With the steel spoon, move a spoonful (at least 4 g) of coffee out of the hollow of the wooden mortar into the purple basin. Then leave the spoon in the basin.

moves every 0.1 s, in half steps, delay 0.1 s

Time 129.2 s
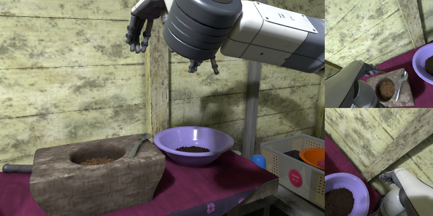C514 R535520477500600500432500573096t515488623i521606624m504606625r487607622l472604602e616491478 L496499408501600501568500426096t515512623i521394624m504394625r487393622l472396602e512492335

hold
Lm500502500
L500500500i498500500m500519499r500511501l500502501
Li496500500m500544485r500542494l502524507
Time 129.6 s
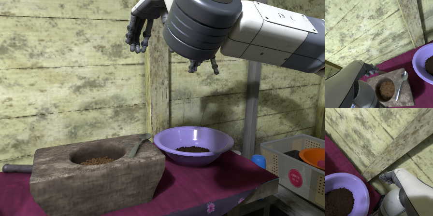C514 R535520477500600500432500573096t515488623i521606624m504606625r487607622l472604602e616491478 L496499408501600501568500426096t515512623i521394624m504399625r488395622l472396602e512492335

Li495500500m501556462r502564467l506554496
Lm502542456r503552448l507562468
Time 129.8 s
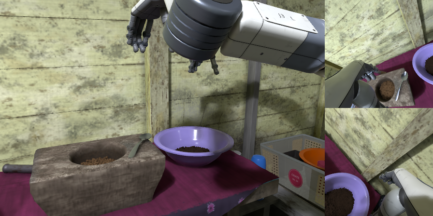C514 R535520477500600500432500573096t515488623i521606624m504606625r487607622l472604602e616491478 L496499408501600501568500427081t515512623i517394624m504438610r488435615l474421609e512492335

Li498500500m502519468r502525453l504539454
Ll501512464
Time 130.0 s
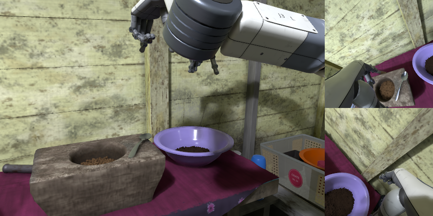C514 R535520477500600500432500573096t515488623i521606624m504606625r487607622l472604602e616491478 L496499408501600501568500427071t515512623i516396624m506456582r490460575l478462577e512492335

Lm501502493l500500485
Lt500499500i500501500m500500495r500499497l501500494
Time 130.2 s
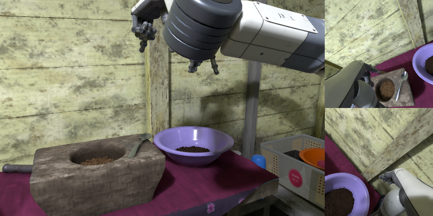C514 R535520477500600500432500573096t515488623i521606624m504606625r487607622l472604602e616491478 L496499408501600501568500427072t515512623i516395624m506457578r490460568l478461563e512492335

R504498501 L497506500500498500500t500488501i500511501
R509498502 L494518501501494498500t500488501
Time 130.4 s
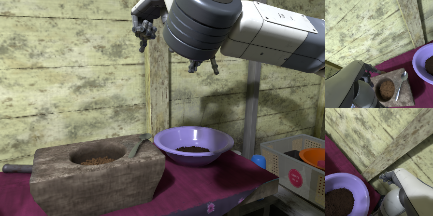C514 R536520477500600500431500573096t515488623i521606624m504606625r487607622l472604602e616491478 L496500408501600501568500427067t515509624i516398625m506456575r490460567l479461561e512492335

R516494506 L489538504504488498500t500486499i499515495
R526490509 L483558504505480497500t500489493i499514488
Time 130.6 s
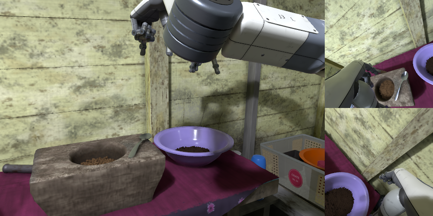C514 R537519478500600500432500573096t515488623i521606624m504606625r487607622l472604602e618491479 L495503409501600502571501430053t515500624i515408624m506456574r490459566l479461560e512494334

R536486509 L476576507508474496500t500487486i500515483
R544486510 L472588506509470495500t500489484i501511487
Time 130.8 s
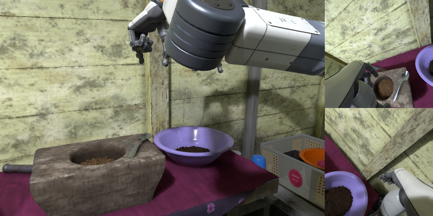C514 R541518479499600500432500573096t515488623i521606624m504606625r487607622l472604602e621491480 L492511409503600505578501437038t515491618i515419614m506456574r490459566l479461560e513496331

R550482512 L469598506509468495500t501489489i502510494
R553480515 L471596507509468495500t501489495i501506499
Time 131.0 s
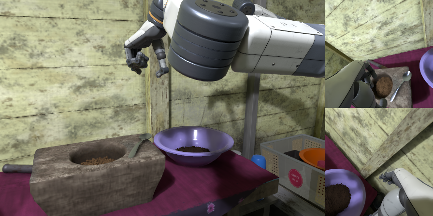C514 R546516480499600500432499573096t515488623i521606624m504606625r487607622l472604602e626491482 L489522410504600509585501447029t516484608i516425608m506456574r490459566l479461560e514500329

R557480516 L470598509509466495500t501492497i501505498m500500499r500500499l500500498
R558480514 L470596509508466496500t500496499i500504500m500501500r500501500l500500499
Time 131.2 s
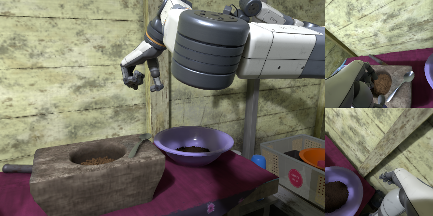C514 R552514482499600500432499573096t515488623i521606624m504606625r487607622l472604602e631490483 L485533411505599513591501459021t517478607i517429607m506456574r490459566l479461560e514502328

R557480516 L472592506508470496500m500501500
R557480516 L478588505508474496500m500500501
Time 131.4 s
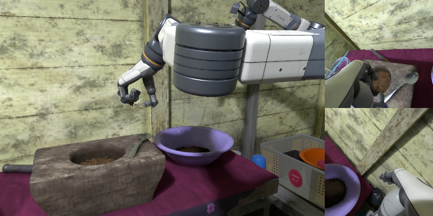C514 R559512484499600500432499573096t515488623i521606624m504606625r487607622l472604602e637490484 L482543412505599517595501470018t516477606i517431607m506457574r490460566l478461559e514505329

R554480513 L483578504507480498500t501498500e497512510
R550482512 L489570504504486498500t501493498i501508497m500499498r500499498l500499499
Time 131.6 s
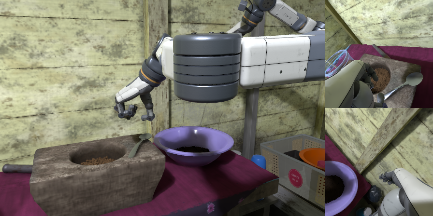C514 R565509486499600500432499573096t515488623i521606624m504606625r487607622l472604602e643490484 L480552413504598519597500478018t516477606i517431608m506457575r490460566l478461559e513507329

R542486511 L494556501t500499500i500501500m500500499r500499500l500500501
R538486510 L498548499500498500500t500500501i500499500
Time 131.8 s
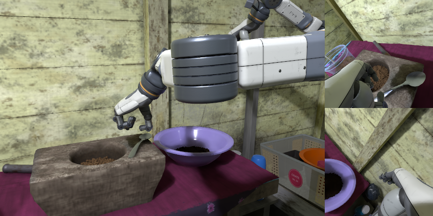C514 R570508487499600500432499573096t515488623i521606624m504606625r487607622l472604602e647490484 L479559413504598520598500481012t517473605i518436606m506456573r490460565l478461559e513508330

R528490507 L500534500t500502501m500500501r500500501
R519494505 L500522500
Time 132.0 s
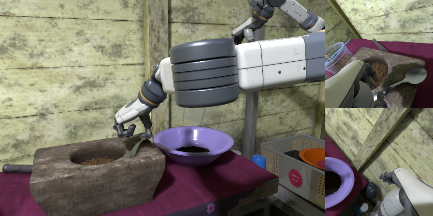C514 R573506488499600500432499573096t515488623i521606624m504606625r487607622l472604602e650490484 L479563413504598520598500481015t517474607i517432607m506457574r490459566l478461560e513509330

R509496502 L500512500
hold
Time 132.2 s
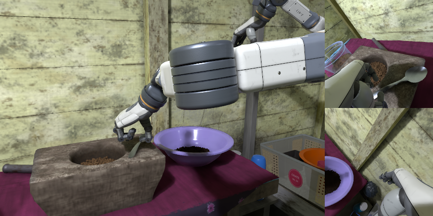C514 R574506488499600500431499573096t515488623i521606624m504606625r487607622l472604602e651490484 L479564413504598520598500481015t517475606i517432607m506456574r490460566l478461560e513509331

R500500500 L500500500
hold
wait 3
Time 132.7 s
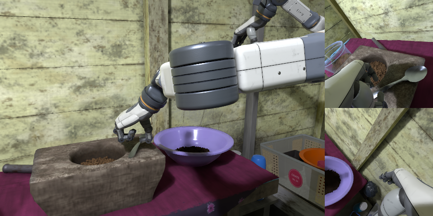C514 R574506488500600500432500573096t515488623i521606624m504606625r487607622l472604602e651490484 L479564413504598520598500481015t517475606i517432607m506456574r490460566l478461560e513509331

L496502499500498500500
L493506499
L492508501500498500500
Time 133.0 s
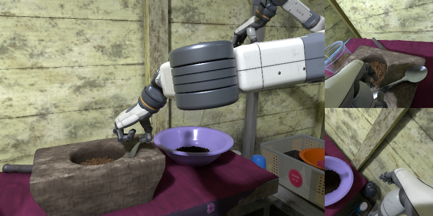C514 R574506488500600500432500573096t515488623i521606624m504606625r487607622l472604602e651490484 L478564413504598520598500482015t517475606i517432607m506456574r490460566l478461560e513510331

L494506501500498500500
L497506500
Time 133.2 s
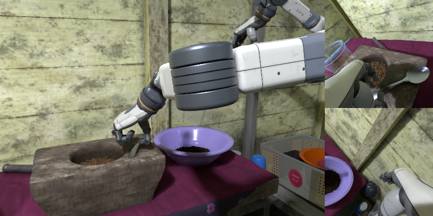C514 R574506488500600500432500573096t515488623i521606624m504606625r487607622l472604602e651490484 L478565413504598520598500482015t517475606i517432607m506456574r490460566l478461560e513510331

L498508499
L500508500
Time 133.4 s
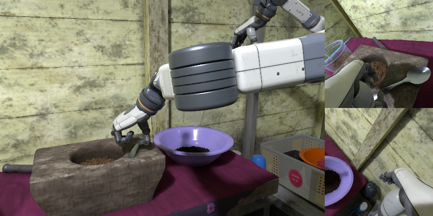C514 R574506488500600500432500573096t515488623i521606624m504606625r487607622l472604602e651490484 L477566413504598520598500483015t517475606i517432607m506456574r490460566l478461560e513510331

L500508500
L500508500
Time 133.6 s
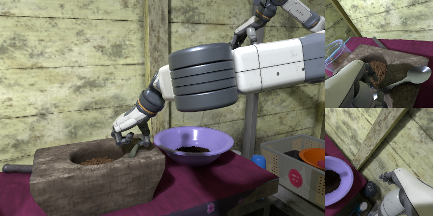C514 R574506488500600500432500573096t515488623i521606624m504606625r487607622l472604602e651490484 L477567413504598520599500483015t517475606i517432607m506456574r490460566l478461560e513510331

L500508500
L500508500
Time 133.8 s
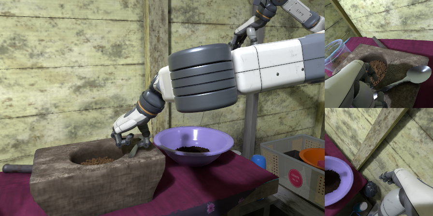C514 R574506488500600500432500573096t515488623i521606624m504606625r487607622l472604602e651490484 L477568413504598520599500483015t517475606i517432607m506456574r490460566l478461560e513511332

L500508500
L500508500
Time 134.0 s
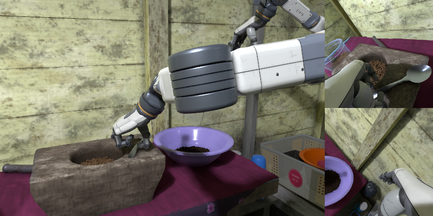C514 R574506488500600500432500573096t515488623i521606624m504606625r487607622l472604602e651490484 L477569413504598520599500483016t517475606i517432607m506456574r490460566l478461560e513511332

L500508500
L500508500
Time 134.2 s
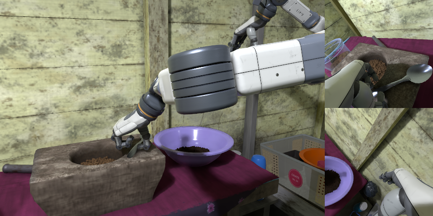C514 R574506488500600500432500573096t515488623i521606624m504606625r487607622l472604602e651490484 L477570413504598520599500483016t517475606i517432607m506456574r490460566l478461560e513511332

L500508500
L500508500
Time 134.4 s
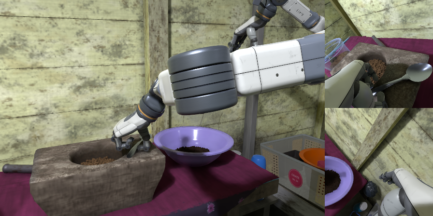C514 R574506488500600500432500573096t515488623i521606624m504606625r487607622l472604602e651490484 L477570413504598520599500483016t517475606i517432607m506456574r490460566l478461560e513511332

L500508500
L500500500
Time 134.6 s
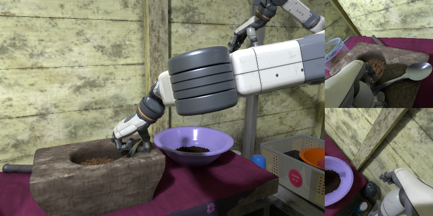C514 R574506488500600500432499573096t515488623i521606624m504606625r487607622l472604602e651490484 L477571413504598521599500483015t517475606i517432607m506456574r490460566l478461560e513512332

hold
hold
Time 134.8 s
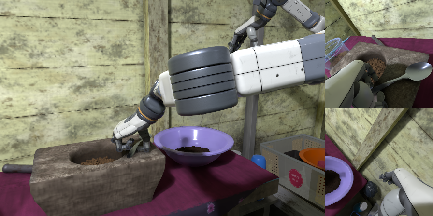C514 R574506488500600500432500573096t515488623i521606624m504606625r487607622l472604602e651490484 L477571413504598520599500483015t517475606i517432607m506456574r490460566l478461560e513512332

hold
hold
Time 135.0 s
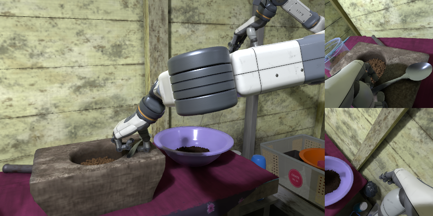C514 R574506488500600500432500573096t515488623i521606624m504606625r487607622l472604602e651490484 L477571413504598520599500483015t517475606i517432607m506456574r490460566l478461560e513512332

hold
L498492499500502500500t500495500i500504500
L496486499500504500500
L496488499i500505500
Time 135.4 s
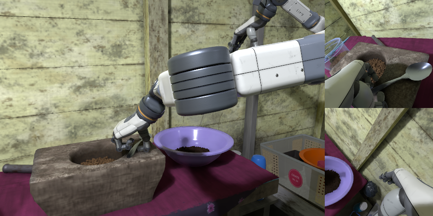C514 R574506488500600500432500573096t515488623i521606624m504606625r487607622l472604602e651490484 L477570413504598520598500482013t517473606i517434607m506456574r490460566l478461560e513511331

Li501505500
Li501505500
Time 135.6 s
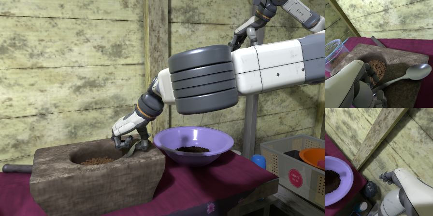C514 R574506488500600500432500573096t515488623i521606624m504606625r487607622l472604602e651490484 L477569413504598520598500481009t517470606i518436608m506456574r490460566l478461560e513511331

Lt501499500i501505500
Lt500497500i500505500
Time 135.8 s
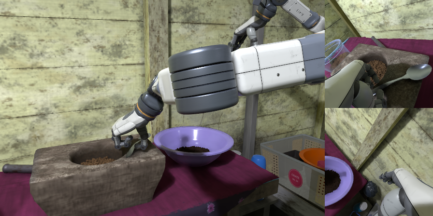C514 R574506488500600500432500573096t515488623i521606624m504606625r487607622l472604602e651490484 L477569413504598520598500481007t517469606i518439608m506456574r490460566l478461560e513511331

Lt500496500i500505500
Lt500496500i500505500
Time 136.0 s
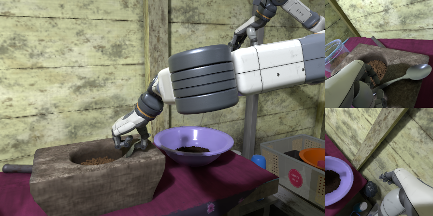C514 R574506488500600500432500573096t515488623i521606624m504606625r487607622l472604602e651490484 L477569413504598520598500481004t517468606i518442608m506456574r490460566l478461560e513511331

Lt500497500i500505500
Lt500500499i500501499l501500499
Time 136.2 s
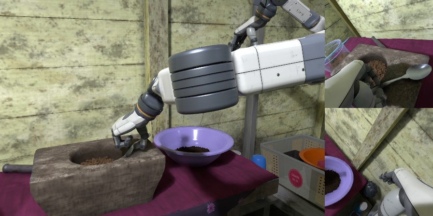C514 R574506488500600500432499573096t515488623i521606624m504606625r487607622l472604602e651490484 L477569413504598520598500481001t517466607i519444608m506456574r490460566l478461560e513511331

Lt501498498i501502498m500500498r500500498l501499498
Lm500500497r500500497l501500497
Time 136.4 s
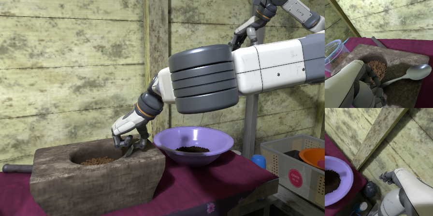C514 R574506488500600500432500573096t515488623i521606624m504606625r487607622l472604602e651490484 L477568413504598520598500481000t517466606i519446607m506456574r490460566l479461560e513511331

Lt501496499i501503499m500500497
Li500502500m500500498r500500498l500500498
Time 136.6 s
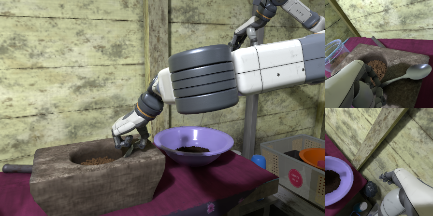C514 R574506488500600500432500573096t515488623i521606624m504606625r487607622l472604602e651490484 L477569413504598520598500481000t518464605i520447606m506456572r490460564l479461558e513511331

Lt499501501i499498501l500499500
Lt499507502i498489502m500500502r500500502l500500501
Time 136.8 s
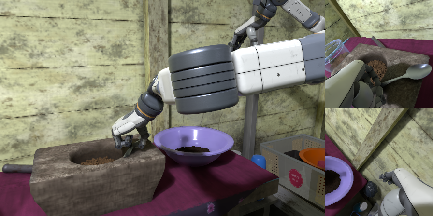C514 R574506488500600500432500573096t515488623i521606624m504606625r487607622l472604602e651490484 L477569413504598520598500481000t518463605i520448606m506456571r490460563l479461557e513511331

Lt499509500i498484502r500500502l500500502
Lt500510501i498485501r500500502
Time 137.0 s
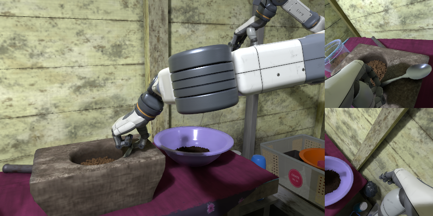C514 R574506488500600500432500573096t515488623i521606624m504606625r487607622l472604602e651490484 L477569413504598520598500481003t517467607i518442607m506456571r490460564l479461557e513511331

Lt500506500i499492500m500500502r500500502l500500502
hold
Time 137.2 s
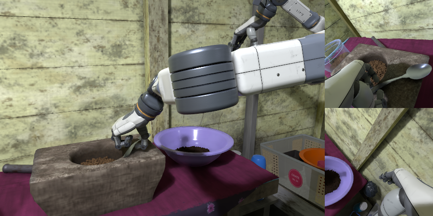C514 R574506488500600500432500573096t515488623i521606624m504606625r487607622l472604602e651490484 L477569413504598520598500481014t517473606i517432608m506456573r490460565l478461558e513511331

Lr500500501
Li500501500
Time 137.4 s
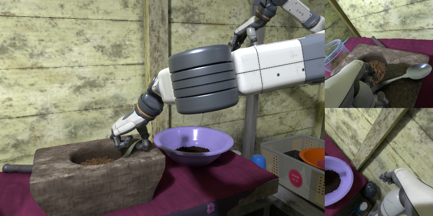C514 R574506488500600500432500573096t515488623i521606624m504606625r487607622l472604602e651490484 L477569413504598520598500481016t517475607i517432608m506456574r490460566l478461560e513511331

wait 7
L497500500500510500500t500495500i500505500
L494500501500518500500
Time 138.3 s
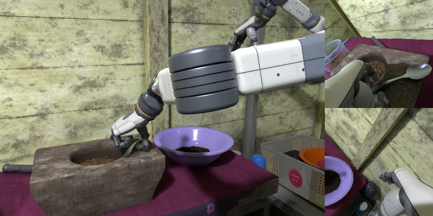C514 R574506488500600500432500573096t515488623i521606624m504606625r487607622l472604602e651490484 L477569413504598520598500480016t517475607i517432608m506456574r490460566l478461560e513511331

L494500501500514500500i501505500
Lt500498500i501505500
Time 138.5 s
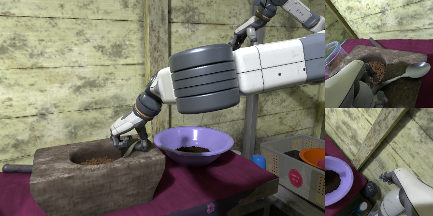C514 R574506488500600500432500573096t515488623i521606624m504606625r487607622l472604602e651490484 L476569413506598520596500473010t517471607i518436608m506456574r490460566l478461560e513511330

L502500501t500499500i501505500
Lt500503500i500505500
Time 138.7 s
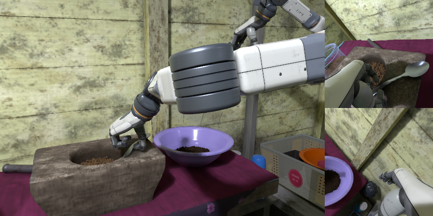C514 R574506488500600500432500573096t515488623i521606624m504606625r487607622l472604602e651490484 L476569413506598520596500472007t517470607i518438608m506456574r490460566l478461560e513511330

Li500505500
Li500505500
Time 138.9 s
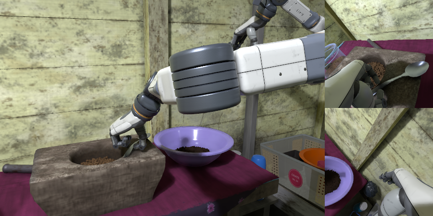C514 R574506488500600500432500573096t515488623i521606624m504606625r487607622l472604602e651490484 L476569413506598520596500472007t517471607i518441608m506456574r490460566l478461560e513511330

Li501505500
Lt500501500i501505500
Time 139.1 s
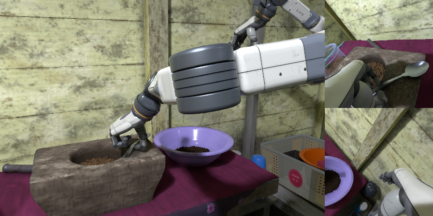C514 R574506488500600500432500573096t515488623i521606624m504606625r487607622l472604602e651490484 L476569413506598520596500472007t517472607i519444608m506456574r490460566l478461560e513511330

Lt500498499i500501499
Lt500494499i500503498m500500499r500500498l501500499
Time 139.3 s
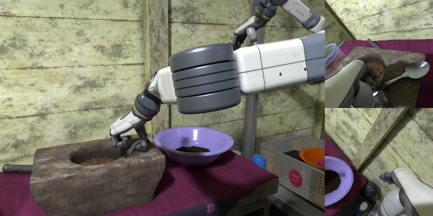C514 R574506488500600500432500573096t515488623i521606624m504606625r487607622l472604602e651490484 L476569413506598520596500472006t517473607i519447608m506456574r490460566l478461560e513511330

Lt500495500i500502500m500500501r500500499l501500500
Lt500495500
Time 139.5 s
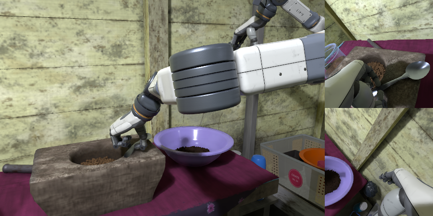C514 R574506488500600500432500573096t515488623i521606624m504606625r487607622l472604602e651490484 L476569413506598520596500472003t517469606i519447607m506456574r490460565l479461559e513511330

Lt500499499i500502499m500500501
Lt501498498i501504497m500500498r500500499l500500498
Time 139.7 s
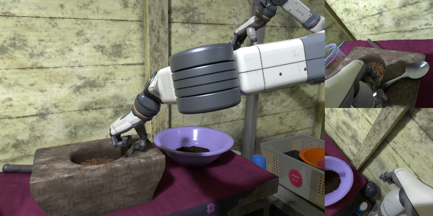C514 R574506488500600500432499573096t515488623i521606624m504606625r487607622l472604602e651490484 L476569413506598520596500472001t517468607i519447609m506457574r490460565l479461559e513510330

Lm500500497r500500497
Lt500496499i501506497m500500497l500500497
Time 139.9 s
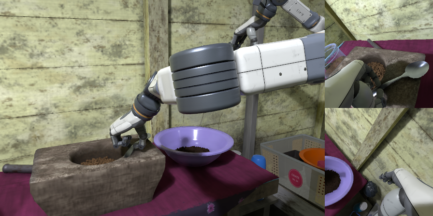C514 R574506488500600500432500573096t515488623i521606624m504606625r487607622l472604602e651490484 L476569413506598520596500472001t518468606i519447608m507457573r490460565l479461559e513511330

Lm500500497r500500497
L500496500
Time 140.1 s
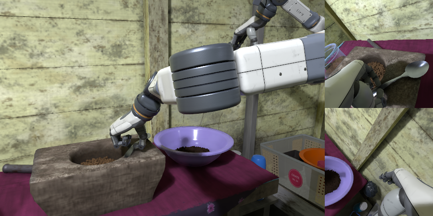C514 R574506488500600500432500573096t515488623i521606624m504606625r487607622l472604602e651490484 L476569413506598520596500472001t518468607i519447608m507457572r490460563l479461557e513510330

L498492499t500496497m500500497r500499498l500499499
L492480494496498502500
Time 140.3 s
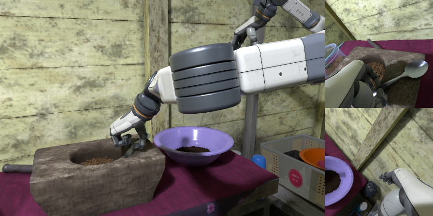C514 R574506488500600500432500573096t515488623i521606624m504606625r487607622l472604602e651490484 L476568413506598520596500472001t517467608i519447609m507456570r490460562l479461556e513510330

L484468485489498504500
L476462473482498506500
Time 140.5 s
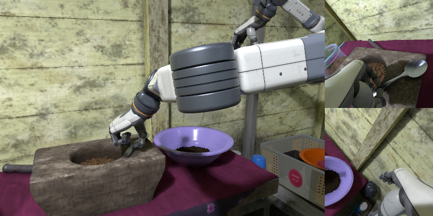C514 R574506488500600500432500573096t515488623i521606624m504606625r487607622l472604602e651490484 L475566412505598517596500473000t518467607i519447609m507456568r490459561l479460555e513509330

L466458462475498508500
L457456452470496509500
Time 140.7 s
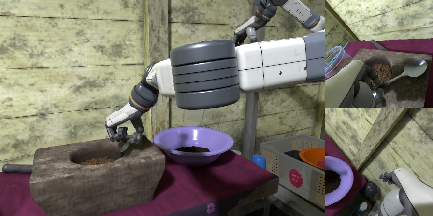C514 R574506488500600500432500573096t515488623i521606624m504606625r487607622l472604602e651490484 L472561408502599510596500473000t518467607i519447609m507456568r490459561l479460555e513508330

L455456448466496511500
L453458446464498512500
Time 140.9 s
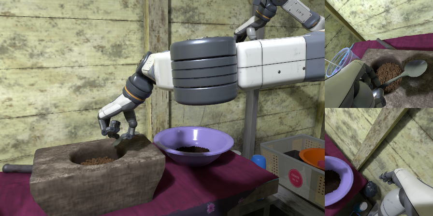C514 R574506488500600500432500573096t515488623i521606624m504606625r487607622l472604602e651490484 L467557402499600498597500475000t518467607i519447609m507456568r490459561l479460555e513507331

L452458445464498512500
L453460446466496511500
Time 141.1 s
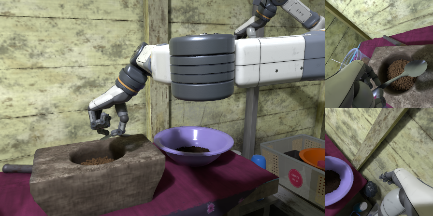C514 R574506488500600500432500573096t515488623i521606624m504606625r487607622l472604602e651490484 L462552395495599484597501475000t518467607i519447609m507456568r490459561l479460555e512506332

L457462452464496512500
L462470461464498512500e491488524
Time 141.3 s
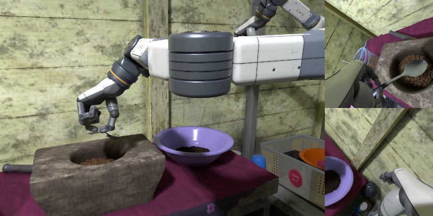C514 R574506488500600500432500573096t515488623i521606624m504606625r487607622l472604602e651490484 L457547389492595471597501477000t518467607i519447609m507456568r490459561l479460555e512505334

L469480472463498511500e491488526
L476490485464498509500
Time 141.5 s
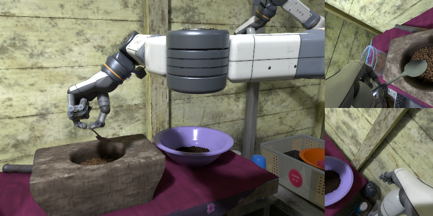C514 R574506488500600500432499573096t515488623i521606624m504606625r487607622l472604602e651490484 L453544384488590458597502477000t518467607i519447609m507456568r490459561l479460555e511503337

L483498496464498509500
L487504503468498507500
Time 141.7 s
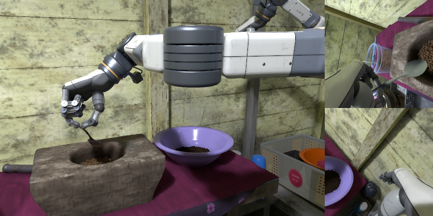C514 R574506488500600500432500573096t515488623i521606624m504606625r487607622l472604602e651490484 L451543383486583446597502478000t518467607i519447609m507456568r490459561l479460555e509503342

L492506504472498506500
L495504503481498505500
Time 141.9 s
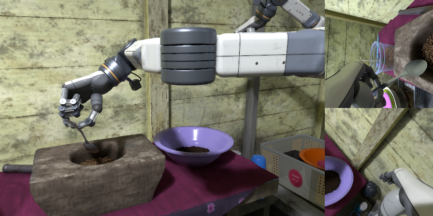C514 R574506488500600500432500573096t515488623i521606624m504606625r487607622l472604602e651490484 L449543383485576437598502478000t518467607i519447609m507456568r490459561l479460555e509504346

L497504503488500505500
hold
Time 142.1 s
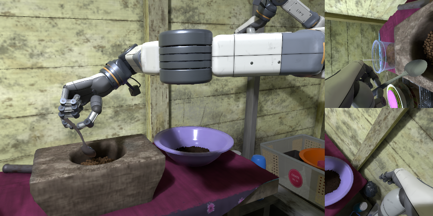C514 R574506488500600500432500573096t515488623i521606624m504606625r487607622l472604602e651490484 L449544383484571432598502479000t518467607i519447609m507456568r490459561l479460555e509504348

hold
hold
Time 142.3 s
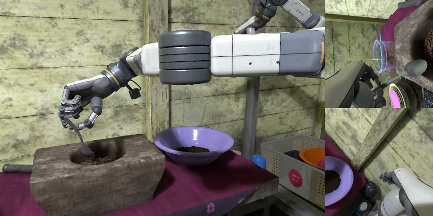C514 R574506488500600500432500573096t515488623i521606624m504606625r487607622l472604602e651490484 L449544383483570431598503479000t518467607i519447609m507456568r490459561l479460555e509504349

L499508504493500499500
L500520510483502499500
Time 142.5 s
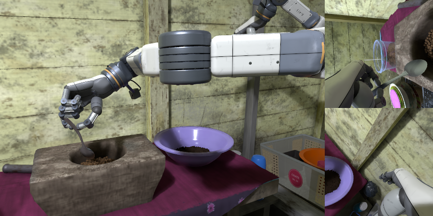C514 R574506488500600500432499573096t515488623i521606624m504606625r487607622l472604602e651490484 L449544383483570430598503479000t518467607i519447609m507456568r490459561l479460555e508505350

L500532516479502501500
L499538514482502500500
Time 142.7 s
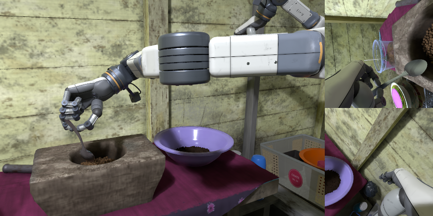C514 R574506488500600500432500573096t515488623i521606624m504606625r487607622l472604602e651490484 L449547384483564425597500478000t518467607i519447609m507456568r490459561l479460555e508506354

L500544510
L501544506503500500500
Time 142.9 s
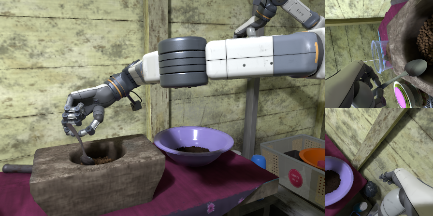C514 R574506488500600500432500573096t515488623i521606624m504606625r487607622l472604602e651490484 L449551385483560422597499477000t518467607i519447609m507456568r490459561l479460555e508509357

L502540504513500497500
L501538506519500495500
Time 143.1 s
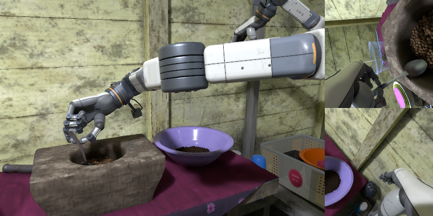C514 R574506488500600500432499573096t515488623i521606624m504606625r487607622l472604602e651490484 L449556386483561423597499478000t518467607i519447609m507456568r490459561l479460555e509510357

L502536507527500496500
L504534508531500494500
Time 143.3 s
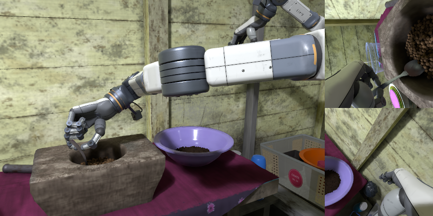C514 R574506488500600500432500573096t515488623i521606624m504606625r487607622l472604602e651490484 L449560387484568428597499477000t518467607i519447609m507456568r490459561l479460555e509512355

L502530510535500492500
L503526513535500492500
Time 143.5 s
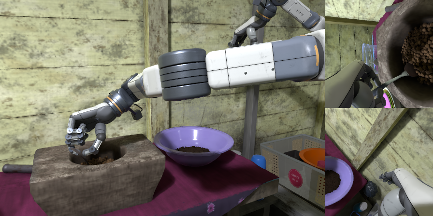C514 R574506488500600500432500573096t515488623i521606624m504606625r487607622l472604602e651490484 L449564388486576437597500477000t518467607i519447609m507456568r490459561l479460555e509512351

L504522511538500492500e501498467
L504518511538500492500e502496466
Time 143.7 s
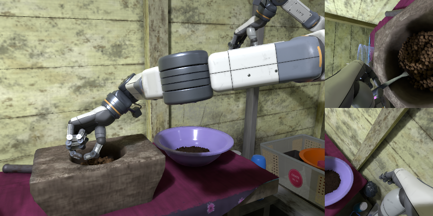C514 R574506488500600500432500573096t515488623i521606624m504606625r487607622l472604602e651490484 L450567390488584448597500477000t518467607i519447609m507456568r490459561l479460555e509512348

L504514511538500492500e504496464
L501512511538500492500
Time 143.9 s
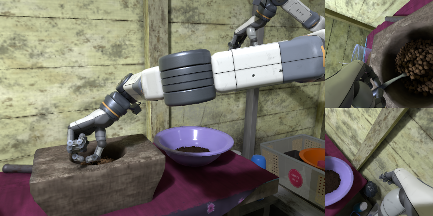C514 R574506488500600500432500573096t515488623i521606624m504606625r487607622l472604602e651490484 L450569392490591460597501478000t518467607i519447609m507456568r490459561l479460555e510512344

L502504510536500494500
L502500507536500494500
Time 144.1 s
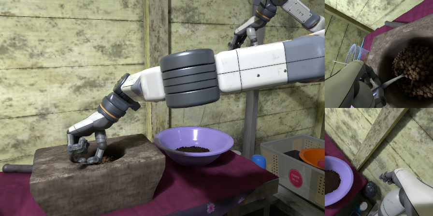C514 R574506488500600500432500573096t515488623i521606624m504606625r487607622l472604602e651490484 L450571393493596474598501478000t518467607i519447609m507456568r490459561l479460555e511512340

L502494501538500492500
L500488497538500492500t501496497i502507496m500499498r500499499l500500498
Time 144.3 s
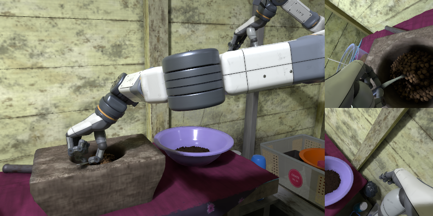C514 R574506488500600500432500573096t515488623i521606624m504606625r487607622l472604602e651490484 L450571395495599487598502478000t518467607i519446609m507456568r490459561l479460555e512511335

L498484493538500492500t501495496i502508495r500499498
L498482490538500492500
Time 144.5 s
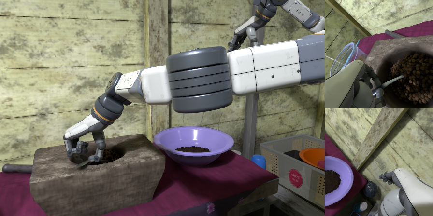C514 R574506488500600500432500573096t515488623i521606624m504606625r487607622l472604602e651490484 L450569395498600502598503479000t518467607i520446609m507456567r490459560l478460555e513510330

L499478489533500494500t500494496i501509494m500500498r499499498l500499498
L499476489529500493500
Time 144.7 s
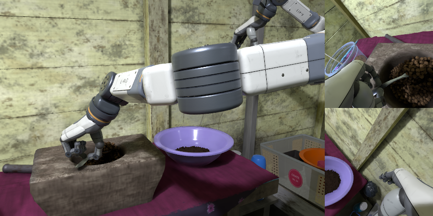C514 R574506488500600500432500573096t515488623i521606624m504606625r487607622l472604602e651490484 L450567394500599515598503479000t518466607i520446609m507455566r490458559l478460554e515509326

L498476490522500495500
L496478492515498497500t500496498i496507495m500500499r500500499
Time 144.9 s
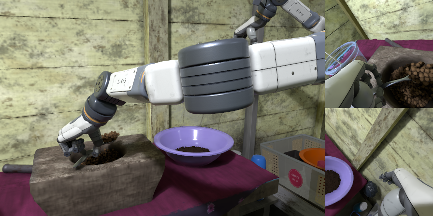C514 R574506488500600500432500573096t515488623i521606624m504606625r487607622l472604602e651490484 L450564393502597525598503479000t517466606i525448609m507456565r490458558l478459552e517508323

L499488494t501498498i495504497m499500500l501500500
Lm500500502r500501501l501501501
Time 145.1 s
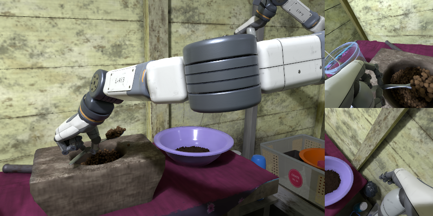C514 R574506488500600500432500573096t515488623i521606624m504606625r487607622l472604602e651490484 L450562393503595530598503480000t516466607i521447609m507456565r490458558l478459552e517508322

hold
hold
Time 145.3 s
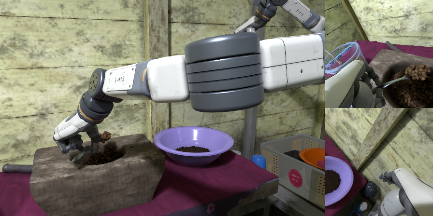C514 R574506488500600500432500573096t515488623i521606624m504606625r487607622l472604602e651490484 L450562393503595530598503480000t517466607i519446609m506456566r490458558l479459553e517508321

Li501507496m500500502r500500502l500500502
hold
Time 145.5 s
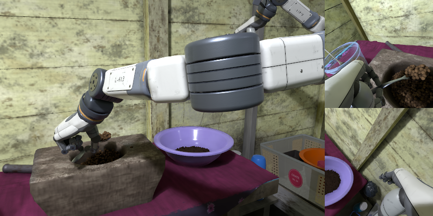C514 R574506488500600500432500573096t515488623i521606624m504606625r487607622l472604602e651490484 L450562393503595530598503480000t517466607i519446610m507456567r490459559l479460553e517508322

hold
hold
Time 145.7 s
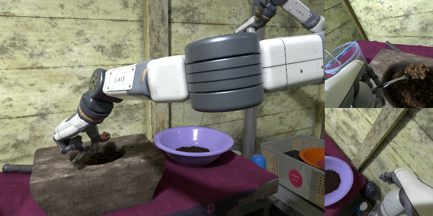C514 R574506488500600500432500573096t515488623i521606624m504606625r487607622l472604602e651490484 L450562393503595530598503480000t517466607i519446610m507456568r490458560l478460555e517508322

hold
hold
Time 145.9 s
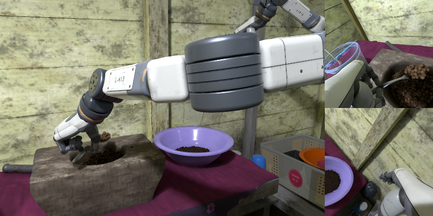C514 R574506488500600500432500573096t515488623i521606624m504606625r487607622l472604602e651490484 L450562393503595530598503480000t517466607i519446610m507456568r490458560l478460555e517508322

Lt500498498i502507495
hold
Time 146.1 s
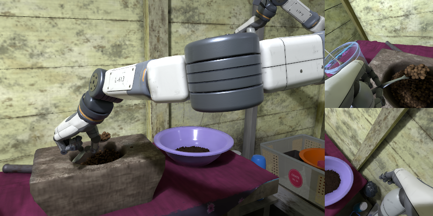C514 R574506488500600500432500573096t515488623i521606624m504606625r487607622l472604602e651490484 L450562393503595530598503480000t517466607i519446610m507456568r490458560l478460555e517508322

L502500504
L506500508501502498500
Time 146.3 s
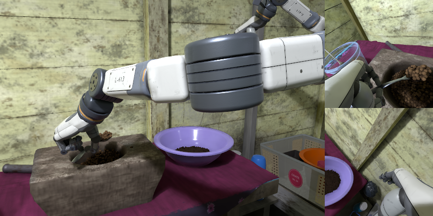C514 R574506488500600500432500573096t515488623i521606624m504606625r487607622l472604602e651490484 L450562393503595530598503480000t517466607i520446609m507456568r490458560l478460555e517508322

L513500516
L522498523502504501500
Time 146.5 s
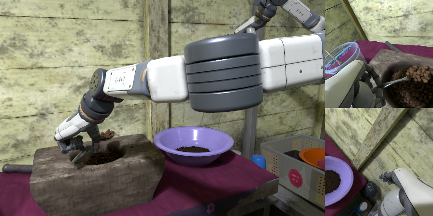C514 R574506488500600500432500573096t515488623i521606624m504606625r487607622l472604602e651490484 L451562394504595530598503479000t517466607i520446609m507456568r490458560l478460555e517508322

L530498535502504501500
L539498545502506501500
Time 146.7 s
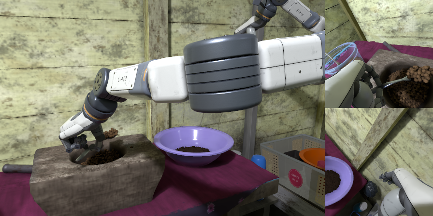C514 R574506488500600500432500573096t515488623i521606624m504606625r487607622l472604602e651490484 L454562397503595530597504478000t517466607i520446609m507456568r490458560l478460555e517508322

L547500554503506500500
L551500560503508500500
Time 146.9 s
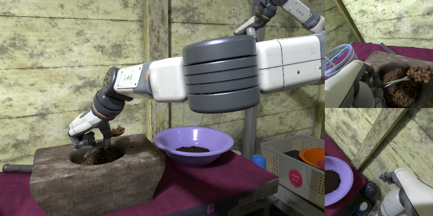C514 R574506488500600500432500573096t515488623i521606624m504606625r487607622l472604602e651490484 L458561402504595531597504476000t517466607i520446609m507456568r490458560l478460555e516509324

L556498567504508501500
L559498567503508503500
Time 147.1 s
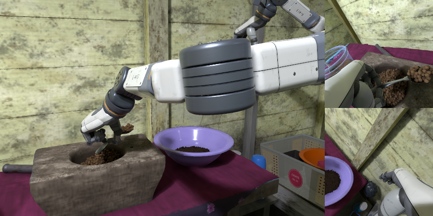C514 R574506488500600500432500573096t515488623i521606624m504606625r487607622l472604602e651490484 L464561409504595532596504473000t517466607i520446609m507456568r490458560l478460555e515510326

L559498567503508503500
L558500565503508500500e486506535
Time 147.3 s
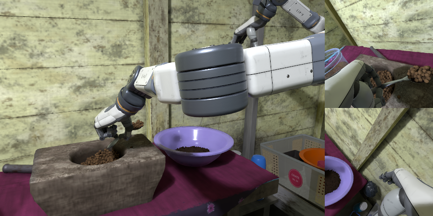C514 R574506488500600500432500573096t515488623i521606624m504606625r487607622l472604602e650490484 L470561417504594533595506470000t517466607i520446609m507456568r490458560l478460555e514511329

L558500565503510500500
L558496568504510501500
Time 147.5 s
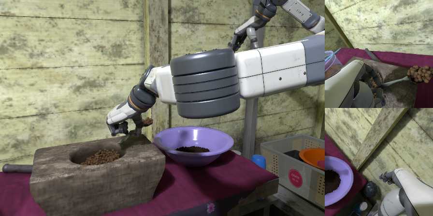C514 R574506488500600500432500573096t515488623i521606624m504606625r487607622l472604602e650490484 L476561424505594533594506468000t517466607i520446609m507456568r490458560l478460555e512512333

L558498568504508501500
L558500565502508501500
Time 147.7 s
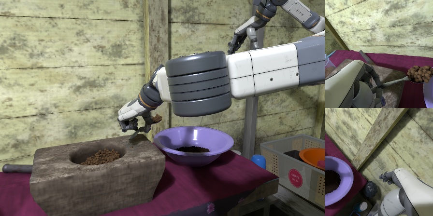C514 R574506488500600500432500573096t515488623i521606624m504606625r487607622l472604602e650490484 L483561431506594535593507464000t517466607i520446609m507456568r490458560l478460555e511514339

L558498565502508501500
L558498568504508501500
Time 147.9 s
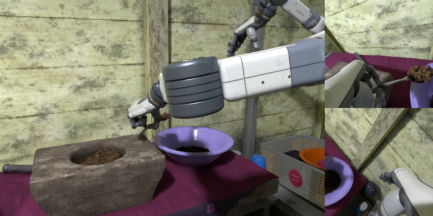C514 R574506488500600500432499573096t515488623i521606624m504606625r487607622l472604602e650490484 L489561439506594535592508462000t517466607i520446609m507456568r490458560l478460555e510516345

L558498568504508501500e497510560
L556500564503508503500e499504561
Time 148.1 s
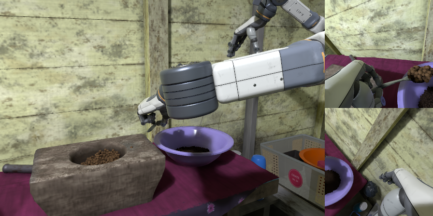C514 R574506488500600500432500573096t515488623i521606624m504606625r487607622l472604602e650490484 L495561446507593536591509459000t517466607i520446609m507456568r490458560l478460555e510517351

L556500561503508503500e503510559
L549508553502508501500
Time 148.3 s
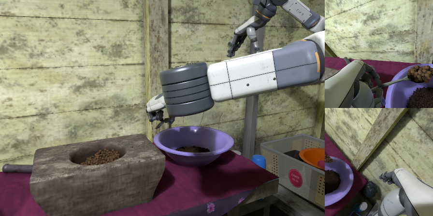C514 R574506488500600500432499573096t515488623i521606624m504606625r487607622l472604602e651490484 L502561453507593537589510456000t517466607i520446609m507456568r490458560l478460555e510518358

L541516544502506501500
L534526531499504502500
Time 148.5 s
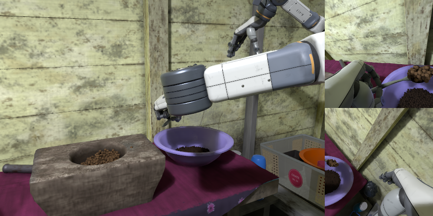C514 R574506488500600500432500573096t515488623i521606624m504606625r487607622l472604602e651490484 L507562459508593537588511454000t517466607i520446609m507456568r490458560l478460555e511520363

L528534520497504503500
L519542508496502505500
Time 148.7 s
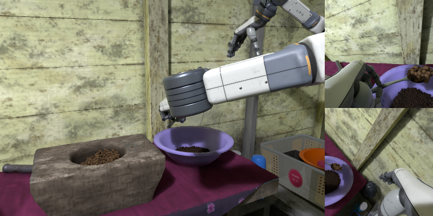C514 R574506488500600500432500573096t515488623i521606624m504606625r487607622l472604602e651490484 L510565462507593536587511453000t517466607i520446609m507456568r490458560l478460555e512522366

L511546499493502505500
L505540494489502507500
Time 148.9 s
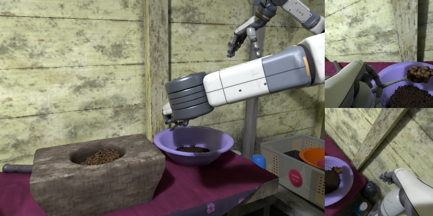C514 R574506488500600500432500573096t515488623i521606624m504606625r487607622l472604602e651490484 L512570463506594534587512452000t517466607i520446609m507456568r490458560l478460555e513525368

L505532491485500509500
L502524491483500512500e504494524
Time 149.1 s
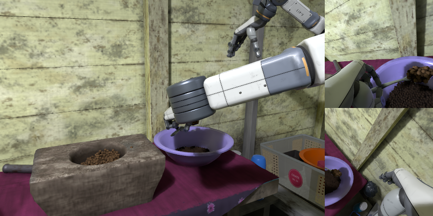C514 R574506488500600500432500573096t515488623i521606624m504606625r487607622l472604602e651490484 L513574462504596529586512451000t517466607i520446609m507456568r490458560l478460555e514526369

L499512494479500513500
L501500498475500515500
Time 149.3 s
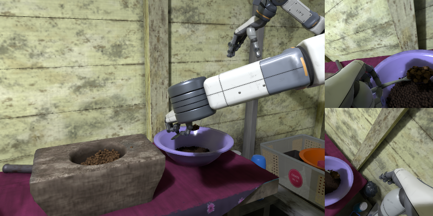C514 R574506488500600500432500573096t515488623i521606624m504606625r487607622l472604602e651490484 L513576461499597522586512450000t517466607i520446609m507456568r490458560l478460555e514524372

L502492501473500517500
L503488503472500518500
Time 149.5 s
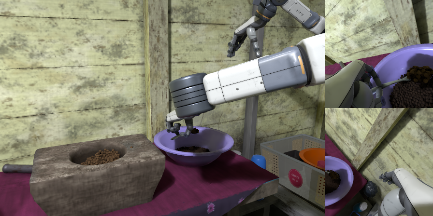C514 R574506488500600500432500573096t515488623i521606624m504606625r487607622l472604602e651490484 L513576460493599513585512449000t517466607i520446609m507456568r490458560l478460555e515523377

L503484505471500520500
L504480508472498518500
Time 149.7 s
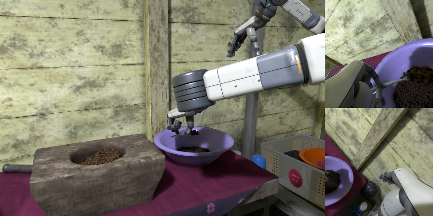C514 R574506488500600500432500573096t515488623i521606624m504606625r487607622l472604602e650490484 L513575460487599502584512447000t517466607i520446609m507456568r490458560l478460555e517521383

L505478509470498517500
L508476512469500519500
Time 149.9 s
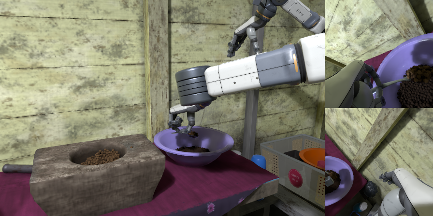C514 R574506488500600500432500573096t515488623i521606624m504606625r487607622l472604602e650490484 L513573460480598491584512447000t517466607i520446609m507456568r490458560l478460555e520519389

L507478514472500518500
L507480511475500518500
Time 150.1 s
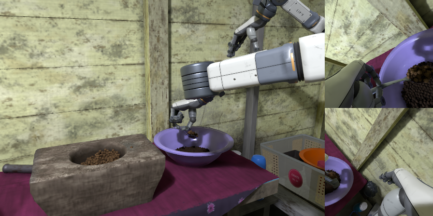C514 R574506488500600500432500573096t515488623i521606624m504606625r487607622l472604602e650490484 L514570461474594479583511445000t517466607i520446609m507456568r490458560l478460555e523518395

L505482509477500515500
L504484508481500510500
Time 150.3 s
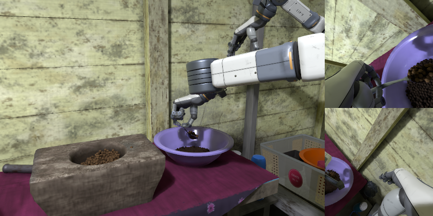C514 R574506488500600500432500573096t515488623i521606624m504606625r487607622l472604602e650490484 L514568462468590471582511444000t517466607i520446609m507456568r490458560l478460555e526516399

L503488505485500509500
L502492504491500508500
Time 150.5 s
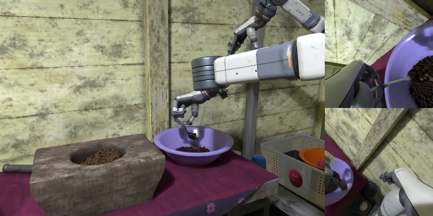C514 R574506488500600500432500573096t515488623i521606624m504606625r487607622l472604602e650490484 L515566462465587464582510443000t517466607i520446609m507456568r490458560l478460555e529515402

L502496504496500505500e508490509
hold
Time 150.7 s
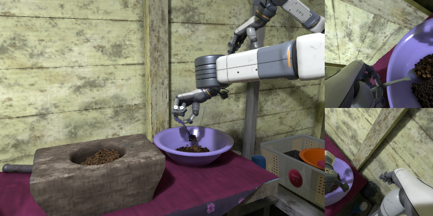C514 R574506488500600500432500573096t515488623i521606624m504606625r487607622l472604602e650490484 L515566463463585462582510443000t517466607i520446609m507456568r490458560l478460555e530514403

hold
hold
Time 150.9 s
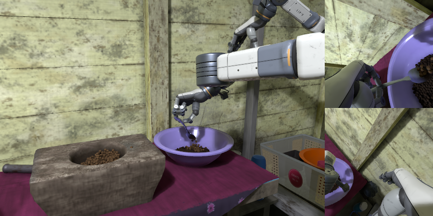C514 R574506488500600500432500573096t515488623i521606624m504606625r487607622l472604602e651490484 L515565463462584462582510443000t517466607i520446609m507456568r490458560l478460555e530514403

hold
hold
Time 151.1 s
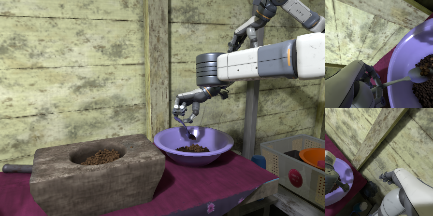C514 R574506488500600500432500573096t515488623i521606624m504606625r487607622l472604602e651490484 L515565463462584462581510443000t517466607i520446609m507456568r490458560l478460555e530514403

hold
hold
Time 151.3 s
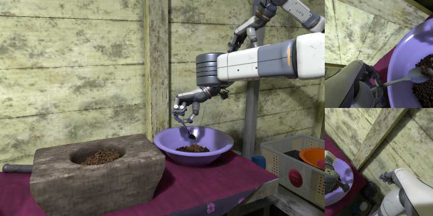C514 R574506488500600500432500573096t515488623i521606624m504606625r487607622l472604602e651490484 L515566463463585462581510443000t517466607i520446609m507456568r490458560l478460555e530514403

hold
hold
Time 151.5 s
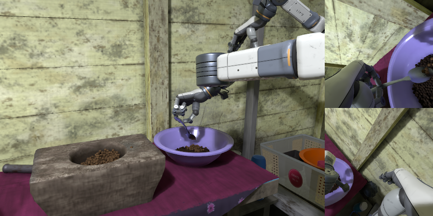C514 R574506488500600500432500573096t515488623i521606624m504606625r487607622l472604602e651490484 L515566463463585462581510443000t517466607i520446609m507456568r490458560l478460555e530514403

hold
hold
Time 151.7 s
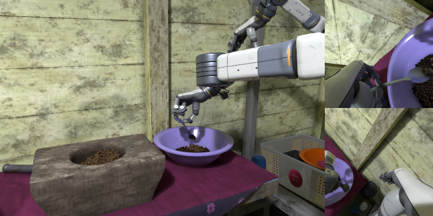C514 R574506488500600500432500573096t515488623i521606624m504606625r487607622l472604602e651490484 L515566463463585462581510443000t517466607i520446609m507456568r490458560l478460555e530514403

hold
hold
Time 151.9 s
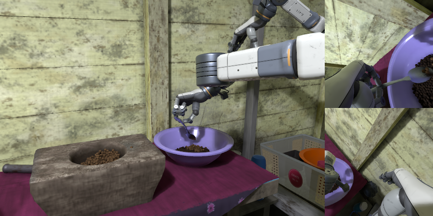C514 R574506488500600500432500573096t515488623i521606624m504606625r487607622l472604602e651490484 L515566463463585462581510443000t517466607i520446609m507456568r490458560l478460555e530514403

hold
L501504498503500497500
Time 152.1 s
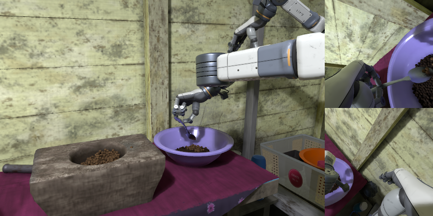C514 R574506488500600500432500573096t515488623i521606624m504606625r487607622l472604602e651490484 L515566463463585462582510443000t517466607i520446609m507456568r490458560l478460555e530514403

L501510496509498495500
L501520493516498493500
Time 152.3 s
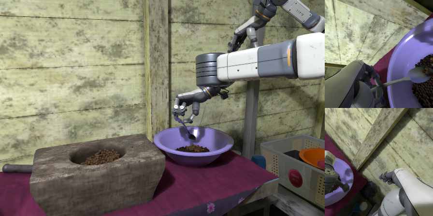C514 R574506488500600500432500573096t515488623i521606624m504606625r487607622l472604602e651490484 L515566463464586463582510443000t517466607i520446609m507456568r490458560l478460555e529515402

L502526491522496489500
L503530490526496488500
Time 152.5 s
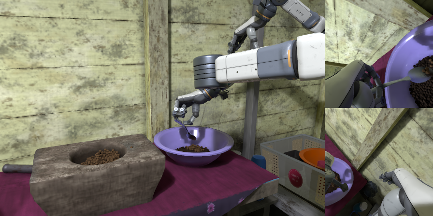C514 R574506488500600500432500573096t515488623i521606624m504606625r487607622l472604602e651490484 L515569462467589469583512445000t517466607i520446609m507456568r490458560l478460555e526517399

L503532490527496486500
L503534490528496484500
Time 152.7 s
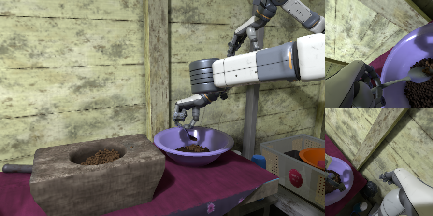C514 R574506488500600500432500573096t515488623i521606624m504606625r487607622l472604602e651490484 L516572461471593478584514448000t517466607i520446609m507456568r490458560l478460555e524519395

L502534491528496484500
L504536493527496486500
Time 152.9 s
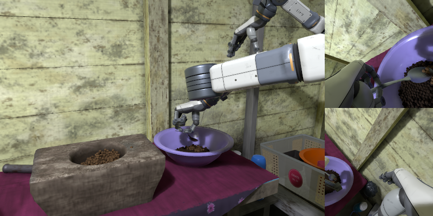C514 R574506488500600500432500573096t515488623i521606624m504606625r487607622l472604602e651490484 L516576461477597488586514451000t517466607i520446609m507456568r490458560l478460555e521522390

L505536494527498486500
L507538495527500483500
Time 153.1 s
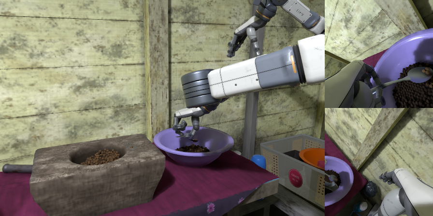C514 R574506488500600500432500573096t515488623i521606624m504606625r487607622l472604602e651490484 L517580460482598497587515454000t517466607i520446609m507456568r490458560l478460555e520526386

L507540495524500483500e489520463
L505536497521500487500
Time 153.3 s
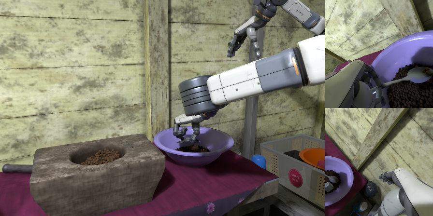C514 R574506488500600500432500573096t515488623i521606624m504606625r487607622l472604602e651490484 L517584460488599507588514455000t517466607i520446609m507456568r490458560l478460555e519528382

L504532498519500490500
L503524500514500493500
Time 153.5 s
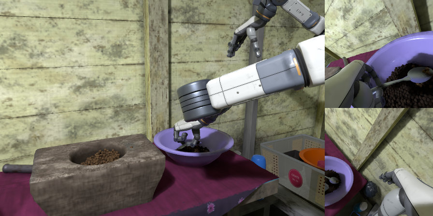C514 R574506488500600500432500573096t515488623i521606624m504606625r487607622l472604602e651490484 L518588461492599515589514456000t517466607i520446609m507456568r490458560l478460555e519530379

L502520501508500494500
L500516500505500497500
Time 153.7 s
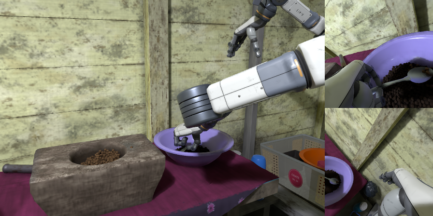C514 R574506488500600500432500573096t515488623i521606624m504606625r487607622l472604602e651490484 L518590461495598520589514457000t517466607i520446609m507456568r490458560l478460555e519532377

L500514500504500498500
L500510500
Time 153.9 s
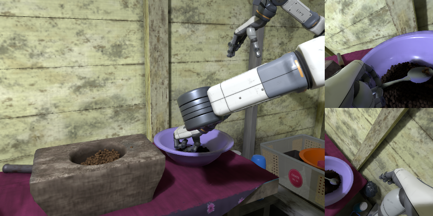C514 R574506488500600500432500573096t515488623i521606624m504606625r487607622l472604602e651490484 L518592461496598522589513457000t517466607i520446609m507456568r490458560l478460555e519533377

L500508500501500498500
hold
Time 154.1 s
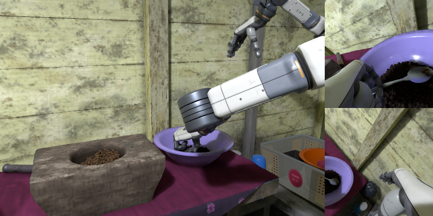C514 R574506488500600500432500573096t515488623i521606624m504606625r487607622l472604602e651490484 L518593461496597522589513457000t517466607i520446609m507456568r490458560l478460555e519533377

hold
hold
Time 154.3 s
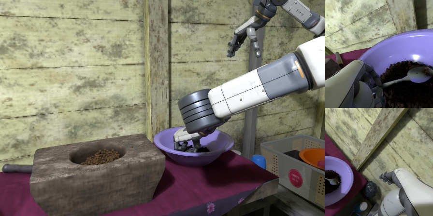C514 R574506488500600500432500573096t515488623i521606624m504606625r487607622l472604602e651490484 L519594461497597523590513457000t517466607i520446609m507456568r490458560l478460555e519533376

hold
hold
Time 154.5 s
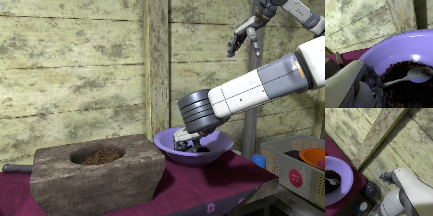C514 R574506488500600500432500573096t515488623i521606624m504606625r487607622l472604602e651490484 L518594461497597523590513457000t517466607i520446609m507456568r490458560l478460555e519533376

hold
hold
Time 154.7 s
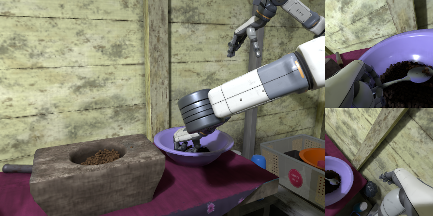C514 R574506488500600500432500573096t515488623i521606624m504606625r487607622l472604602e651490484 L518593461497597522590513457000t517466607i520446609m507456568r490458560l478460555e519533376

Lt500499499i500504498
Lt500499500i500501500
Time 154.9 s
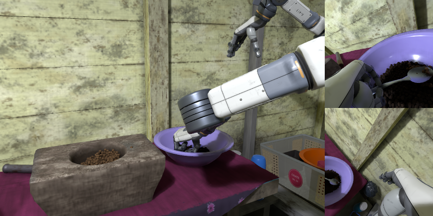C514 R574506488500600500432500573096t515488623i521606624m504606625r487607622l472604602e651490484 L518593461497597522590513457000t517466607i520446609m507456568r490458560l478460555e519533376

L500498500t500502500i500498500
Lt500505501i500496500
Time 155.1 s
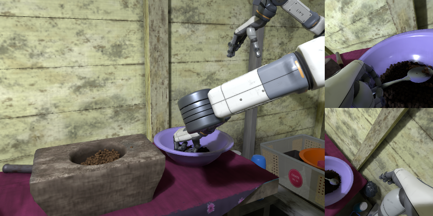C514 R574506488500600500432500573096t515488623i521606624m504606625r487607622l472604602e651490484 L518593461497597522590513457000t517466607i520446610m507456568r490458560l478460555e519533376

L500498500t500509500i499487499m500500501r500500501l500500501
L500498500502500501500t499514500i498478498m500501504r500500502l500500502
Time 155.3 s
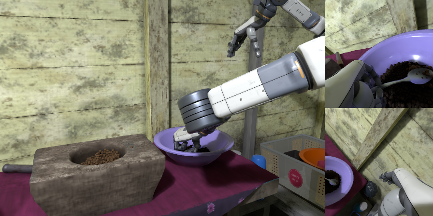C514 R574506488500600500432500573096t515488623i521606624m504606625r487607622l472604602e651490484 L518593461497597523590513457005t517469607i520443609m507456568r490458560l478460555e519533376

L500496500t500508499i498479496m500501505
L500492500i497490498r500500502
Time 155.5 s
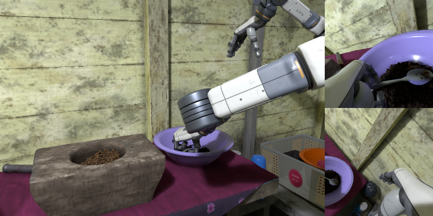C514 R574506488500600500432500573096t515488623i521606624m504606625r487607622l472604602e651490484 L518593461496597523589514458020t516478607i519429608m507456570r490458562l478460556e519533376

L499478502i498501500m500500502r500500502l500500502
L500466500m500500501r500500502
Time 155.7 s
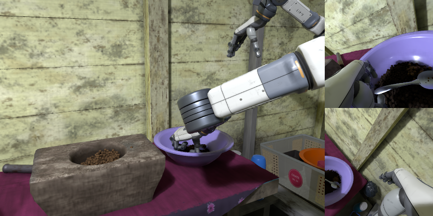C514 R574506488500600500432500573096t515488623i521606624m504606625r487607622l472604602e651490484 L518592461496597523589514458024t517479606i517423606m507457573r490458563l478460557e519532376

L500450500e487474500
L502434501i500502500m500500501r500501501l501500501e484466500
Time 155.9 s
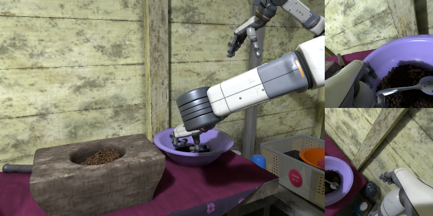C514 R574506488500600500432500573096t515488623i521606624m504606625r487607622l472604602e651490484 L518587461496597523589514457022t517479606i516426607m507457573r490458564l478460558e517530376

L502422501i500501500r500501501e484462500
L500416500l501501501e486462499
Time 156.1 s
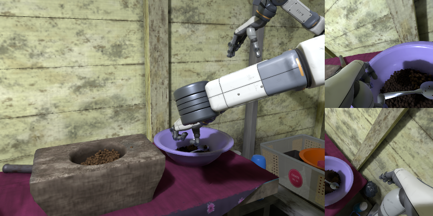C514 R574506488500600500432500573096t515488623i521606624m504606625r487607622l472604602e651490484 L519579461496597523589514457022t517479606i517427608m507457574r490459565l478460559e516526376

L499416502r500501501e489464501
L499420502e490464502
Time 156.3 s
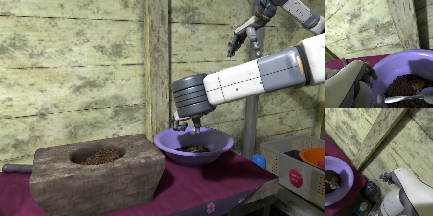C514 R574506488500600500432500573096t515488623i521606624m504606625r487607622l472604602e651490484 L519570461496597523589514457022t517479606i517427608m507457574r490459565l479460559e514522376

L500442500e493472502
L500462500
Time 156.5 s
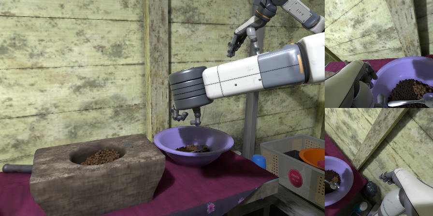C514 R574506488500600500432500573096t515488623i521606624m504606625r487607622l472604602e651490484 L518562461496597523589514457022t517479606i517427608m507457574r490460566l479461559e513518376

L500482500
hold
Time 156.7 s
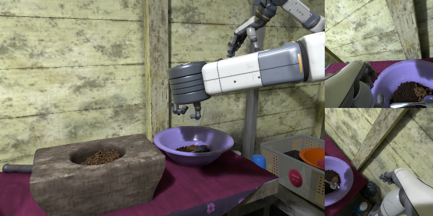C514 R574506488500600500432500573096t515488623i521606624m504606625r487607622l472604602e651490484 L519558461496597523589514457022t517479606i517427608m507457574r490460566l479461559e513517376

hold
hold
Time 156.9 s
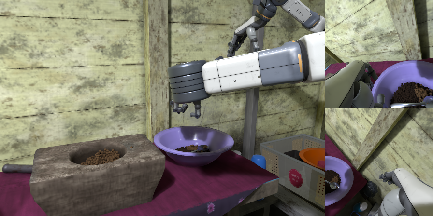C514 R574506488500600500432500573096t515488623i521606624m504606625r487607622l472604602e651490484 L519558461496597523589514457022t517479606i517427608m507457574r490460566l479461559e513517376

hold
hold
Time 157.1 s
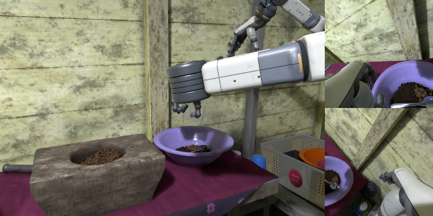C514 R574506488500600500432500573096t515488623i521606624m504606625r487607622l472604602e651490484 L519558461496597523589514457022t517479606i517427608m507457574r490460566l479461559e513517376

hold
hold
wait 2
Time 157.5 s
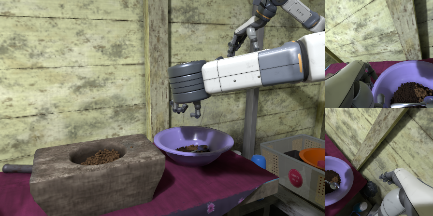C514 R574506488500600500432500573096t515488623i521606624m504606625r487607622l472604602e651490484 L519558461496597523589514457022t517479606i517427608m507457574r490460566l479461559e513517376

hold
hold
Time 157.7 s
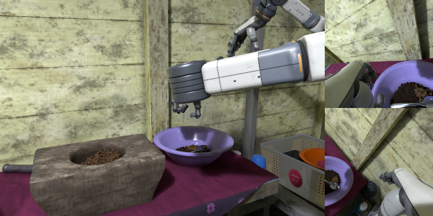C514 R574506488500600500432500573096t515488623i521606624m504606625r487607622l472604602e651490484 L519558461496597523589514457022t517479606i517427608m507457574r490460566l479461559e513517376

hold
hold
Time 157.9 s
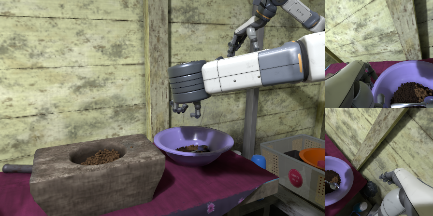C514 R574506488500600500432500573096t515488623i521606624m504606625r487607622l472604602e651490484 L519558461496597523589514457022t517479606i517427608m507457574r490460566l479461559e513517376

hold
hold
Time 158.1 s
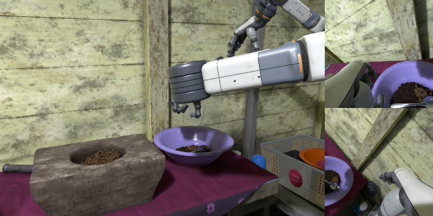C514 R574506488500600500432500573096t515488623i521606624m504606625r487607622l472604602e651490484 L519558461496597523589514457022t517479606i517427608m507457574r490460566l479461559e513517376

hold
hold
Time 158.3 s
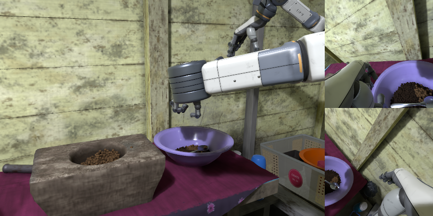C514 R574506488500600500432500573096t515488623i521606624m504606625r487607622l472604602e651490484 L519558461496597523589514457022t517479606i517427608m507457574r490460566l479461559e513517376

hold
hold
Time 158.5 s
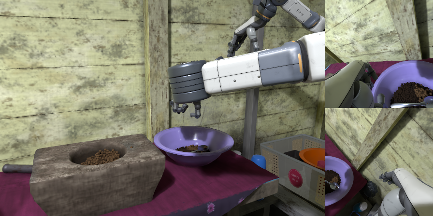C514 R574506488500600500432500573096t515488623i521606624m504606625r487607622l472604602e651490484 L519558461496597523589514457022t517479606i517427608m507457574r490460566l479461559e513517376

hold
hold
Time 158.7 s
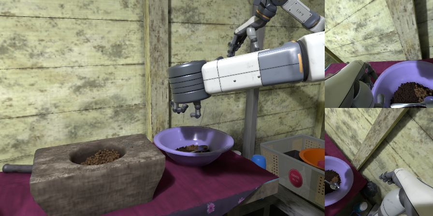C514 R574506488500600500432500573096t515488623i521606624m504606625r487607622l472604602e651490484 L519558461496597523589514457022t517479606i517427608m507457574r490460566l479461559e513517376

hold
hold
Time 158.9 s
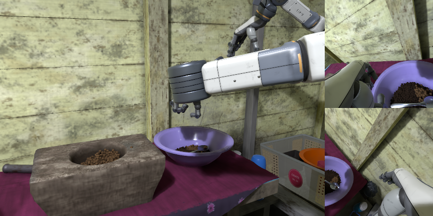C514 R574506488500600500432500573096t515488623i521606624m504606625r487607622l472604602e651490484 L519558461496597523589514457022t517479606i517427608m507457574r490460566l479461559e513517376

hold
hold
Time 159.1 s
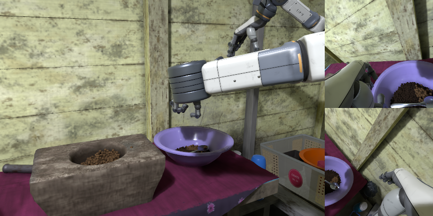C514 R574506488500600500432500573096t515488623i521606624m504606625r487607622l472604602e651490484 L519558461496597523589514457022t517479606i517427608m507457574r490460566l479461559e513517376

hold
hold
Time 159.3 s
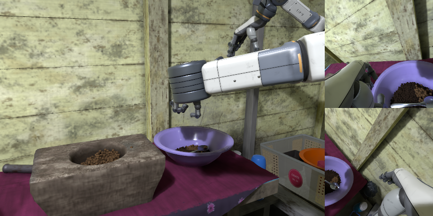C514 R574506488500600500432500573096t515488623i521606624m504606625r487607622l472604602e651490484 L519558461496597523589514457022t517479606i517427608m507457574r490460566l479461559e513517376

done
